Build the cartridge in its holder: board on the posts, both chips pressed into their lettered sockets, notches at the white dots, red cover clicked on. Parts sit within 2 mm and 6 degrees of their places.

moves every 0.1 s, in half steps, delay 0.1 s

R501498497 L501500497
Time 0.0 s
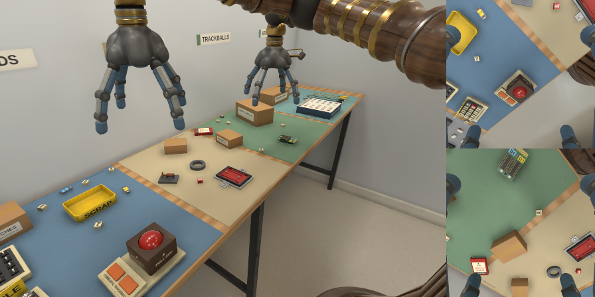C528 R545567491500600500439500421195t500390679i609500679m500609679r391500679e644509522 L456547389500600500561500579196t500610679i610500679m500390679r390500679e554492420

B502500498
B509500495
B518500490
B526500484
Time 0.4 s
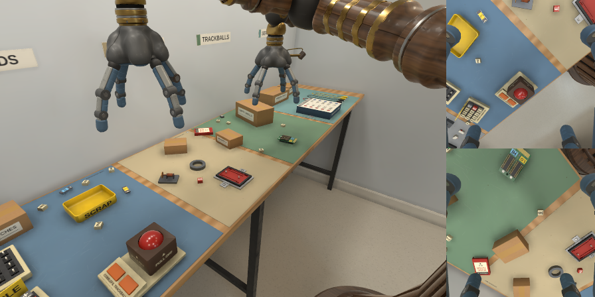C528 R545566496500600500437500422195t500390679i609500679m500609679r391500679e643509524 L453546396500600500563500577196t500610679i610500679m500390679r390500679e552492424

B531499480
L499500498 B535499478
B537499478
B537499477
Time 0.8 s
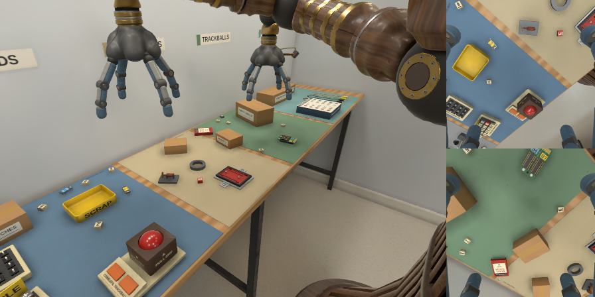C528 R542567511500600500432500426195t500390679i609500679m500609679r391500679e643509533 L445547416500600500568500574196t500610679i610500679m500390679r390500679e545492440

B534499478
B530500481
B524500486
B516500490
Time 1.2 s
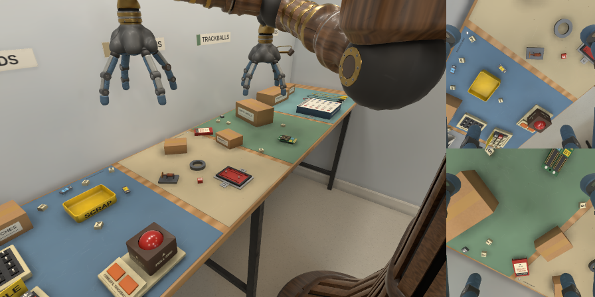C528 R541567526500600500428500431195t500390679i609500679m500609679r391500679e644509542 L438547438500600499572500569196t500610679i610500679m500390679r390500679e540492454

B507500495
hold
hold
hold
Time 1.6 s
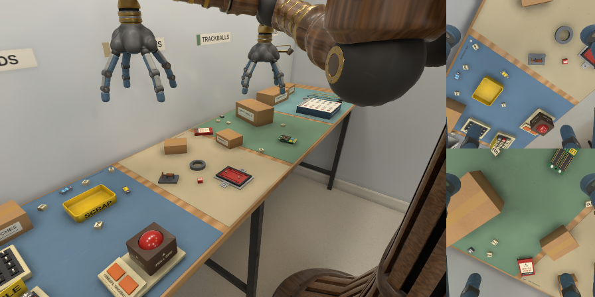C528 R542566527500600500428500431195t500390679i609500679m500609679r391500679e644509543 L438546438500600500573500569196t500610679i610500679m500390679r390500679e540492456

hold
hold
hold
hold
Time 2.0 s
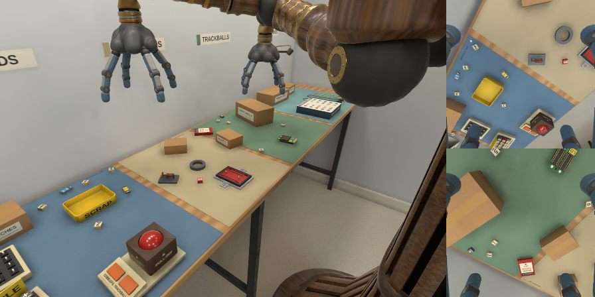C528 R541567527500600500428500431195t500390679i609500679m500609679r391500679e644509543 L438547439500600500573500569196t500610679i610500679m500390679r390500679e539492456

hold
R510508489500516500500t500504500i496500500m500496500r504500500
R515518483500532500500t500509500i491500500m500491500r509500500
R519524478500536500500t500511500i489500500m500489500r511500500
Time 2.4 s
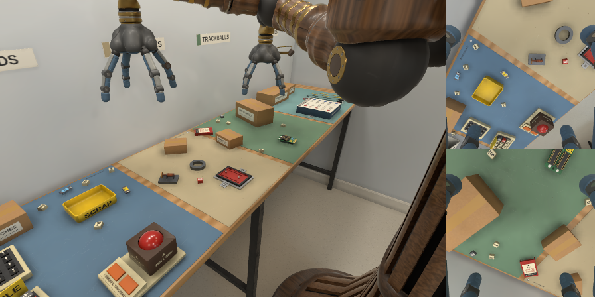C528 R543569525500600500420500441190t500395679i605500679m500605679r395500679e645510543 L438547439500600500573500569196t500610679i610500679m500390679r390500679e539492456

R521526474500536500500t500510500i489500500m500489500r511500500
R526530471500536500500t500507500i489500500m500489500r511500500e517516501
R530532469500538500500t500505500i489500500m500489500r511500500e522514500
R531534468500538500500t500505500i489500500m500489500r511500500e521518499
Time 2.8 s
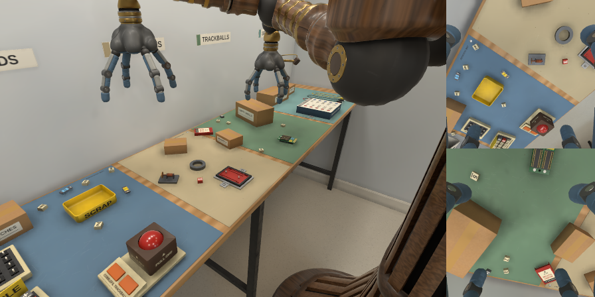C528 R549576520500600500406500466164t500406679i590500679m500590679r410500679e650513543 L438547439500600500573500569196t500610679i610500679m500390679r390500679e539492456

R531536468500536500500t500506500i489500500m500489500r511500500
R530536469500536500500t500508500i489500500m500489500r511500500
R530538469499536498500t500508500i489500500m500489500r511500500
R531538468499536498500t500509500i489500500m500489500r511500500
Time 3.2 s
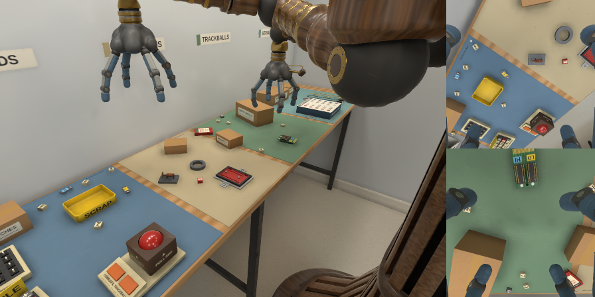C528 R556585513500600500400500495141t500416679i577500679m500577679r423500679e655519542 L438547439500600500573500569196t500610679i610500679m500390679r390500679e539492456

R531536468500536500500t500509500i489500500m500489500r511500500
R531534468500536500500t500509500i488500500m500488500r512500500e518526495
R530534469500536500500t500509500i488500500m500488500r512500500e519520497
R526532471500536500500t500509500i488500500m500488500r512500500
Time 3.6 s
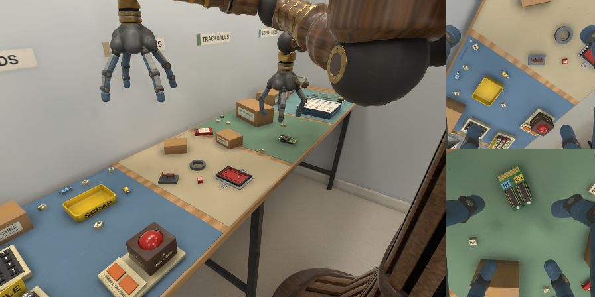C528 R563593507500600501403500523116t500427679i563500679m500563679r437500679e661524541 L438547439500600500573500569196t500610679i610500679m500390679r390500679e539492456

R525528472500536500500t500511500i494500500m500494500r506500500
R524526475500534500500t500512500i495500500m500495500r505500500
R522526476499528498500t500512500
R519522478499516498500t500502499i494500499m500494499r506500499
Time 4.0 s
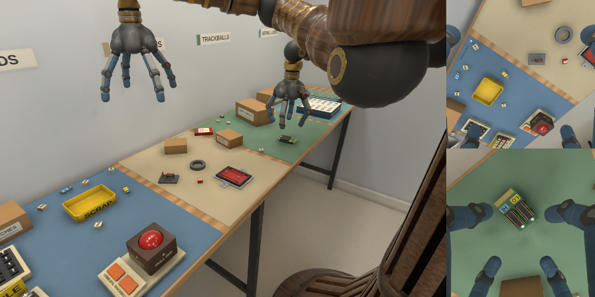C528 R568600501500600501412500548094t500442679i555500679m500555679r445500679e664530540 L438547439500600500573500569196t500610679i610500679m500390679r390500679e539492456

R515518483t500504499i490500498m500490498r510500498
R508510490i498500499m500498499r502500499
R504502495500500500500t500506499i497500499m500497499r503500499
Rt500502500i505500501m500505501r495500501
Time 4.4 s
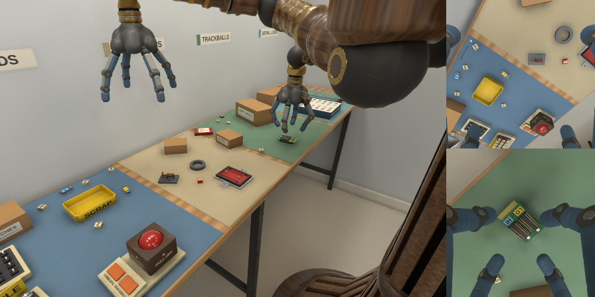C528 R570603499500600500413500550084t500446678i549500678m500549678r451500678e666532540 L438547439500600500573500569196t500610679i610500679m500390679r390500679e539492456

hold
hold
hold
R499496496
R498496494
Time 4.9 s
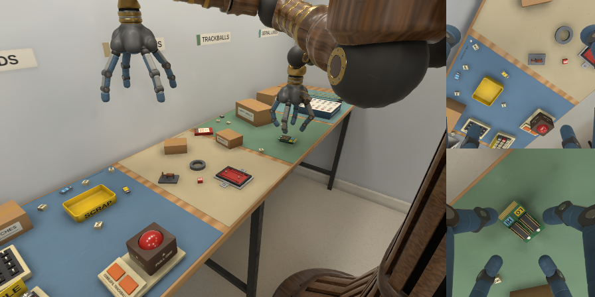C528 R570602499500600500413500550087t500446678i553500679m500553679r447500679e666532540 L438547439500600500573500569196t500610679i610500679m500390679r390500679e539492456

hold
hold
hold
R502522499t500504500i495500500m500495500r505500500
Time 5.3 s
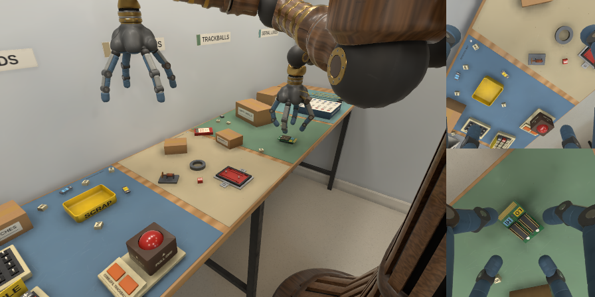C528 R570602499500600500413500550087t500446678i553500679m500553679r447500679e665532540 L438547439500600500573500569196t500610679i610500679m500390679r390500679e539492456

R500544500
R499548498t500504500i495500500m500495500r505500500e502522496
R499542498t500504500i497500500m500497500r503500500
R501530497t500502500i495500499m500495499r504500499
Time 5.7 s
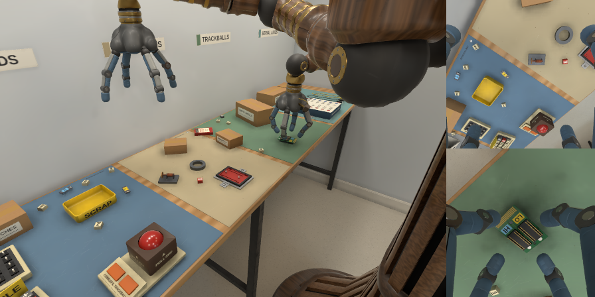C528 R570612499500600500413500550077t500451678i548500679m500548679r452500679e666537539 L438546439500600500573500569196t500610679i610500679m500390679r390500679e539492456

R501518497i499500500m500499500r501500500
R501506497t500501500i497500499m500497499r503500499
Rt500504499i493500498m500493498r507500498
Rt500500501i499500500m500499500r501500500
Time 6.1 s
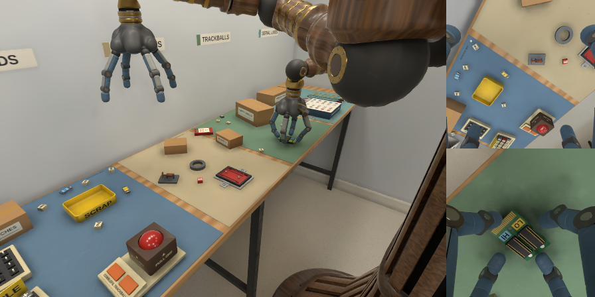C528 R570615499500600500413500550070t500454678i544500678m500544678r456500678e666539538 L438547439500600500573500569196t500610679i610500679m500390679r390500679e539492456

R499498498t500501501i500500501m500500501r500500501
Rt500506501i496500502m500496502r504500502
Rt500512500i490500501m500490501r510500501
Rt500509500i488500500m500488500r512500500
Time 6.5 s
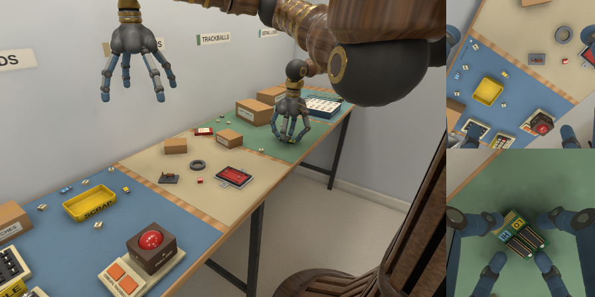C528 R570615499500600500413500550062t500460679i539500679m500541680r460500679e666539538 L438547439500600500573500569196t500610679i610500679m500390679r390500679e539492456

Rt500501499
Rt500504498i497500498m500494497r503500498
Rt500508497i495500496m500490495r505500496
Rt500511496i493500495m500488494r507500495
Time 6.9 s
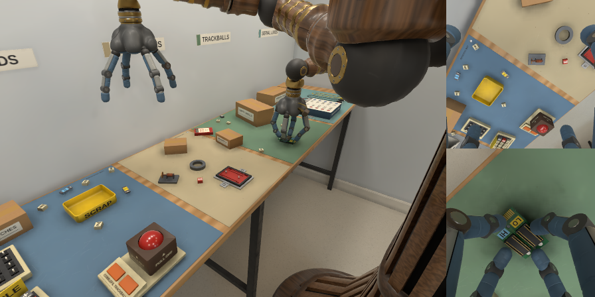C528 R570615499500600500413500550057t500461679i530500677m500537679r469500677e666538538 L438547439500600500573500569196t500610679i610500679m500390679r390500679e539492456

R501502497i494500497r506500497
hold
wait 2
R501496497
R501488497
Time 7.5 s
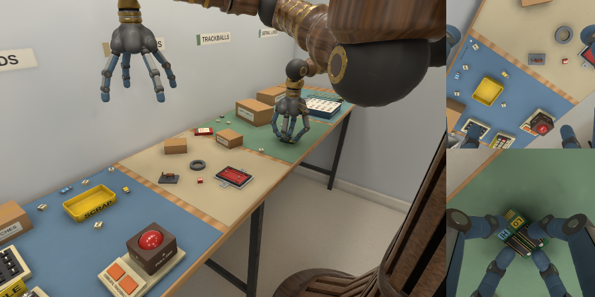C528 R570615499500600500413500550057t500461679i527500675m500538679r475500674e666538538 L438547439500600500573500569196t500610679i610500679m500390679r390500679e539492456

R497476495
R492468488
R480464473
R465462458500502500500
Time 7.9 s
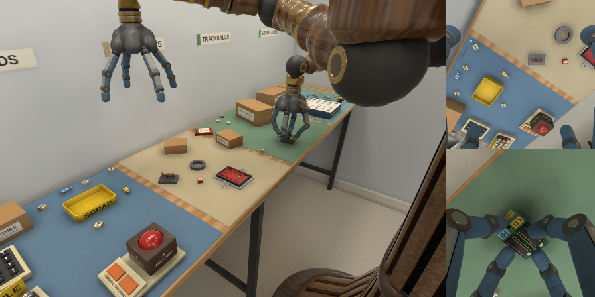C528 R568608497500600500413500550057t500461679i527500675m500538679r475500674e662536539 L438546439500600500573500569196t500610679i610500679m500390679r390500679e539492456

R450468442e416494510
R439478428500504500500e396500506
R434488421500506500500e386508498
R435494423e389512491
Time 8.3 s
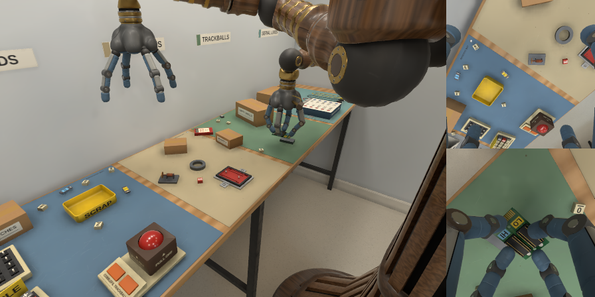C528 R557603485500600500415500552057t500461679i527500675m500538679r475500674e640536541 L438547439500600500573500569196t500610679i610500679m500390679r390500679e539492456

R435498423498504501500e392512485
R434498421498504501500e393512479
R434498421501504502500e394512474
R435500423501504502500e397510467
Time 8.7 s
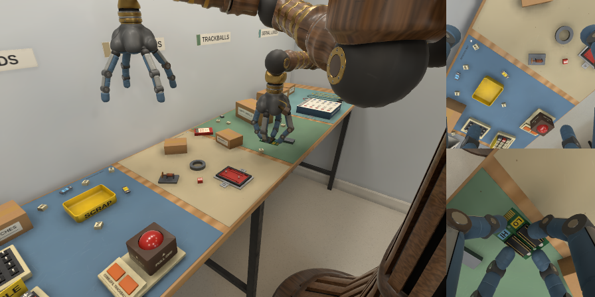C528 R540603466500600500417500555057t500461679i527500675m500538679r475500674e615538536 L438546439500600500573500569196t500610679i610500679m500390679r390500679e539492456

R435500423498504501500e405508464
R435498423498504501500e405508457 L501500497
R435498423499504503500e406504451
R435500423499504503500
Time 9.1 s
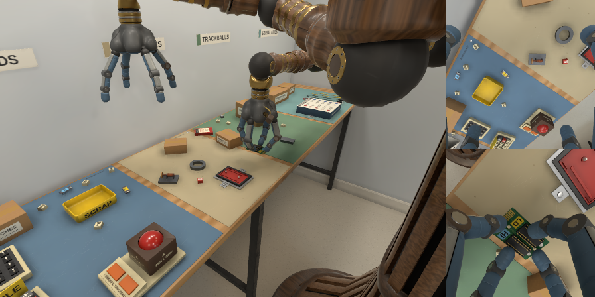C528 R527603451501600500418501558057t500461679i527500675m500538679r475500674e593539526 L438547439500600500573500569196t500610679i610500679m500390679r390500679e539492456

R439500428499506503500
R443502432
R453502442500504500500e443500456
R463504455e455496465
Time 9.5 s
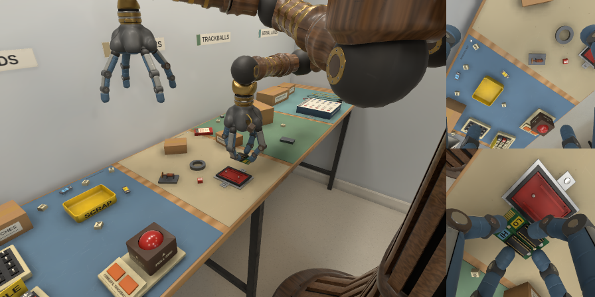C528 R512604434501600500421501561057t500461679i527500675m500538679r475500674e576539515 L437547439500600500573500569196t500610679i610500679m500390679r390500679e539492456

R475508469499500503500
R486512483
R496506493
hold
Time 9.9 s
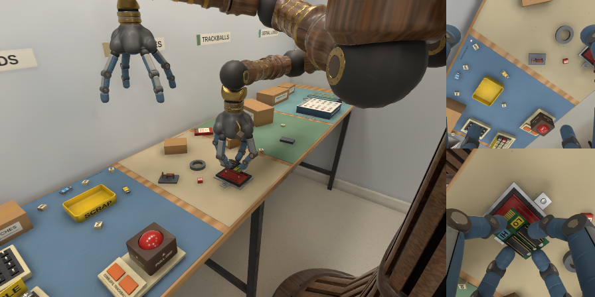C528 R508606429500600500421500561057t500461679i527500675m500538679r475500674e571540511 L437547439500600500573500569196t500610679i610500679m500390679r390500679e539492456

hold
hold
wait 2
R503500501
hold
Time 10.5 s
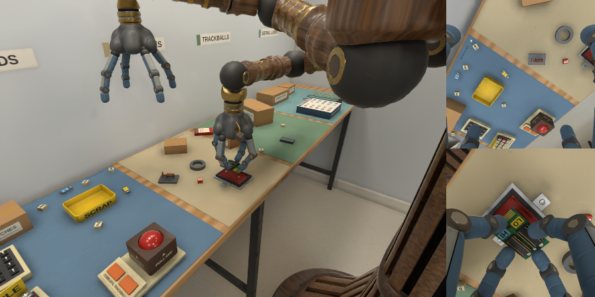C528 R508606429500600500421500561057t500461679i527500675m500538679r475500674e572540511 L437547439500600500573500569196t500610679i610500679m500390679r390500679e539492456

hold
hold
R503510498
R505522497
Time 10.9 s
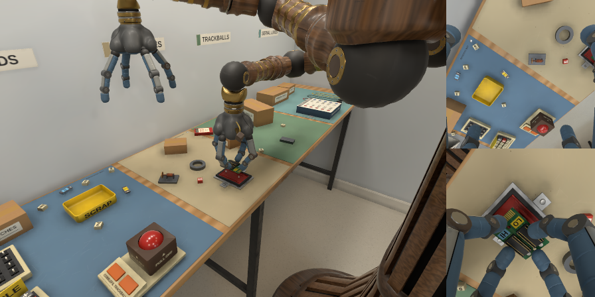C528 R508607429500600500421500561057t500461679i527500675m500538679r475500674e572541511 L437547439500600500573500569196t500610679i610500679m500390679r390500679e539492456

R503524498
R502520496
R502516496500498500500
R502512499
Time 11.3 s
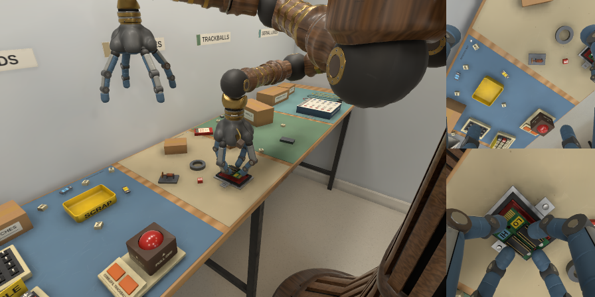C528 R508612429500600500420500561057t500461679i527500675m500538679r475500674e572544510 L437547439500600500573500569196t500610679i610500679m500390679r390500679e539492456

R503510501
R503508501
R502506499
R502504499
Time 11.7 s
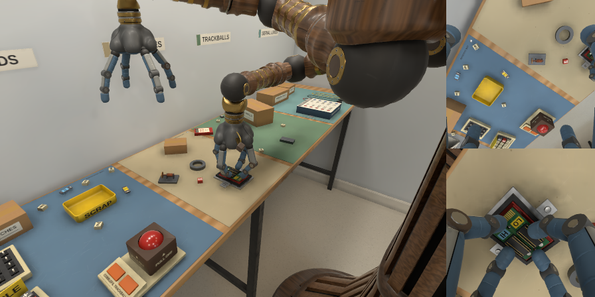C528 R508614429500600500420500560057t500461679i527500675m500538679r475500674e573545510 L437547439500600500573500569196t500610679i610500679m500390679r390500679e539492456

R502504499
R502504499
hold
hold
R502498499t500508497i501500500m500489496r498500501
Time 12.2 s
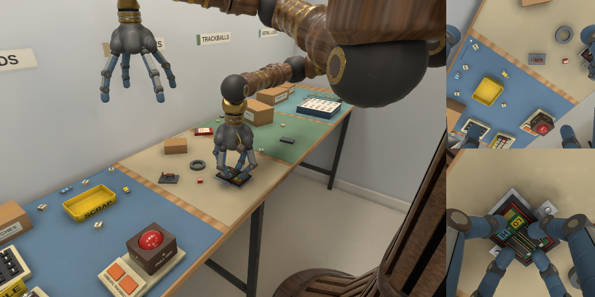C528 R508615429500600500420500560057t500461679i527500675m500538679r475500674e573546510 L437547439500600500573500569196t500610679i610500679m500390679r390500679e539492456

R502496499t500502498i509500502m500497498r490500503
Rt500494499i518500503m500507499r481500504
Rt500491500i519500504m500510500r480500504
Ri513500502m500511500
Rm500506501
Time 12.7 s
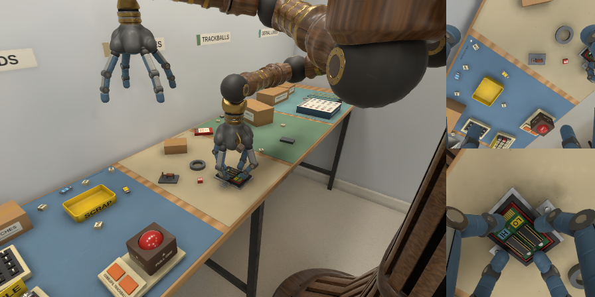C528 R508614429500600500420500560072t500453679i545500679m500545678r454500679e573545510 L437547439500600500573500569196t500610679i610500679m500390679r390500679e539492456

R502494499r498500500 Lt500497500i497500500m500503500r503500500
R506476501e502486506 Lt500492500i492500500m500509500r509500500
R511458510e508476516 Lt500488500i488500500m500512500r512500500
R523452528m500499500e525476531 Lt500490500i489500500m500511500r511500500
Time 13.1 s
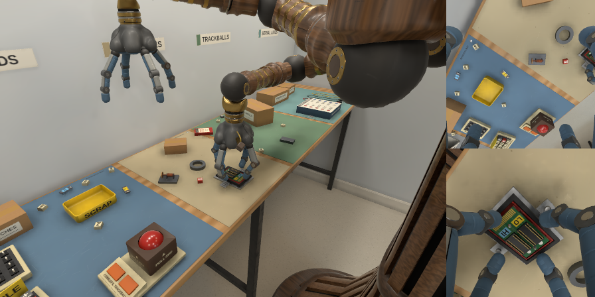C528 R509611430500600500420500560077t500452679i547500679m500549679r453500679e573542512 L437547439500600500573500569187t500604679i603500679m500397679r397500679e539492456

R541458545e542480542 Lt500493500i489500500m500511500r511500500
R553470563500498500500e564486554 Lt500495500i489500500m500511500r511500500
R563480574e579492558 Lt500495500i489500500m500511500r511500500
R566490579500498500500e587494556 Lt500494500i489500500m500511500r511500500
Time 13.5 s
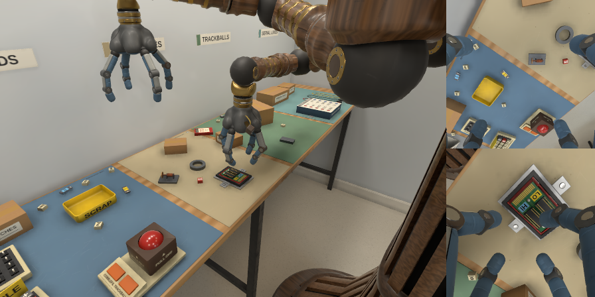C528 R518603441499600500420500560076t500452679i547500679m500548679r453500679e587539523 L437547439500600500573500569162t500593679i589500679m500411679r411500679e539492456

R566496579501496497500 Lt500492500i489500500m500511500r511500500
R566498579501496497500 Lt500492500i489500500m500511500r511500500
R566500579e598496541 Lt500491500i489500500m500512500r512500500
R565500577502498499500e602490539 Lt500491500i488500500m500512500r512500500
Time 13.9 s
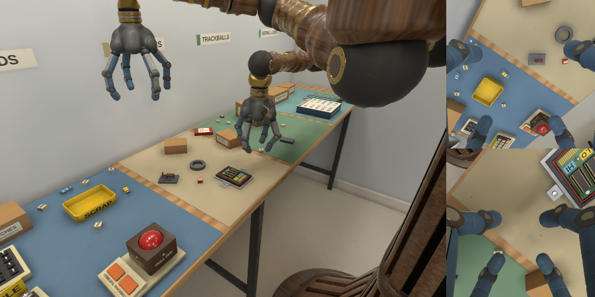C528 R533602459499600499418500558076t500452679i547500679m500548679r453500679e609538534 L438547439500600500573500569139t500584679i576500679m500425679r425500679e539492456

R565498577502496499500e605494532 L499502496500498500500t500491500i488500500m500512500r512500500
R565492577e606490526 L495518489499490503500t500491500i488500500m500512500r512500500
R563488578501498497500e605484522 L490536478496480505500t500491500i488500500m500512500r512500500
R563484578501496497500e606482517 L486556468494474506500t500489500i488500500m500512500r512500500
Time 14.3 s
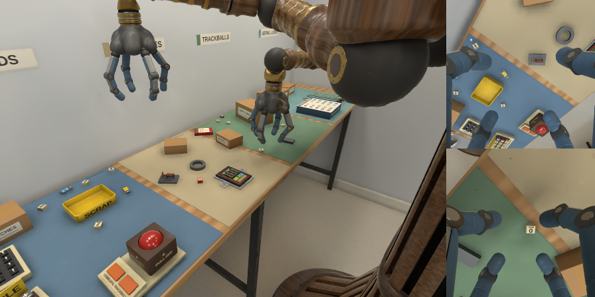C528 R548601477499600500417499556076t500452679i547500679m500548679r453500679e634536540 L437550438499600499569501573113t500572679i561500679m500439679r439500679e539495457

R564480575e605478510 L480570463495472508500t500488500i487500500m500513500r513500500
R564474575502498499500 L477576458497472509500t500488500i487500500m500513500r513500500
R563472578502496499500 L478580455498472508500t500487500i487500500m500513500r513500500
R564472575 L478582455498470508500t500487500i487500500m500513500r513500500e480558499
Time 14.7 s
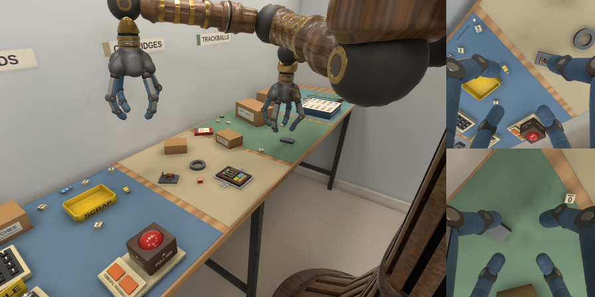C528 R562596495499600500416500554076t500452679i547500679m500548679r453500679e659531541 L432566430494600495551507586083t500557679i546500679m500455679r455500679e536508458

R564470575502498499500 L478582455497470509500t500487500i487500500m500513500r513500500e483554497
R565468577502498499500 L479580457497472509500t500487499i487500499m500513499r513500499
R565468577502498499500 L479580457497472509500t500487499i487500499m500512499r512500499
R564470575502496499500e578476477 L480578458499472510500t500487500i494500500m500506500r506500500
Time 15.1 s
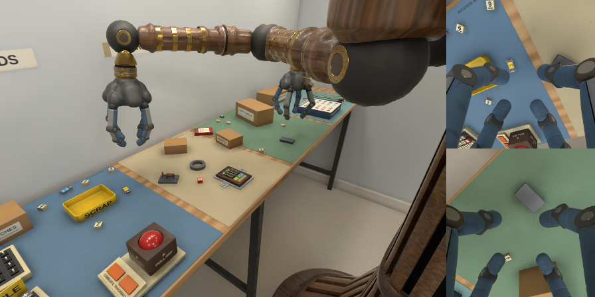C528 R577590513499600500414499552076t500452679i547500679m500548679r453500679e681527536 L427584420490599491529512595050t500540679i530500679m500470679r470500679e533521457

R563470578e573474476 L481572464499474510500t500489500i495500500m500505500r505500500e490552492
R564470575501498497500e566480473 L486560471499478510500t500494500i498500499m500502499r501500499e494540494
R565474577502498499500e561486472 L489548476500484507500t500498498i492500497m500508497r508500497
R564478575502498499500e555484474 L494536483501492504500t500498500i499500500m500501500r501500500
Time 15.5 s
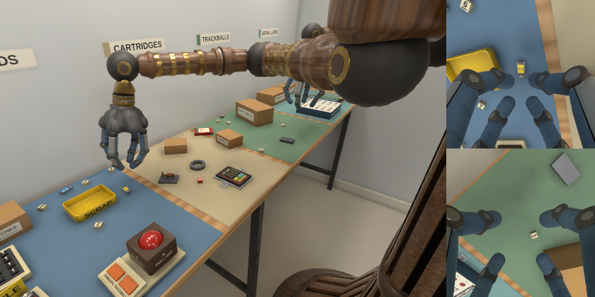C528 R591583531500600500413500549076t500452679i547500679m500548679r453500679e698522530 L423599413485598488510514599032t500528679i524500678m500476678r476500678e531530455

R561480575502498499500e548488475 L496524491t500499500i501500500m500499500
R557484568502498499500e536494479 L498512494t500497500i498500499m500502499r502500499
R550490558502498499500e525492484 L501502497500500500500t500499501i501500501m500499501r499500501
R538496544502498499500 L501500497t500499500i500500501m500500501r501500500
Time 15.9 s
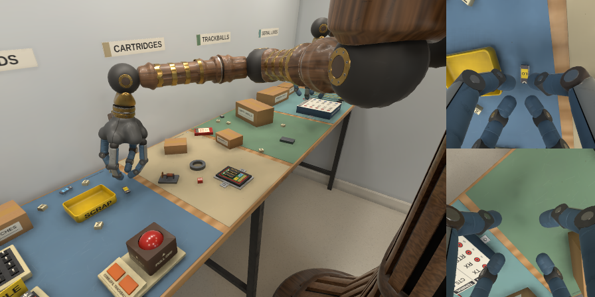C528 R606580549500600500412500548076t500452679i547500679m500548679r453500679e707520524 L422604412485598487508514599027t500525678i521500678m500479678r479500678e531532455

R528498532 Lt500497498i496500498m500504498r505500498
R513496516 Lt500499500i499500500m500501500r500500499
R504496502 Lt500499501i502500501m500498501r497500501
hold
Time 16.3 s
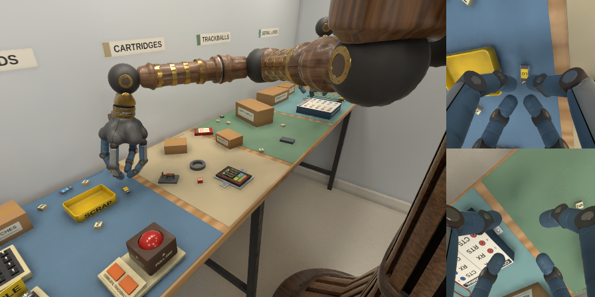C528 R610580554500600500412500547076t500452679i547500679m500548679r453500679e710520523 L422604412485598487508514599024t500524678i521500678m500480678r480500677e531532455

hold
hold
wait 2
R498498497
R497498495 L499498496
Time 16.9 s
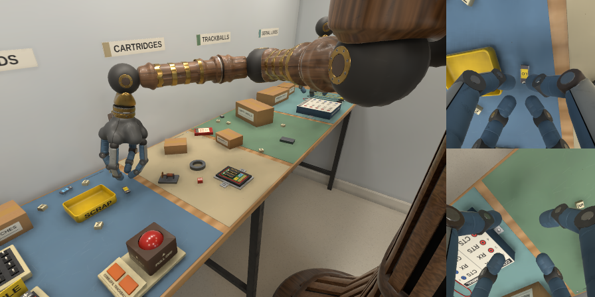C528 R610580554500600500412500547076t500452679i547500679m500548679r453500679e710520523 L422604412485598487508514599027t500523679i523500679m500477679r477500679e531532455

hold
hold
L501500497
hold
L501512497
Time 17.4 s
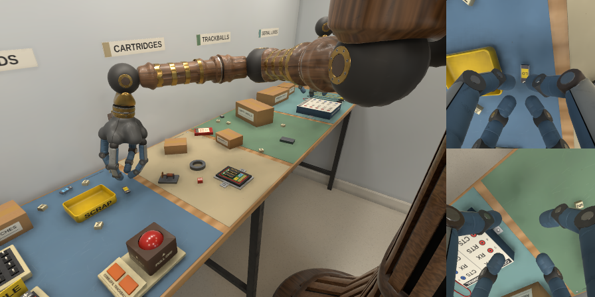C528 R610580553500600500412500547076t500452679i547500679m500548679r453500679e709520523 L422604411485598487508514599027t500523679i523500679m500477679r477500679e531532455

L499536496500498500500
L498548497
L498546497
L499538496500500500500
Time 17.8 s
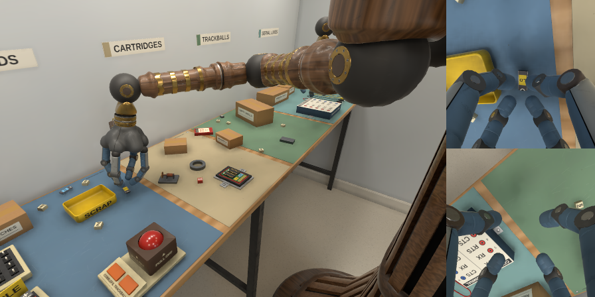C528 R610580553500600500412500547076t500452679i547500679m500548679r453500679e709520523 L422613411485598487507514599027t500523679i523500679m500477679r477500679e531538454

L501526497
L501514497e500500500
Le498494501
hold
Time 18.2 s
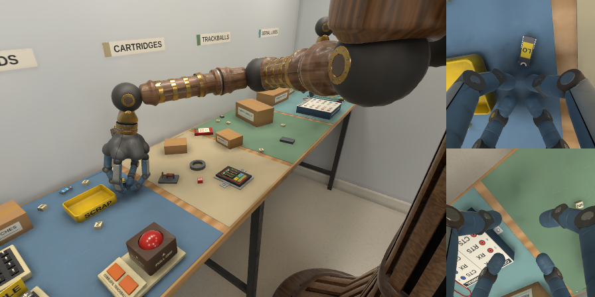C528 R610580553500600500412500547076t500452679i547500679m500548679r453500679e709520523 L422617411485598487507514599026t500523679i523500679m500477679r477500679e530539454

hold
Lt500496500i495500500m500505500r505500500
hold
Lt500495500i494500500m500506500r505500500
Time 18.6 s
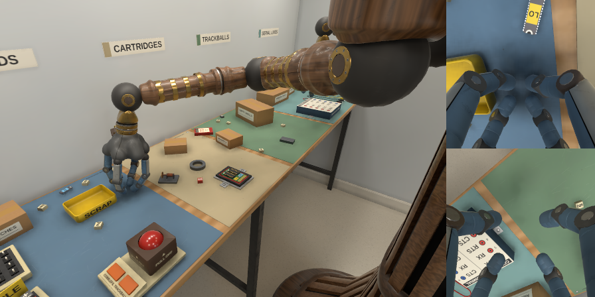C528 R610580553500600500412500547076t500452679i547500679m500548679r453500679e709520523 L422617411485598487507514599019t500519679i519500679m500481679r480500679e530539454

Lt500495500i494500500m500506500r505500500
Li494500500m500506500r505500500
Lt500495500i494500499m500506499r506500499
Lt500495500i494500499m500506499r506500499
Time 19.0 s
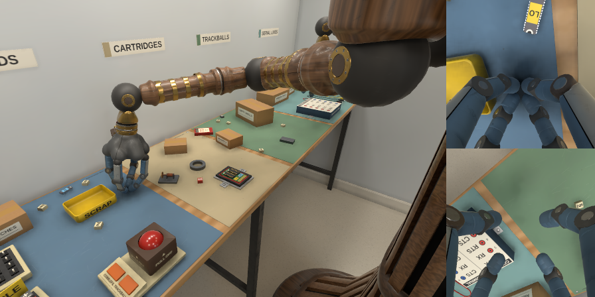C528 R610580553500600500412500547076t500452679i547500679m500548679r453500679e709520523 L422617411485598487507514599008t500514679i514500679m500487679r485500679e530539453

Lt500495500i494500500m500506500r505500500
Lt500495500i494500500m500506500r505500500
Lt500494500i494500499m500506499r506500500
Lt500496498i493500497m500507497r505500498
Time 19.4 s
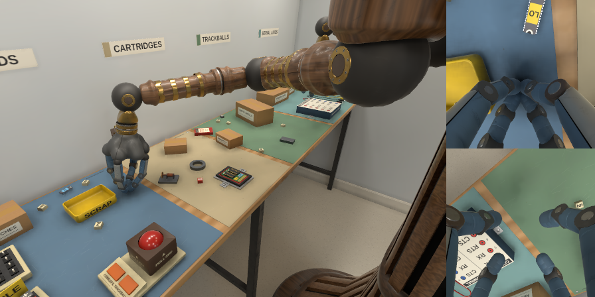C528 R610580553500600500412500547076t500452679i547500679m500548679r453500679e709520523 L422616411485598487507514599003t500511681i512500682m500488682r488500681e531539454

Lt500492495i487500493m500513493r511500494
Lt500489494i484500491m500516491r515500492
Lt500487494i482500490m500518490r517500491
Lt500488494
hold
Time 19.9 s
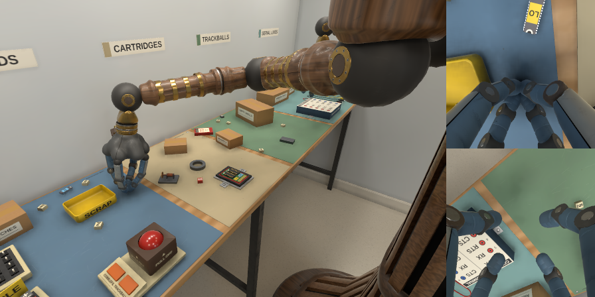C528 R610580553500600500412500547076t500452679i547500679m500548679r453500679e709520523 L422617411485598487507514599000t500510680i511500681m500490681r489500681e530539454

Lt500489494i483500491m500517491r515500492
L499488498
L497466502i484500491m500516491
L492454510500504500500t500492495i487500492m500513492r512500493
L486458519501512497500t500502497i499500495m500501495r501500495
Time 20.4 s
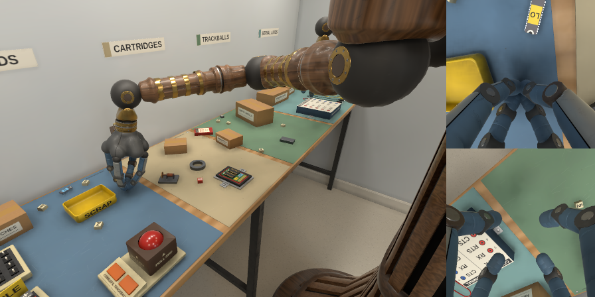C528 R610580553500600500412500547076t500452679i547500679m500548679r453500679e709520523 L421612412485598487507514599001t500510680i511500681m500490681r489500681e530536454

L483470521500520493500t500516500i512500497m500488497r488500497
L485482517499528491500t500517500i517500499m500483499r484500499
L487488516502534492500t500513500
L487490516502536492500i509500501m500491501e475484495
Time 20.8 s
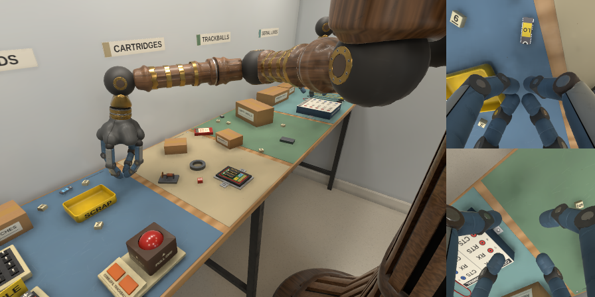C528 R610580553500600500412500547076t500452679i547500679m500548679r453500679e709520523 L418606417488599489525514596028t500525680i522500678m500478678r478500678e526533453

L485492517502536492500e475484495
L485494517502534492500e474490493
L487496516502534492500r499500500e476494492
L488496518502536492500e478494493
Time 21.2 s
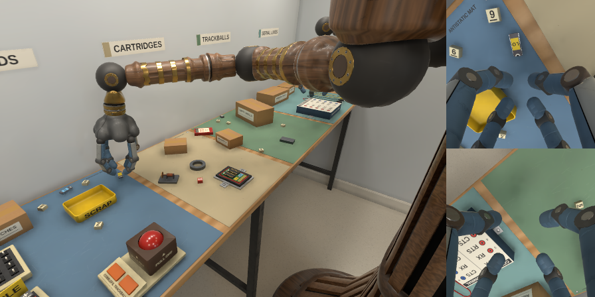C528 R610580553500600500412500547076t500452679i547500679m500548679r453500679e709520523 L415605421492599493551511585036t500527679i528500679m500472679r473500679e521530452

L487496516503536493500e476492492
L487496513506534494500
L489498512506534494500
L490500511503534493500
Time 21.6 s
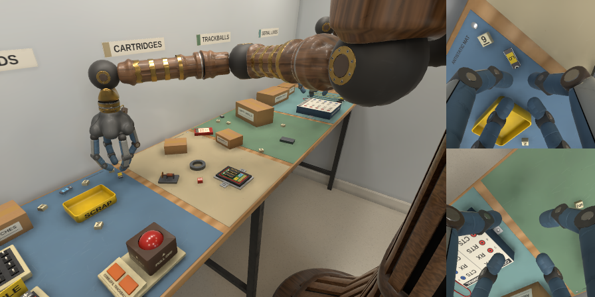C528 R610580553500600500412500547076t500452679i547500679m500548679r453500679e709520523 L412604426496600497573505568036t500528679i528500679m500472679r472500679e516528451

L490498511503534493500
L487498513504532495500
L485498514505524497500
L486500519e484492494
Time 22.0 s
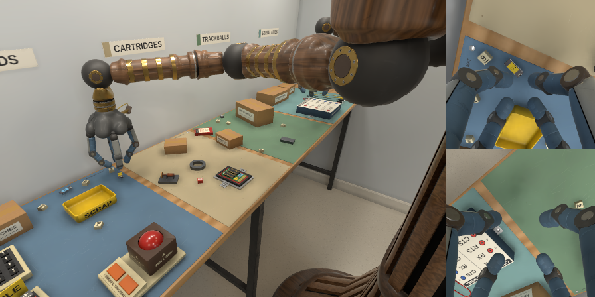C528 R610580553500600500412500547076t500452679i547500679m500548679r453500679e709520523 L410604429500600499588501547036t500528679i528500679m500472679r472500679e512528449

L488500515
L496498505
hold
hold
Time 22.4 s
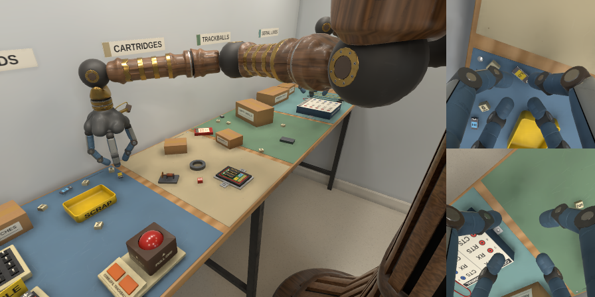C528 R610580553500600500412500547076t500452679i547500679m500548679r453500679e709520523 L408604432500600500589500545036t500528679i528500679m500472679r472500679e511527448

hold
L499522496
L501544494500498500500
L501550494
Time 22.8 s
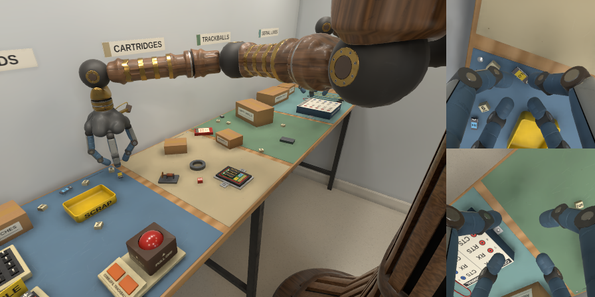C528 R610580553500600500412500547076t500452679i547500679m500548679r453500679e709520523 L408607432500600500589500546036t500527679i528500679m500472679r472500679e510530448

L499542496500498500500
L499528496e497514495
L502518496e499504498
Le499504498
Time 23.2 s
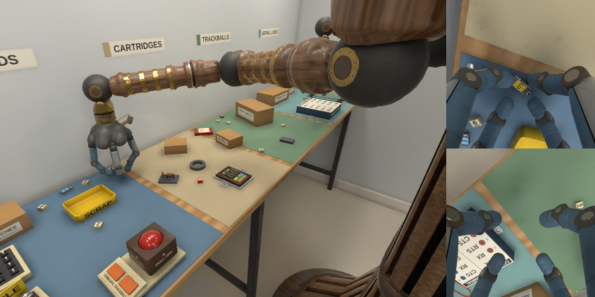C528 R610580553500600500412500547076t500452679i547500679m500548679r453500679e709520523 L408616431500600500588500547036t500527679i528500679m500472679r472500679e510533447

L501502497
hold
Lt500497500i497500500m500503500r503500500
Lt500495500i495500500m500505500r505500500
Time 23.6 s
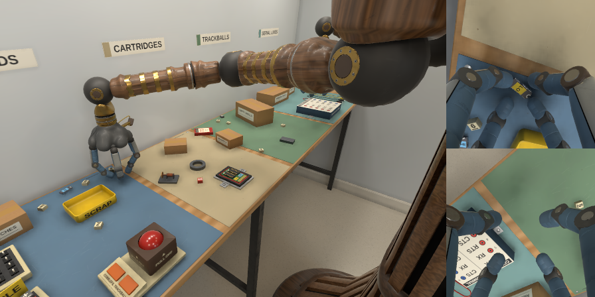C528 R610580553500600500412500547076t500452679i547500679m500548679r453500679e709520523 L408616431500600500588500547036t500527679i528500679m500472679r472500679e510533447

Lt500495500i495500500m500505500r505500500
Lt500495500i494500500m500506500r506500500
Lt500495500i494500500m500506500r506500500
Lt500495500i499500500m500506500r501500500
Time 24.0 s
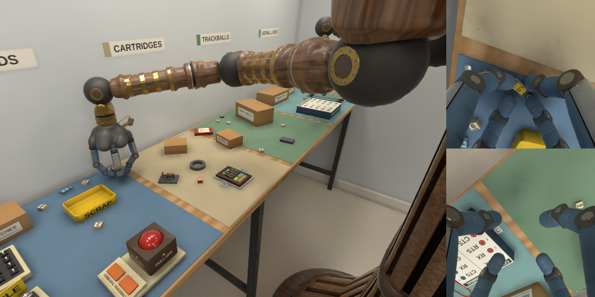C528 R610580553500600500412500547076t500452679i547500679m500548679r453500679e709520523 L408616431500600500588500547023t500521679i523500680m500478679r477500680e510533447

Lt500495500i500500499m500506500r500500499
Lt500495500m500506500
Lt500495500m500506499r500500499
Lt500495500m500507499
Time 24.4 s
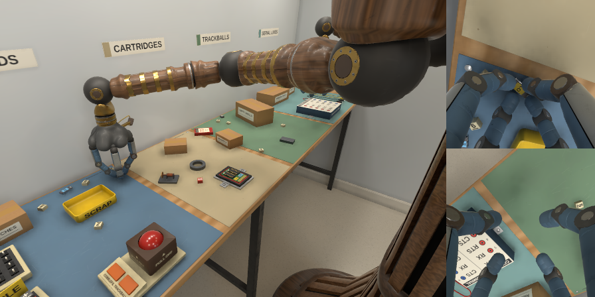C528 R610580553500600500412500547076t500452679i547500679m500548679r453500679e709520523 L408616431500600500588500547010t500515679i522500679m500485680r478500679e510533447

Lt500495500m500506500
Lt500495500m500505500
Lt500498499i497500499m500503498r502500499
Lt500495497i492500497m500508495r508500497
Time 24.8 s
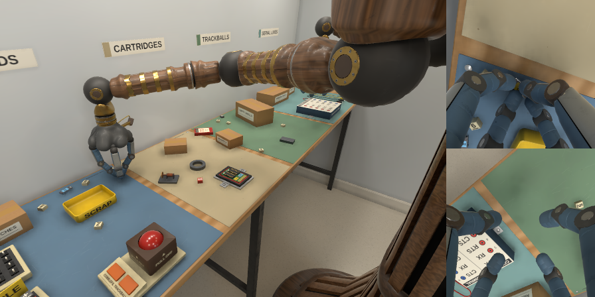C528 R610580553500600500412500547076t500452679i547500679m500548679r453500679e709520523 L408616431500600500588500547000t500509680i522500679m500490680r478500679e510533447

Lt500492495i487500494m500512492r512500495
Li487500494m500513493r513500495
Lt500493496r513500494
hold
Lm500512493
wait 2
L501492497
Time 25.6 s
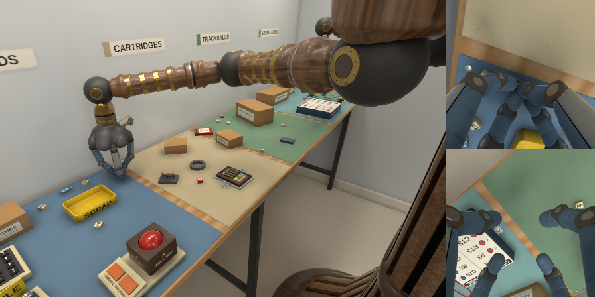C528 R610580553500600500412500547076t500452679i547500679m500548679r453500679e709520523 L408616431500600500588500547000t500507678i520500679m500493679r480500679e510533447

L501484497t500496497i491500495m500508495r509500495
L501474497t500499499i495500498m500503498r505500498
L507466496
L521458496500506500500
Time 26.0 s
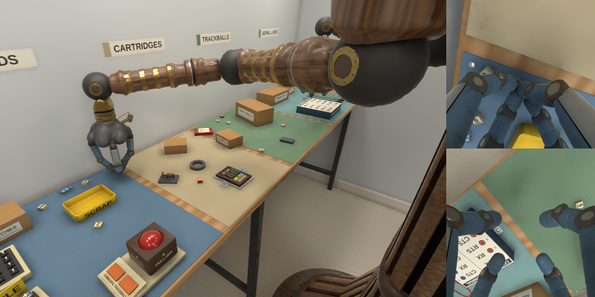C528 R610580553500600500412500547076t500452679i547500679m500548679r453500679e709520523 L409611431500600500588500547000t500508678i520500679m500492679r480500679e511531448

L536454496500516500500
L541462497500526500500e533482517
L540476495499532498500e530490514
L540486495499536498500t500499499e532498512
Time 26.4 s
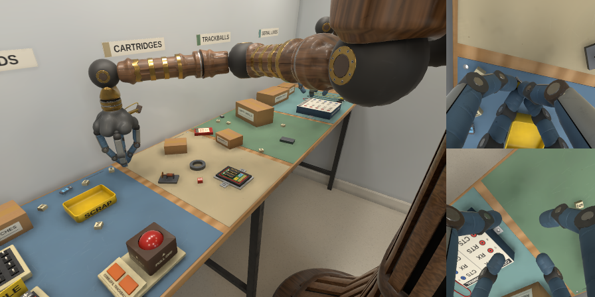C528 R610580553500600500412500547076t500452679i547500679m500548679r453500679e709520523 L417603431500600500596500530000t500508678i520500679m500492679r480500679e519527452

L540490495499536498500m500503498e534502511
L540492495500536500500r505500497e534500511
L541494497500536500500t500498499e535506510
L543496496499534498500e534510509
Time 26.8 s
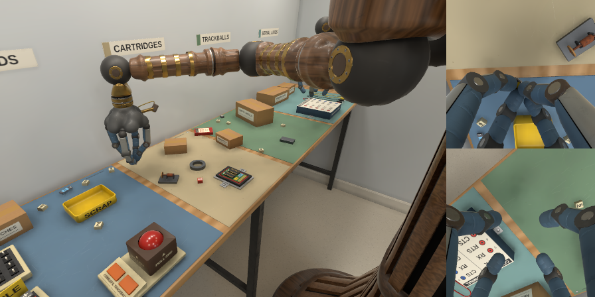C528 R610580553500600500412500547076t500452679i547500679m500548679r453500679e709520523 L427601431499600500600501501000t500509678i520500679m500492678r480500679e528528455

L543498496499534498500e534506509
L543500496501536497500
L543498496501536497500
L542498494500536500500
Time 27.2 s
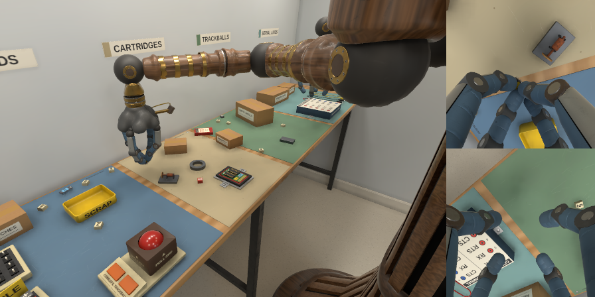C528 R610580553500600500412500547076t500452679i547500679m500548679r453500679e709520523 L436601430500600500597500474000t500509678i521500679m500492678r480500679e536529457

L542500494500536500500
L543500496499534498500
L541500497499534498500e539502505
L541500497500536500500
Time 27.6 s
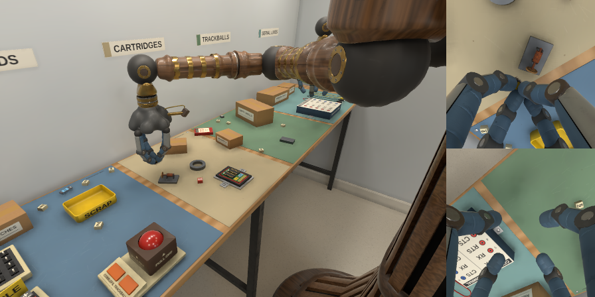C528 R610580553500600500412500547076t500452679i547500679m500548679r453500679e709520523 L446601430500600500586500448000t500509678i521500679m500492678r480500679e546531458

L543498496500536500500
L543498496499536498500
L542500494499536498500
L542500494500534500500t500498499
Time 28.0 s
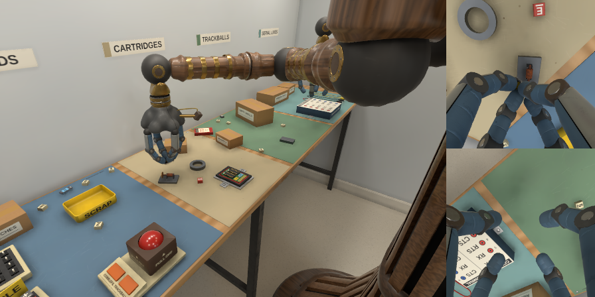C528 R610580553500600500412500547076t500452679i547500679m500548679r453500679e709520523 L455601429500600500567500426000t500509678i521500679m500492678r480500679e555533458

L543500496502534499500e540504500
L543498496501536497500e538502499
L543498496499536498500e541510497
L543500496500536500500e543510496
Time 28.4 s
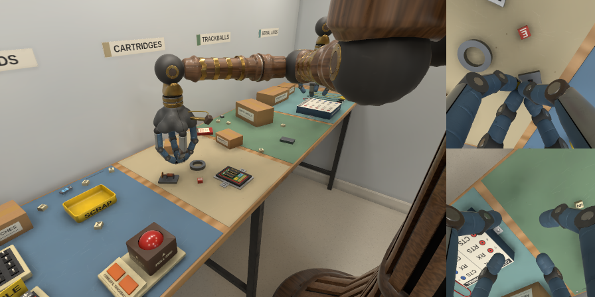C528 R610580553500600500412500547076t500452679i547500679m500548679r453500679e709519523 L465601429500600500545500410000t500509678i521500679m500492678r480500679e565535458

L541500497500536500500
L540500495499534498500
L542500494499534498500
L543500496500536500500m500504498
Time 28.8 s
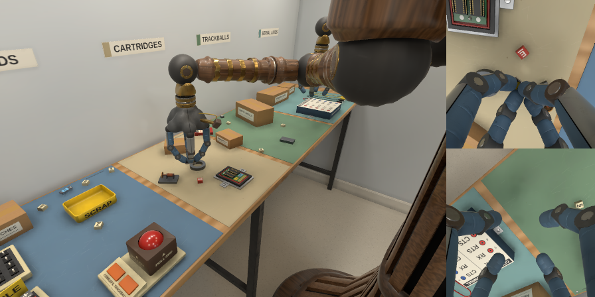C528 R610580553500600500412500547076t500452679i547500679m500548679r453500679e709520523 L474601429500600500518500402000t500509678i521500679m500492678r480500679e574537456

L543500496500536500500
L542498494499536498500e539504491
L543498496501536497500
L543500496502534499500
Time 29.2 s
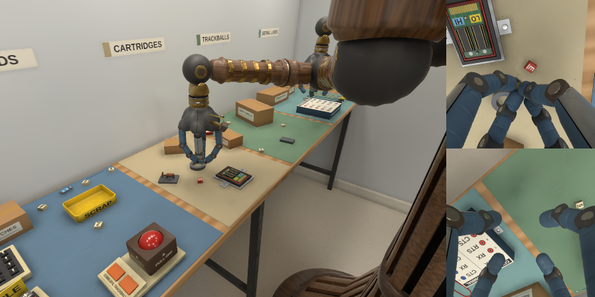C528 R610580553500600500412500547076t500452679i547500679m500548679r453500679e709519523 L485601428500600500486500401000t500509678i521500679m500492678r480500679e584539454

L542500494500534500500
L538500496500536500500
L537500498499536498500
L534500497499536498500e535506487
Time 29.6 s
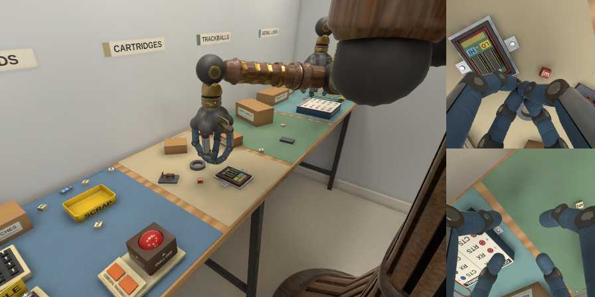C528 R610580553500600500412500547076t500452679i547500679m500548679r453500679e709519523 L494601428500600500459500409000t500509678i521500679m500492678r480500679e593543450

L533498495500534500500e536504486
L536498496502532499500m500503498e538506485
L538500496502528499500
L533500495500518500500
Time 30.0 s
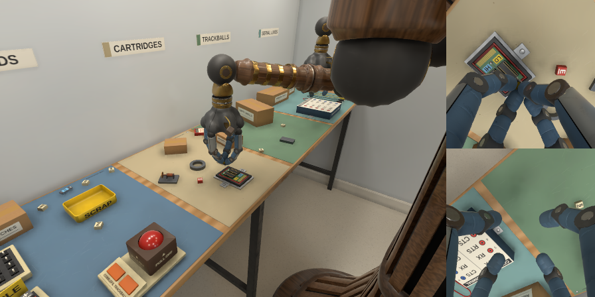C528 R610580553500600500412500547076t500452679i547500679m500548679r453500679e709520523 L501601428500600501441500419000t500509678i521500679m500492678r480500679e602544447

L527498494
L515498497
L503500498
hold
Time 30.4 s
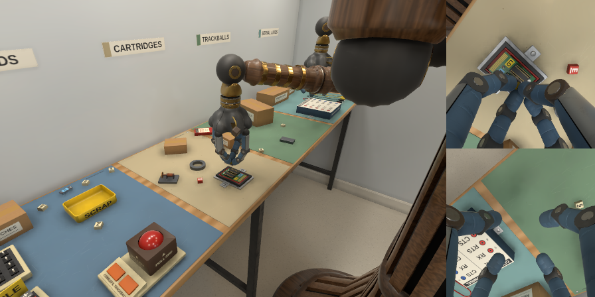C528 R610580553500600500412500547076t500452679i547500679m500548679r453500679e709520523 L505601427499600500439500421000t500509678i521500679m500492678r480500679e606545444

hold
hold
hold
hold
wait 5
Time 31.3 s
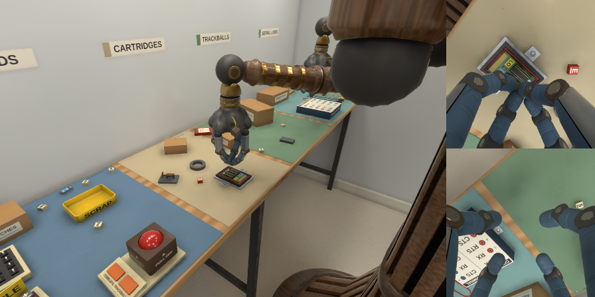C528 R610580553500600500412500547076t500452679i547500679m500548679r453500679e709520523 L505601427500600500439500421000t500509678i521500679m500492678r480500679e606545445

hold
hold
hold
Lm500504498
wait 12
L502516499
L502534499499498498500
L502534499
L502526499
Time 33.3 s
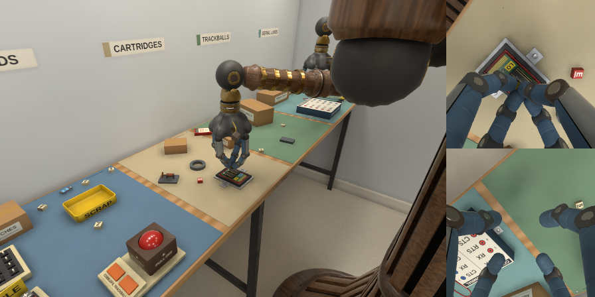C528 R610580553500600500412500547076t500452679i547500679m500548679r453500679e709520523 L505607428500600499439500421000t500509678i521500679m500492678r480500679e606548443

L502520496
L501514497
L501510497e502500499
L501510497e502498499
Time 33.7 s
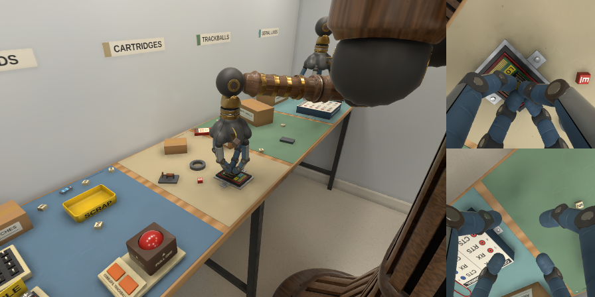C528 R610580553500600500412500547076t500452679i547500679m500548679r453500679e709520523 L505610428501600500439500420000t500509678i521500679m500492678r480500679e607549442

L499508498
L498504497
L499504496
L501504497
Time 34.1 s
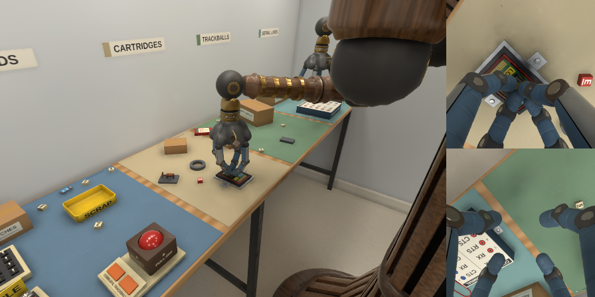C528 R610580553500600500412500547076t500452679i547500679m500548679r453500679e709520523 L505612428500600500439500420000t500509678i520500679m500492678r479500679e607550442

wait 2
L501504497
L501508497m500503498
L501510497
L501514497
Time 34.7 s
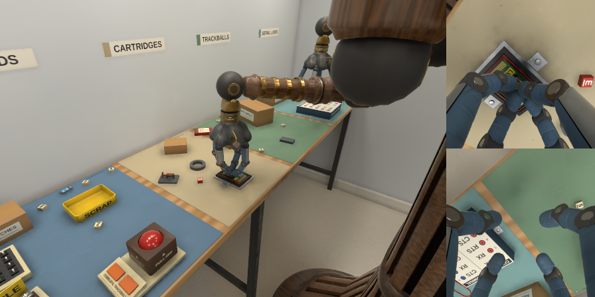C528 R610580553500600500412500547076t500452679i547500679m500548679r453500679e709520523 L505612428500600500439500420000t500509678i520500679m500492678r479500679e607550442

L499518496
L501518497t500495498i491499496m500508496r509499496
L501520497t500492496i488500494m500512494r513500494
hold
Lm500512493
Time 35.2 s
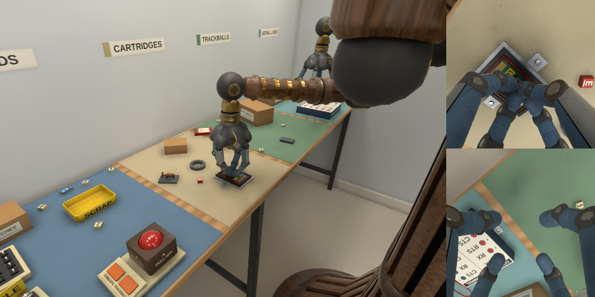C528 R610580553500600500412500547076t500452679i547500679m500548679r453500679e709520523 L505613428500600500439500420000t500508678i520501678m500493678r479501678e607550442

hold
L501518497
L501508497
L501500497
L499498496t500499498i492499496m500504496r508499496
Lt500511500i501499498m500490499r500499498
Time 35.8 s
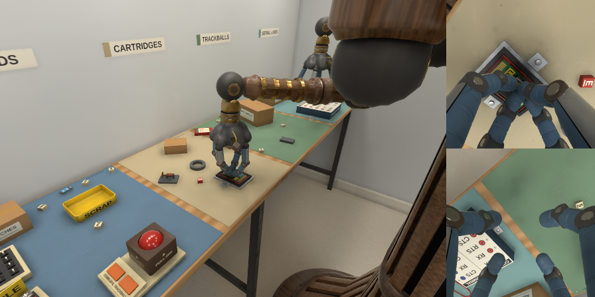C528 R610580553500600500412500547076t500452679i547500679m500548679r453500679e709520523 L505613428500600500439500421000t500508678i520500679m500493678r479500679e607551442

L501498497t500519502i506500500m500481501r494500500
Lt500517501i507500500m500481502r493500500
Lr494500501
Lt500503500i503500501
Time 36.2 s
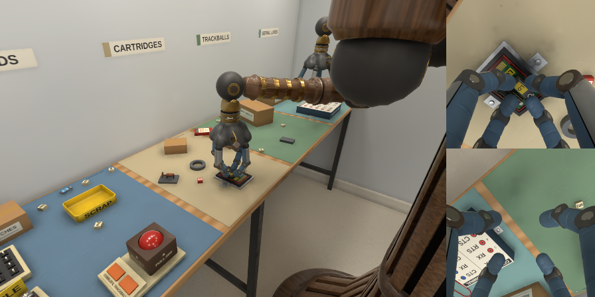C528 R610580553500600500412500547076t500452679i547500679m500548679r453500679e709520523 L505612428500600500439500420030t500526679i526500678m500476678r474500678e607550442

Lr500500501
hold
hold
hold
L495476496
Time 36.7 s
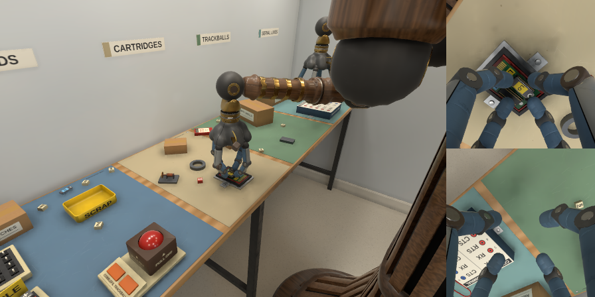C528 R610580553500600500412500547076t500452679i547500679m500548679r453500679e709520523 L505612428500600500439500420035t500527679i528500679m500473679r473500679e607550442

L485456495r499500500e480476518
L458454491501492502500e453472531
L435460488501480502500
L417474487501472502500
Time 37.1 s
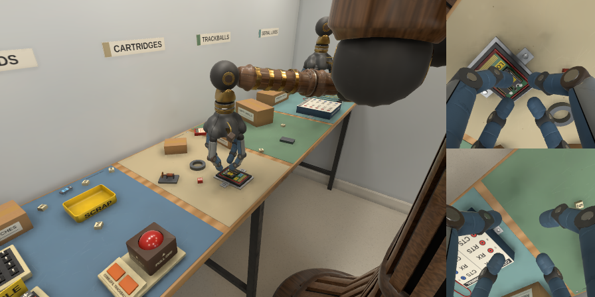C528 R610580553500600500412500547076t500452679i547500679m500548679r453500679e709520523 L497603426500600500445500416035t500527679i528500679m500473679r472500679e597545448

L409486485501466502500
L408492484502464503500
L411496484502464503500e409484521
L411498484504464502500e412482519
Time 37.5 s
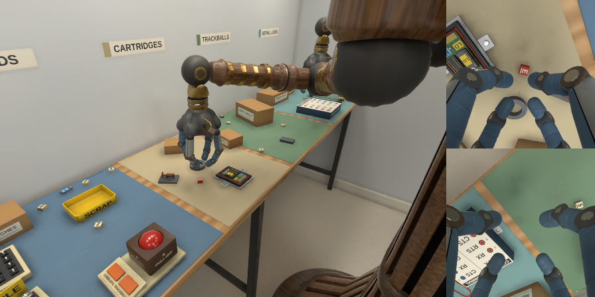C528 R610580553500600500412500547076t500452679i547500679m500548679r453500679e709520523 L476601424499600501470500405035t500528679i528500679m500473679r472500679e575542455

L408500484503464505500e412486512
L408500484503464505500
L409498485505464504500
L409498485505464504500
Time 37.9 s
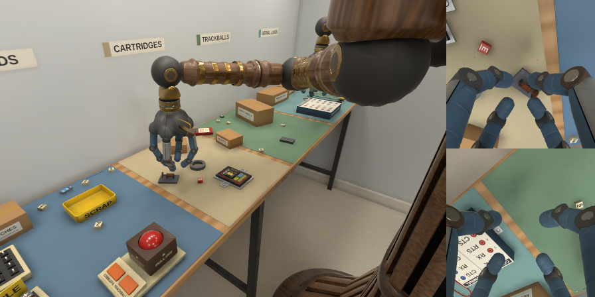C528 R610580553500600500412500547076t500452679i547500679m500548679r453500679e709520523 L455601421497600502498502400035t500528679i528500679m500473679r472500679e554539457

L409500485502464503500
L409500485502464503500e418486491
L408500484505464504500e419482489
L408498484505464504500e421484485
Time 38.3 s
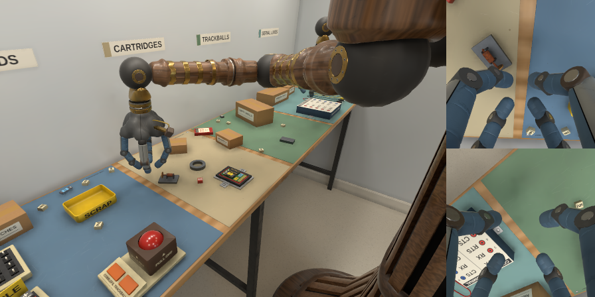C528 R610580553500600500412500547076t500452679i547500679m500548679r453500679e709520523 L434601418495600503526504404035t500528679i528500679m500473679r472500679e534536455

L411498484505464504500e423486481
L409500485505464504500e423488477
L409500485505464504500e426488474
L409498485505464504500e425490470
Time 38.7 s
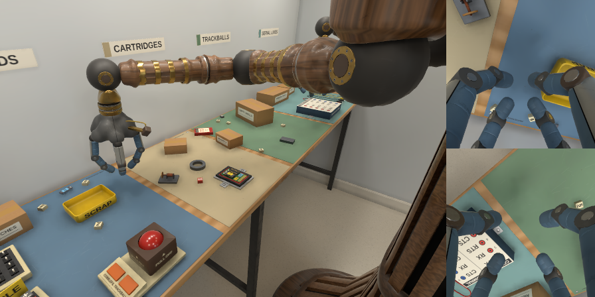C528 R610580553500600500412500547076t500452679i547500679m500548679r453500679e709520523 L414601415493600504552507415035t500527679i528500679m500473679r472500679e516532450

L409498485507464503500e429488468
L410500487507464503500e425488463
L410502487507464503500e428490459
L412502486507464503500e434492457
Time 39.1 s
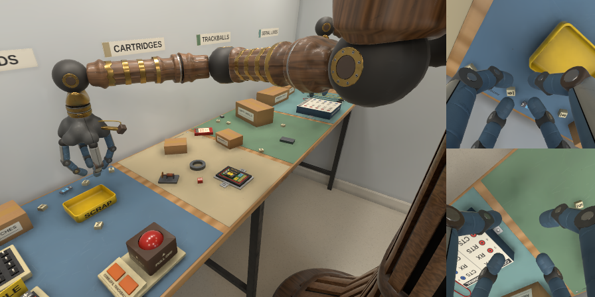C528 R610580553500600500412500547076t500452679i547500679m500548679r453500679e709520523 L393601413491599505574510433035t500527679i528500679m500473679r472500679e498529441

L417502487507466503500e434494454
L429504489504472502500e444494458
L440506492504478502500
L458510494504488502500
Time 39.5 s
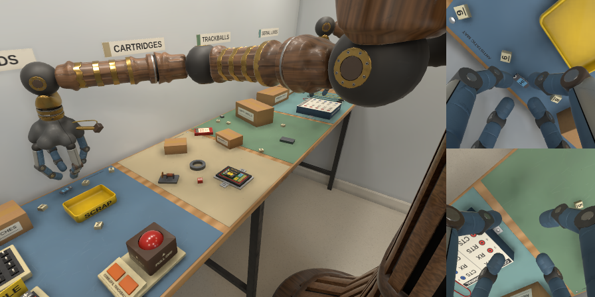C528 R610580553500600500412500547076t500452679i547500679m500548679r453500679e710520523 L376602410489599506587512452035t500527679i528500679m500473679r472500679e485527431

L476512496
L490508499
Lm500497501
L498502501
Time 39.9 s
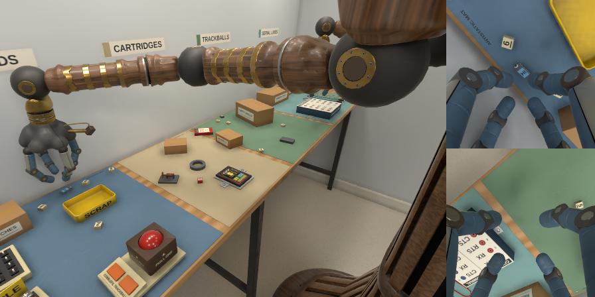C528 R610580553500600500412500547076t500452679i547500679m500548679r453500679e710520523 L373603410488599507587514453033t500527679i528500679m500475678r472500679e482528429

Lm500496501
L500506500500500500500t500499500i499500500m500498501r501500500
L500524500501500502500t500496499i494500498m500503499r506500498
L503546501499500503500t500493497i490500495m500508496r511500495
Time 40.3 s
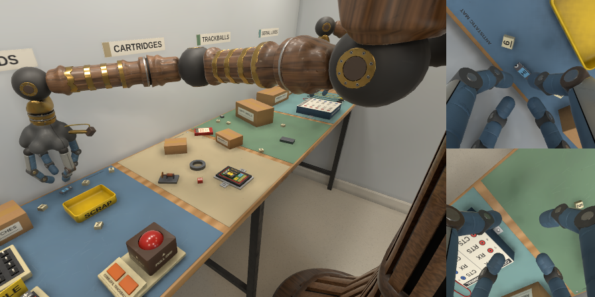C528 R610580553500600500412500547076t500452679i547500679m500548679r453500679e709520523 L373606410486599507587515454031t500526679i526500679m500475678r474500679e483530429

L503550501t500499500i499500500m500499501r501500500
L503544498t500502501i503500502
L503530498e497510495
L502520496e497506495
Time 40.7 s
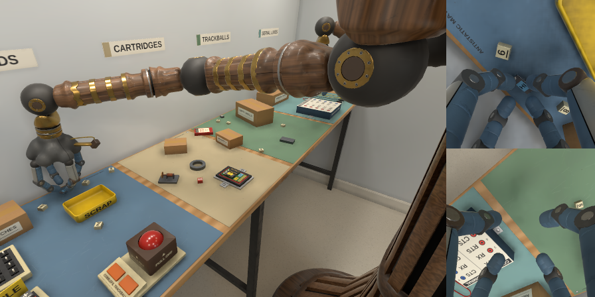C528 R610580553500600500412500547076t500452679i547500679m500548679r453500679e710520523 L373615410486599507587515453031t500525679i525500679m500475679r475500679e484535429

L501508497i501500500m500499500
Lr499500500
hold
Lt500495500i495500500m500505500r505500500
Lr505500500
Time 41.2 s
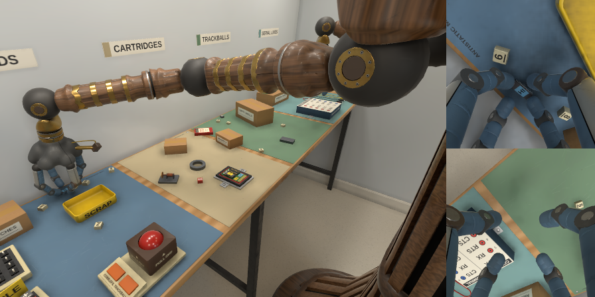C528 R610580553500600500412500547076t500452679i547500679m500548679r453500679e710520523 L373617410486599507587516453030t500524679i525500679m500475679r475500679e484535429

Lt500495500i495500500m500506500r505500500
Lt500495500i500500499m500506500r500500499
Lt500495500i501500500m500506500
Lt500495500m500506499r498500500
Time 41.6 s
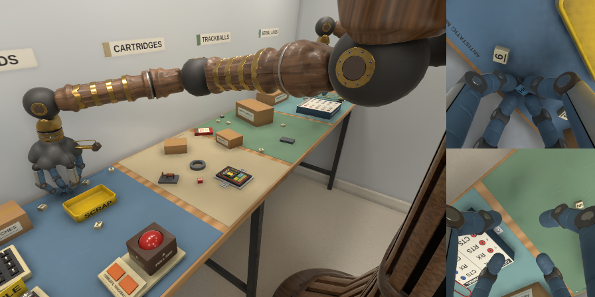C528 R610580553500600500412500547076t500452679i547500679m500548679r453500679e710520523 L373616410486599507587516453016t500517679i522500678m500482680r478500678e484535429

Lt500495500m500506499
Lt500495500m500506500
Lt500495500m500505500
Lt500500499m500505500
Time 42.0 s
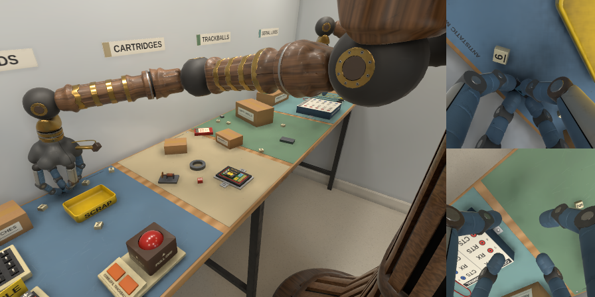C528 R610580553500600500412500547076t500452679i547500679m500548679r453500679e710520523 L373616410486599507587516453004t500512679i522500679m500489679r477500679e484535429

Lt500498499i499500500m500502499r501500500
Lt500496497i494500497m500505496r506500497
Lt500494497i492500496m500508495r508500496
Lm500507496
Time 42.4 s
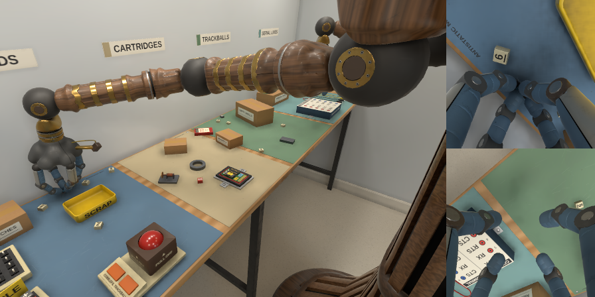C528 R610580553500600500412500547076t500452679i547500679m500548679r453500679e710520523 L373616410486599507587516453000t500509677i520500678m500491678r478500678e484535429

hold
hold
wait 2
Le497512495
Le500528493
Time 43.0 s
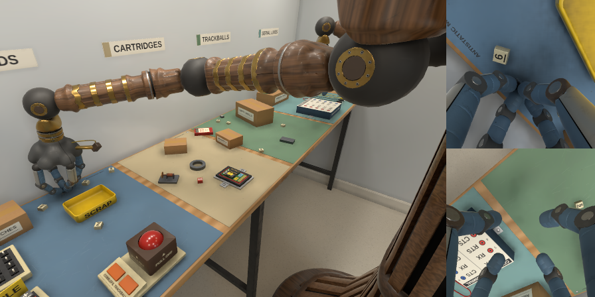C528 R610580553500600500412500547076t500452679i547500679m500548679r453500679e710520523 L373616410486599507587516453000t500508677i520499678m500492678r479501678e484536429

Lt500497499i493501497m500507496r508499497e503538491
Lt500496498i491501496m500508495r509499496e500544486
Lt500495497i490500495m500509494r510499495e499544484
Lm500510494e499542484
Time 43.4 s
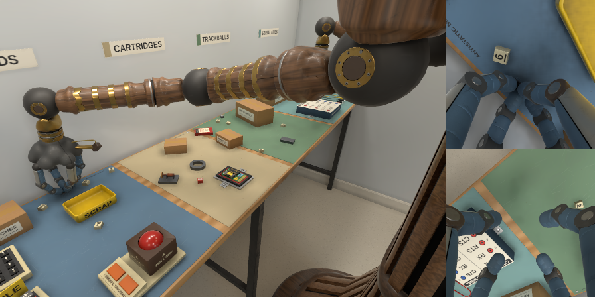C528 R610580553500600500412500547076t500452679i547500679m500548679r453500679e710520523 L373616410486599506587515453000t500508677i520500678m500492678r479501678e485545427

L501498497
L499490496e498508494
L501478497
L503468498
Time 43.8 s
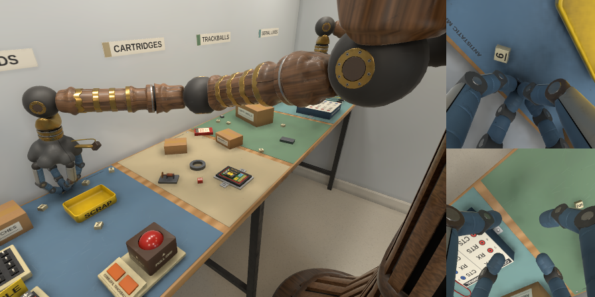C528 R610580553500600500412500547076t500452679i547500679m500548679r453500679e710520523 L373614410486599507587515453000t500508677i520500678m500492677r479501678e485548426

L507468500
L506484498
hold
hold
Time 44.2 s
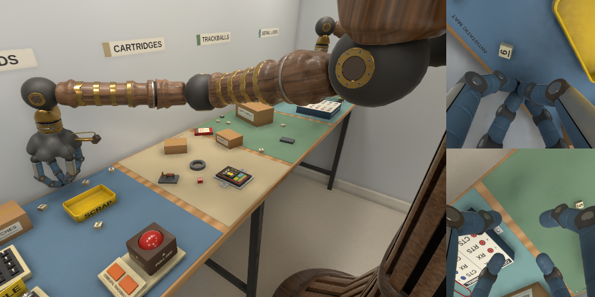C528 R610580553500600500412500547076t500452679i547500679m500548679r453500679e710520523 L374610410486599507587516453000t500508677i520500678m500492677r479501678e486546427

Lt500499500i496500498m500503498r504499498
L501494497t500501501i497500499m500502499r503499499
L501488497t500499500i495500498m500504498r504499498
L506480498t500497498i493500496m500506496r507499496
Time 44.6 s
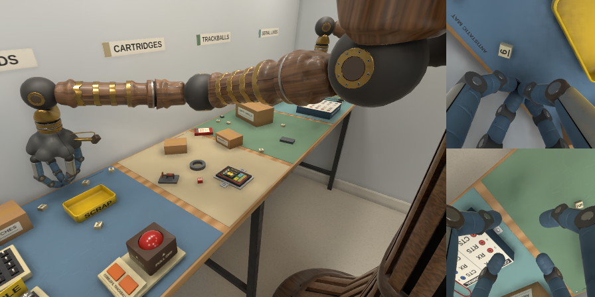C528 R610580553500600500412500547076t500452679i547500679m500548679r453500679e710520523 L374609410486599507587516453000t500509678i520500678m500492678r479501678e486546427

L512474500
L528472503500494500500
L554472505501482497500
L577476512501474497500t500497498i492500496m500507496r508499496e559500547
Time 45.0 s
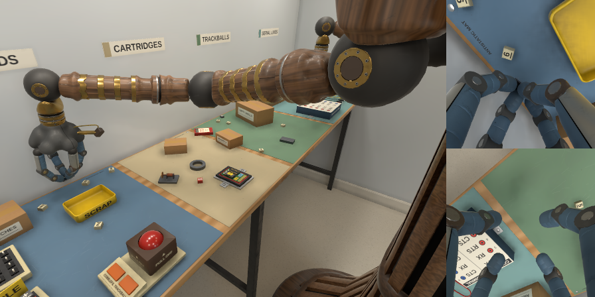C528 R610580553500600500412500547076t500452679i547500679m500548679r453500679e710520523 L381603411486599506590515459000t500508677i520500678m500492677r479501678e492545432

L594484515501472497500t500496497i491500495m500509495r509499495e574504552
L602492517499470496500t500495498i489500495m500510495r510499495e582510549
L601498515499468496500t500495498e583512543
L601502515501466494500e585512538
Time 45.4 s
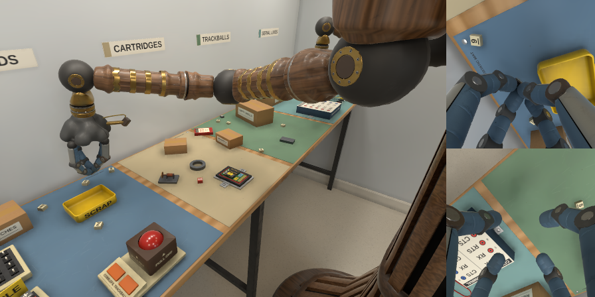C528 R610580553500600500412500547076t500452679i547500679m500548679r453500679e710520523 L403601415486599504597515481000t500508677i520500678m500492677r479501678e511547444

L604502516500466493500t500495497e587510534
L604502516498468494500e590508532
L604500516499468496500e592506528
L604500516499468496500e594504522
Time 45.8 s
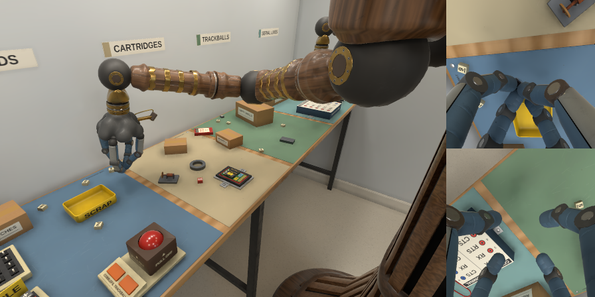C528 R610580553500600500412500547076t500452679i547500679m500548679r453500679e709520523 L426601419487599501599513506000t500508677i520500678m500492678r479501678e532549451

L602500517499468496500e596502519
L601500515499468496500e595500514
L604500516499468496500i490500494e599500509
L604502516498468497500e603498504
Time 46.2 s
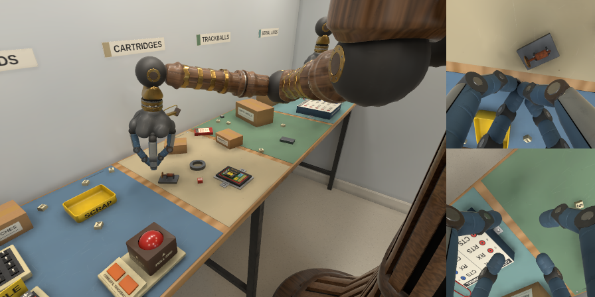C528 R610580553500600500412500547076t500452679i547500679m500548679r453500679e709520523 L449601423489599498595511530000t500508677i520500678m500492678r479501678e554550454

L602500517498466497500
L602500517499466498500
L604500516499468498500
L604500516499468498500
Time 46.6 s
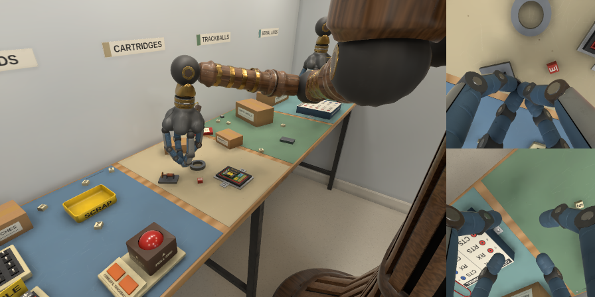C528 R610580553500600500412500547076t500452679i547500679m500548679r453500679e709520523 L475601427490599495583511555000t500507677i520500678m500492678r479501678e579550452

L602500517499468498500e604486477
L599500516499468498500
L596500516499468498500
L587500512499472498500
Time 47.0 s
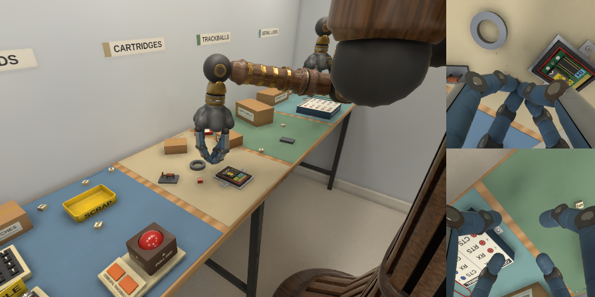C528 R610580553500600500412500547076t500452679i547500679m500548679r453500679e709520523 L495601431491599492569512572000t500507677i520500678m500492678r479501678e603548445

L571500511499480498500
L553500508499488498500
L537500505
L523500502t500498499i493500497m500506497r507499497
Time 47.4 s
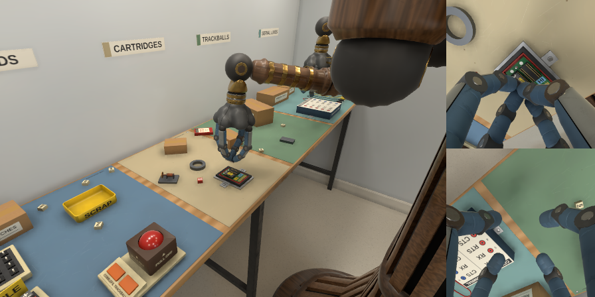C528 R610580553500600500412500547076t500452679i547500679m500548679r453500679e709520523 L507601433492599491561512578000t500507677i520500678m500492678r479501678e615547439

hold
L501498497m500506496
hold
Lt500499499i495500497m500504497r505499497
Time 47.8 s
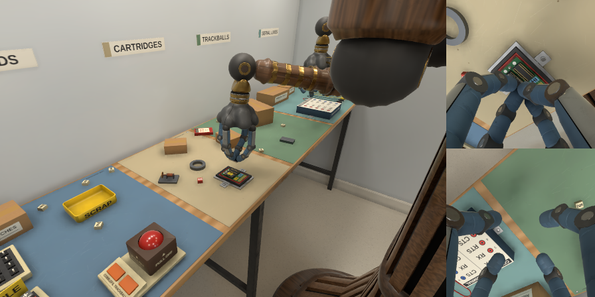C528 R610580553500600500412500547076t500452679i547500679m500548679r453500679e709520523 L509601433493599491561512578000t500508678i520500678m500492678r479501678e616546438

L501510497t500497498i493500496m500506496r507499496
L501526497500498500500t500499499i496500498m500503498r504499498
L501534497e503510493
L501530497
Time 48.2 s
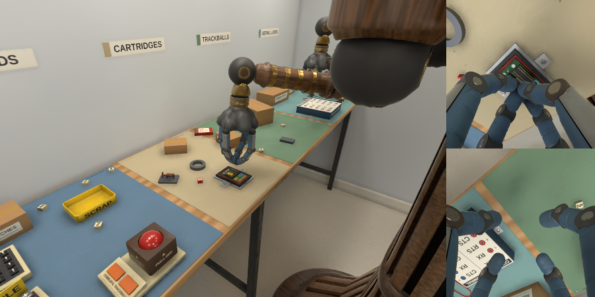C528 R610580553500600500412500547076t500452679i547500679m500548679r453500679e709520523 L509606433493599490560512579000t500509677i520500678m500492677r479500678e617548437

L499524496
L499518496
L501512497
L501508497
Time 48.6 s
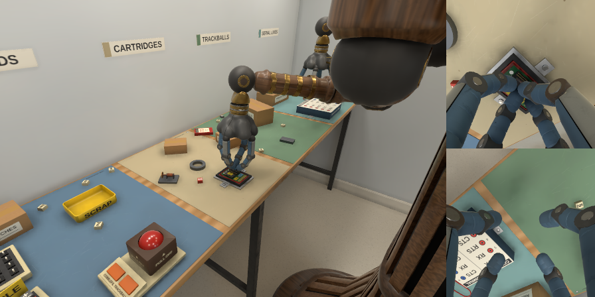C528 R610580553500600500412500547076t500452679i547500679m500548679r453500679e709520523 L509611433493599490560512579000t500509677i520500678m500492677r479500678e617550436

L501508497
L501506497
L499504498
L499504498
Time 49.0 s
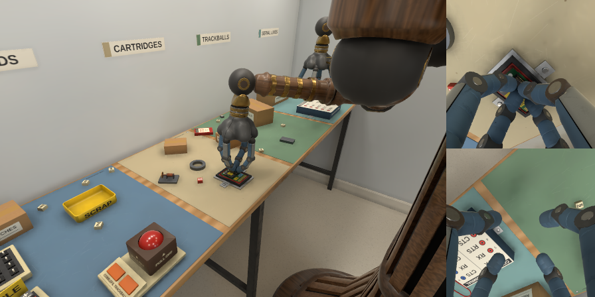C528 R610580553500600500412500547076t500452679i547500679m500548679r453500679e709520523 L509612433493599490560512579000t500509677i520500678m500492677r479500678e617551436

hold
hold
L501504497t500497499i494500497m500505497r506500497
L501508497t500496498i493501496m500507496r507500496
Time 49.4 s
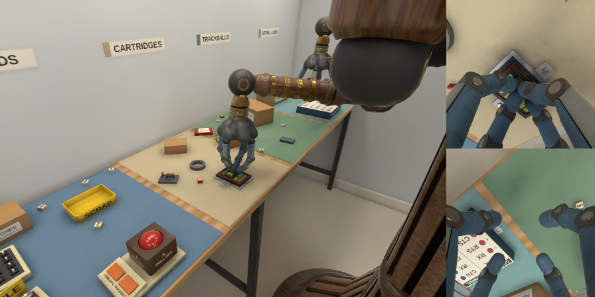C528 R610580553500600500412500547076t500452679i547500679m500548679r453500679e709520523 L509612433493599490560512579000t500508677i520499678m500492677r479500678e617551436

L501512497i491501496m500508496r509500496
L501516497t500495497i490501495m500509495r510500495
L501518497
L501522497m500509495
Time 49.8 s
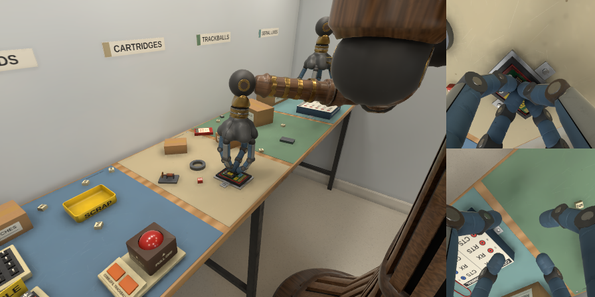C528 R610580553500600500412500547076t500452679i547500679m500548679r453500679e709520523 L509613433492599490560512579000t500508677i520500678m500492677r479501678e617552435

hold
hold
L501510497
L501500497
L501498497t500501499i494501497m500502498r506500497
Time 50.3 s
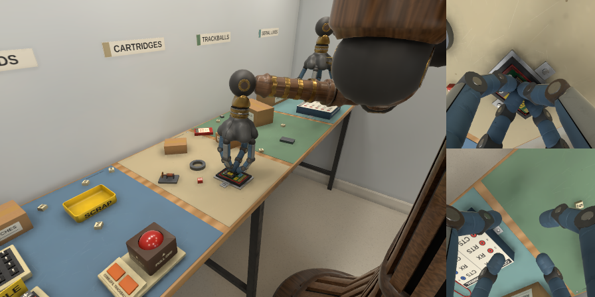C528 R610580553500600500412500547076t500452679i547500679m500548679r453500679e709520523 L509613433492599490560512579000t500508677i520499678m500492677r479500678e617552435

Lt500511501i501500499m500490500r499499499
Lt500518502i506500501m500481502r495499501
Lt500516502i507501501m500481503r494500501
Lm500488502
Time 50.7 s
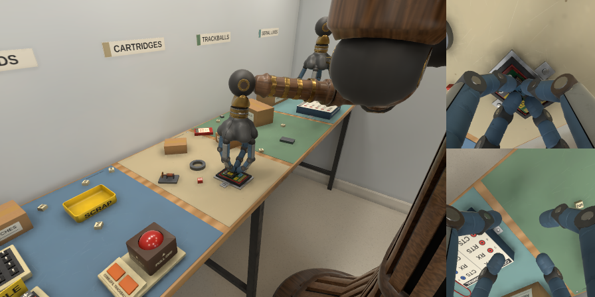C528 R610580553500600500412500547076t500452679i547500679m500548679r453500679e709520523 L509613433493599490560512579021t500522678i523500678m500481677r476500678e617552435

Li503500500
Lr499500500
hold
hold
L497476499
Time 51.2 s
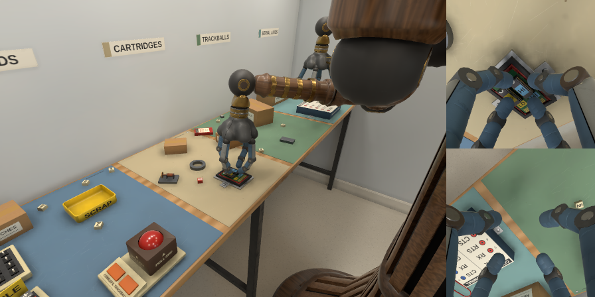C528 R610580553500600500412500547076t500452679i547500679m500548679r453500679e709520523 L509613433493599490560512579034t500527679i527500679m500473679r473500679e617552435

L494452506t500503500i503500500m500497500r497500500
L490444525502506499500t500509500i508500500m500491500r492500500
L480448546501514497500t500514500i513500500m500486500r487500500
L471460569499520496500t500516500i517500500m500483500r483500500
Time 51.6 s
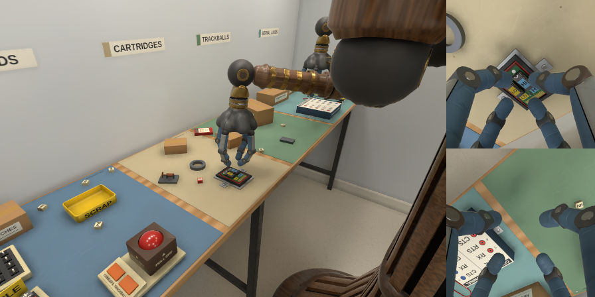C528 R610580553500600500412500547076t500452679i547500679m500548679r453500679e709520523 L507603437493599491563511577046t500533679i532500678m500468679r468500679e614545440

L465474585502524496500t500517500i518500500m500482500r482500500e459470532
L462486592502524496500t500516500i518500500m500483500r482500500e456472531
L463494593502524496500m500488500
L463498593505524497500
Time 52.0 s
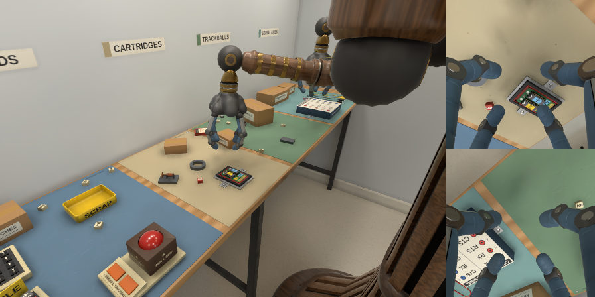C528 R610580553500600500412500547076t500452679i547500679m500548679r453500679e709520523 L500598457495600492576509564088t500554679i553500679m500447679r447500679e603540447

L464498595505524497500
L464500595505524497500e446484523
L461500595506524498500e443482523
L461500595506524498500e436484523
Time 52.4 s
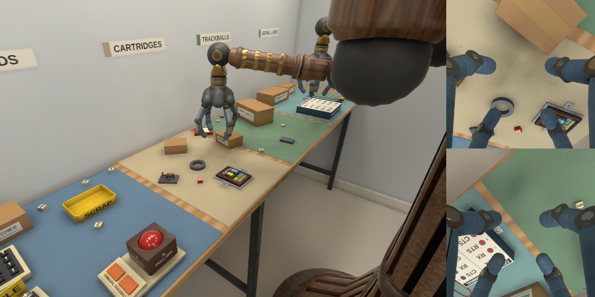C528 R610580553500600500412500547076t500452679i547500679m500548679r453500679e709519523 L490597482497600495588505547095t500557679i557500679m500443679r443500679e591536453

L461500595505524497500e437482520
L463498596506524498500
L464500595508524497500
L465502590508524497500
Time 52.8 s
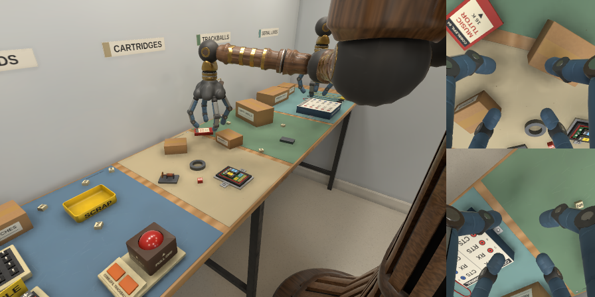C528 R610580553500600500412500547076t500452679i547500679m500548679r453500679e709519523 L483597501498600496595503532095t500557679i557500679m500443679r443500679e575533457

L467504584506524498500
L473508572506520498500e431486507
L480510556506516498500
L487512535
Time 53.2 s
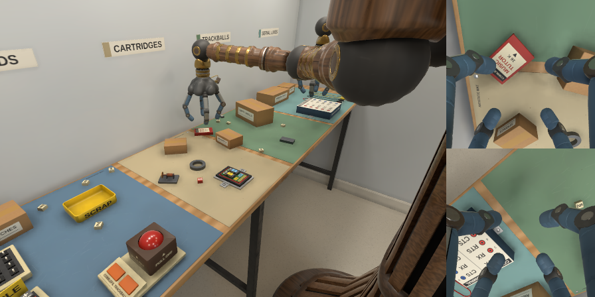C528 R610580553500600500412500547076t500452679i547500679m500548679r453500679e709520523 L476599519500600499599500516095t500557679i557500679m500443679r443500679e559530459

L495516518504502499500
L499512506
hold
L501500497
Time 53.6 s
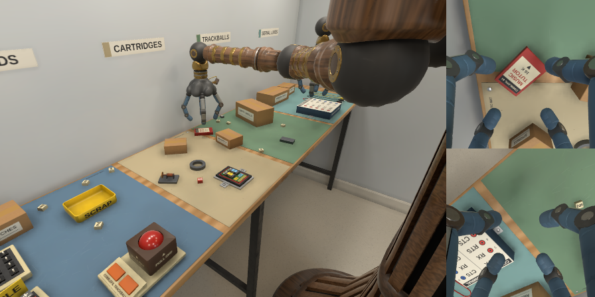C528 R610580553500600500412500547076t500452679i547500679m500548679r453500679e709520523 L475602523500600500599500514095t500557679i557500679m500443679r443500679e557531459

hold
L501502497t500497500i498500500m500502500r502500500
L499522496t500495500i496500500m500505500r505500500
L498542494t500495500i496500500
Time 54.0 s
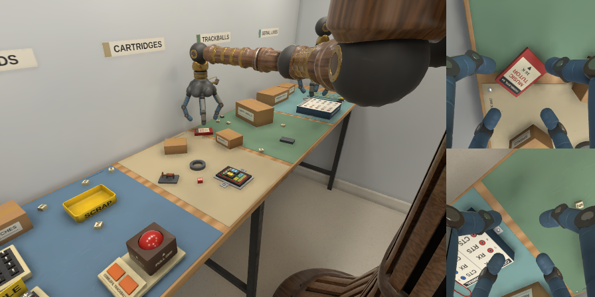C528 R610580553500600500412500547076t500452679i547500679m500548679r453500679e709520523 L475602524500600501599500514092t500555679i557500679m500444679r444500679e557532458

L498548494i496500500m500504500r504500500
L499542496t500497499i496500499m500504499r504500499
L501530494t500499500i499500500m500501500r501500500e489514498
L501518494i499500500e490506499
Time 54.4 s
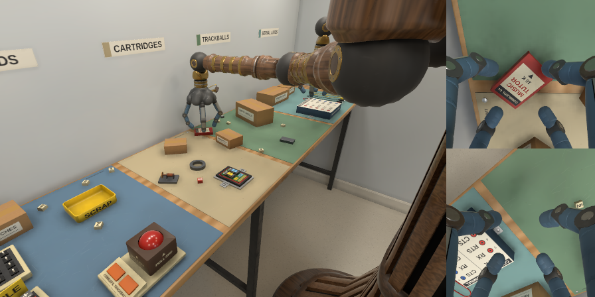C528 R610580553500600500412500547076t500452679i547500679m500548679r453500679e709519523 L474613523500600500599500514082t500551678i552500678m500449678r449500678e556537457

Li500500501e493502500
L501502497
hold
Lt500497500i497500500m500502500r502500500
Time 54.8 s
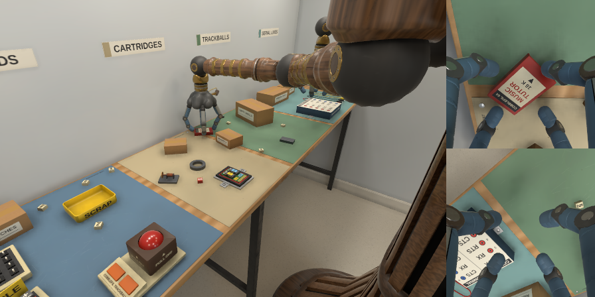C528 R610580553500600500412500547076t500452679i547500679m500548679r453500679e709520523 L475615523500600500599500514083t500551679i552500679m500449678r449500678e556537457

Lt500492500i492500500m500508500r508500500
Lt500488500i488500500m500511500r511500500
Lt500488500i488500500m500511500r511500500
Lt500489500i488500500m500512500r511500500
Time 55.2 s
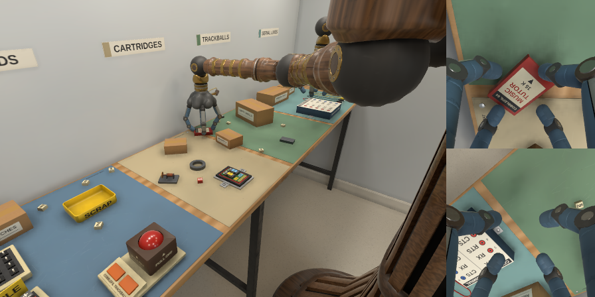C528 R610580553500600500412500547076t500452679i547500679m500548679r453500679e709520523 L474614523500600501599500514068t500542679i543500679m500455679r457500679e556537457

Lt500498499i498500499m500504499r501500500
Lt500495496i497500497m500508496r502500498
Lt500492495i494500496m500513494r505500496
Lt500491496m500514495r507500497
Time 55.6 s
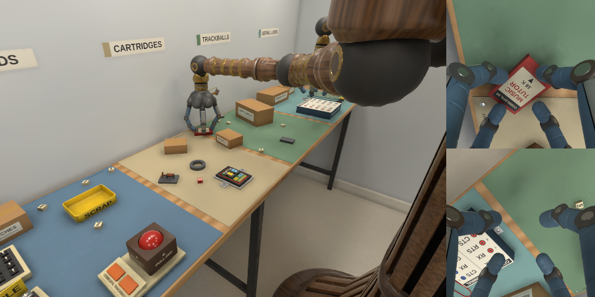C528 R610580553500600500412500547076t500452679i547500679m500548679r453500679e709520523 L474614523500600500599500514068t500542679i536500677m500455679r463500677e556537457

L499500496500500500500
hold
hold
L501494497
L502484496
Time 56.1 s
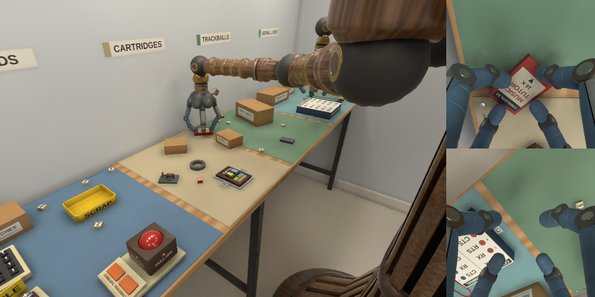C528 R610580553500600500412500547076t500452679i547500679m500548679r453500679e709520523 L474614523500600500599500514068t500542679i530500675m500455679r469500675e556537457

L501470494
L503458491
L510446472500504500500
L518442450500510500500e543478503
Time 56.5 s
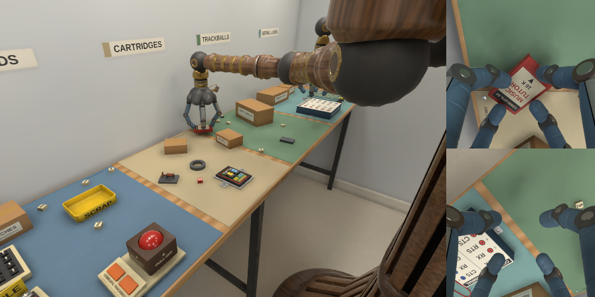C528 R610580553500600500412500547076t500452679i547500679m500548679r453500679e709520523 L475606520500600501599500512068t500542679i530500675m500455679r469500675e560534458

L526452426500518500500
L534468406497524499500
L538484397497524499500
L536494395497524499500e567518485
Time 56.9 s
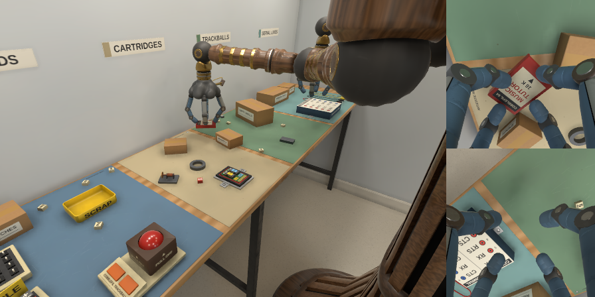C528 R610580553500600500412500547076t500452679i547500679m500548679r453500679e709520523 L481598504500600501600500498068t500542679i530500675m500455679r469500675e577535456

L535498393497526499500
L536498395497526499500
L538500394497526499500e552524481
L538500394496526501500e549520480
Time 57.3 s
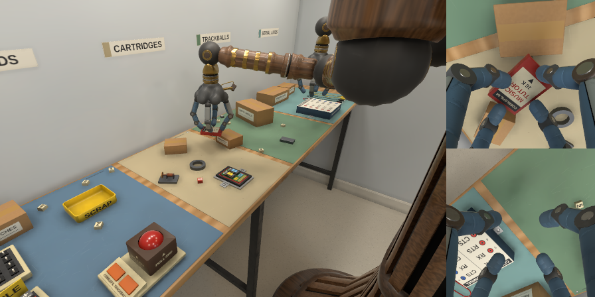C528 R610580553500600500412500547076t500452679i547500679m500548679r453500679e709520523 L490598481500600502598501479068t500542679i530500675m500455679r469500675e591539452

L538500394494524499500e547502484
L538500394496524498500e546484487
L537500392497526499500e542494484
L537502392497526499500e537512480
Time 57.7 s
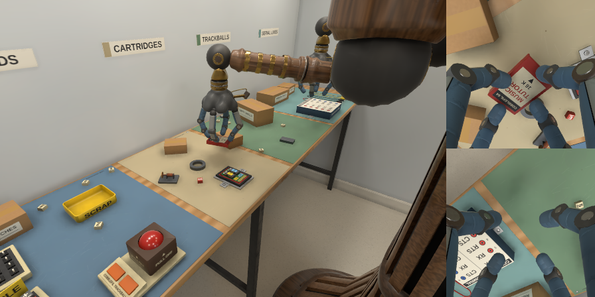C528 R610580553500600500412500547076t500452679i547500679m500548679r453500679e709520523 L498598459500600501592501460068t500542679i530500675m500455679r469500675e602539448

L536504398496524498500e532496486
L535504403496524498500e531474492
L531508415497522499500e527488490
L523510433497516499500e517508489
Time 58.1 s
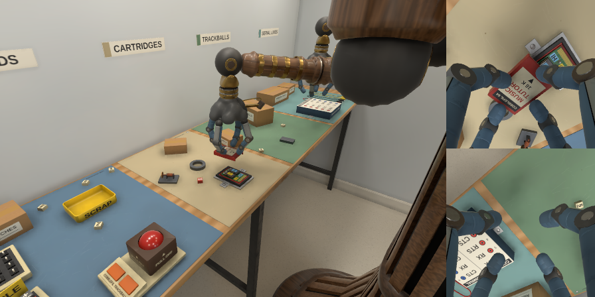C528 R610580553500600500412500547076t500452679i547500679m500548679r453500679e709520523 L506599437500600501583501444068t500542679i530500675m500455679r469500675e609537445

L514514455497508499500
L507516474
L503512486
hold
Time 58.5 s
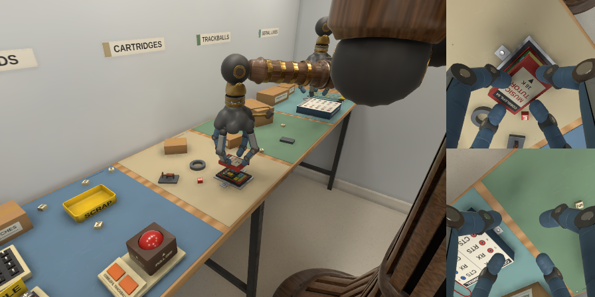C528 R610580553500600500412500547076t500452679i547500679m500548679r453500679e709520523 L509602429500600500579500439068t500542679i530500675m500455679r469500675e611540443

hold
hold
L501512497
L501524497
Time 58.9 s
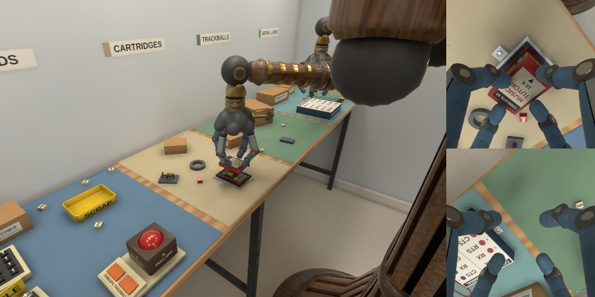C528 R610580553500600500412500547076t500452679i547500679m500548679r453500679e709520523 L509604429500600500579500439068t500542679i530500675m500455679r469500675e611541443

L501526497
L501520497
L499516496
L499514496
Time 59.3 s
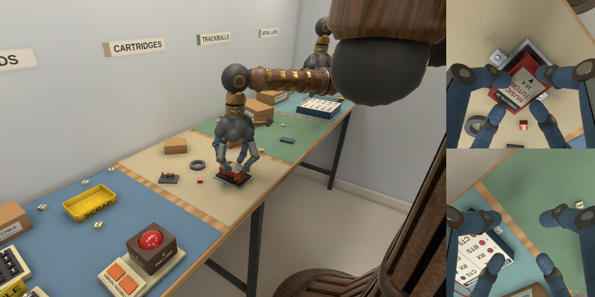C528 R610580553500600500412500547076t500452679i547500679m500548679r453500679e709520523 L509608428500600500579500439068t500542679i530500675m500455679r469500675e611543442

L499510498
L499508498
L501506497
L501504497
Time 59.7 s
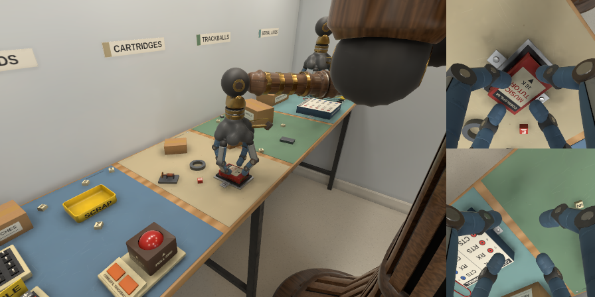C528 R610580553500600500412500547076t500452679i547500679m500548679r453500679e709520523 L509610429500600500579500439068t500542679i530500675m500455679r469500675e611545442

L501504497
L501504497
hold
hold
L501506497
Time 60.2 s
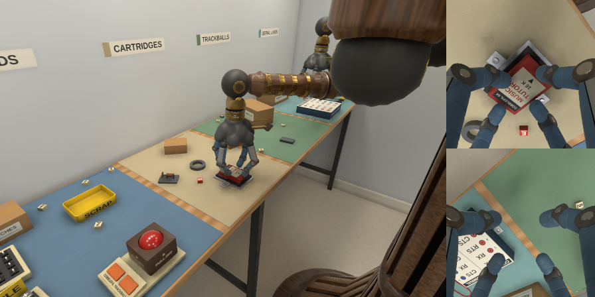C528 R610580553500600500412500547076t500452679i547500679m500548679r453500679e709520523 L509611429500600500579500439068t500542679i530500675m500455679r469500675e611545441

L501510497
L501512497
L501516497
L501520497
L501522497
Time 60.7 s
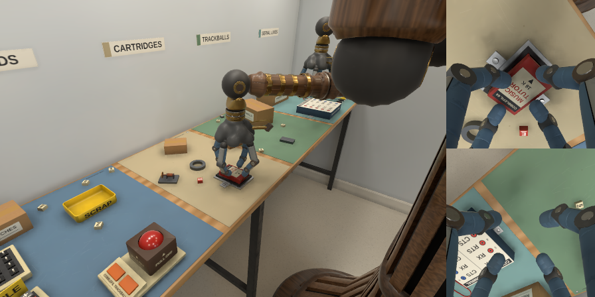C528 R610580553500600500412500547076t500452679i547500679m500548679r453500679e709520523 L509612429500600500579500439068t500541678i530500675m500454679r469500675e611546441

L501520497
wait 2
L501510497
L501500497m500514497r499500500
L501498497t500495498i505500501m500510497r495500501
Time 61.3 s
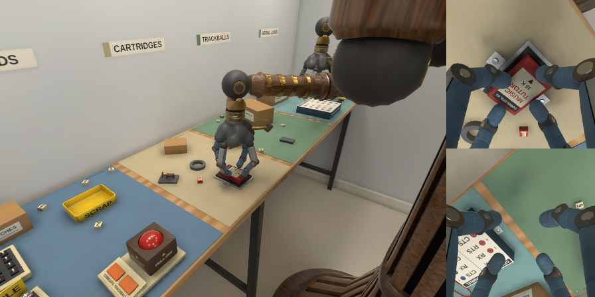C528 R610580553500600500412500547076t500452679i547500679m500548679r453500679e709520523 L509611429500600500579500439068t500542679i530500675m500454679r469500675e611546441

Lt500503500i514500503m500501499r487500503
Lt500508500i519500503m500495500r482500503
Lt500509500m500494500
Li509500501
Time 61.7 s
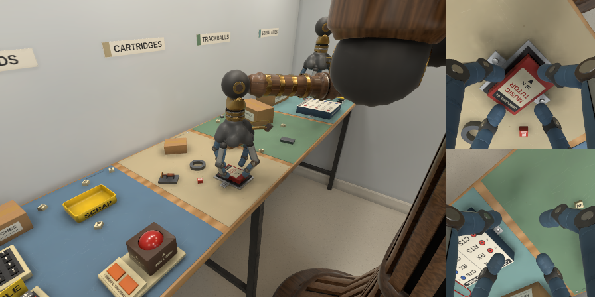C528 R610580553500600500412500547076t500452679i547500679m500548679r453500679e709520523 L509611429500600500579500439078t500549679i547500678m500451679r453500678e611546441

Lt500502500m500498500r497500501
hold
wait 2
L501472497e502480506
L501444497e498466511
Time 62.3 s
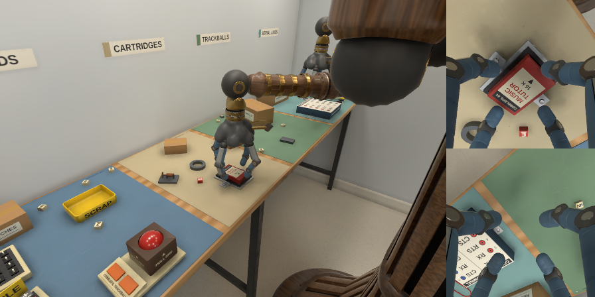C528 R610580553500600500412500547076t500452679i547500679m500548679r453500679e709520523 L509611429500600500579500439082t500551679i551500678m500449679r449500679e611544442

L499422496e495456515
L499406496
L502400492
L506404484e496438512
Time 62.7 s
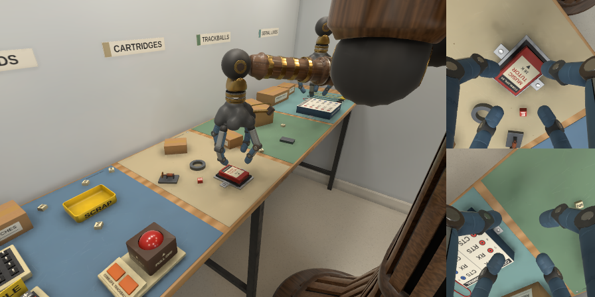C528 R610580553500600500412500547076t500452679i547500679m500548679r453500679e709520523 L509592428500600500579500439082t500551679i551500678m500449679r449500679e610533445

L515424471e509416506
L523446459e519422497
L526470456e525460491
L524488460
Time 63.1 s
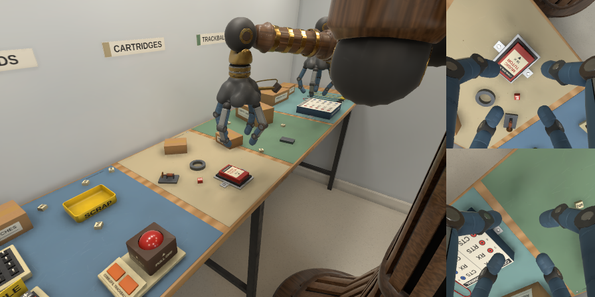C528 R610580553500600500412500547076t500452679i547500679m500548679r453500679e709520523 L513577422500600501579500439082t500551679i551500678m500449679r449500679e613518445

L512498475
L503500491
hold
hold
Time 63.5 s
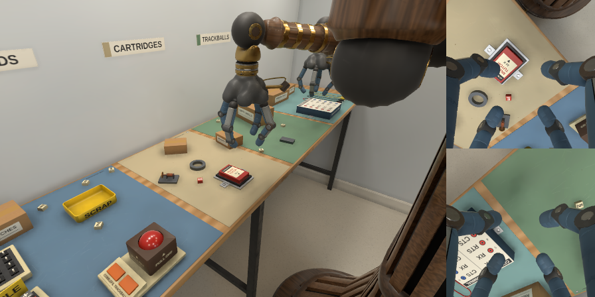C528 R610580553500600500412500547076t500452679i547500679m500548679r453500679e709520523 L515576418500600500579500439082t500551679i551500678m500449679r449500679e614518445

hold
hold
hold
hold
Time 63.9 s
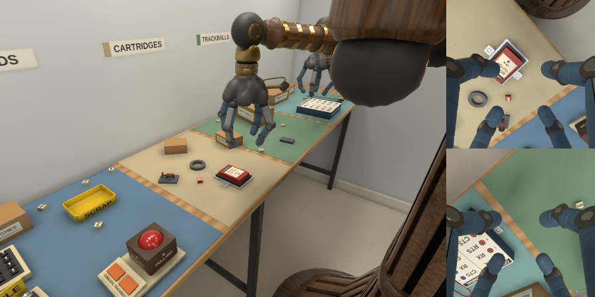C528 R610580553500600500412500547076t500452679i547500679m500548679r453500679e709520523 L515576418500600500579500439082t500551679i551500678m500449679r449500679e614518445

hold
hold
hold
hold
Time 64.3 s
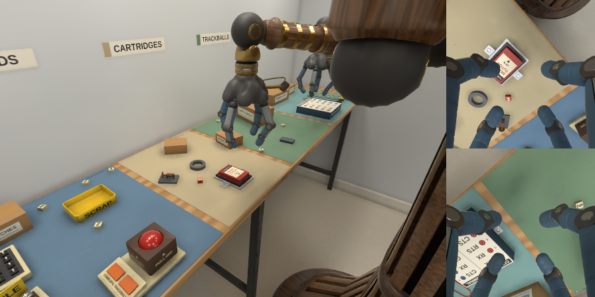C528 R610580553500600500412500547076t500452679i547500679m500548679r453500679e709520523 L515576418500600500579500439082t500551679i551500678m500449679r449500679e614518445

done
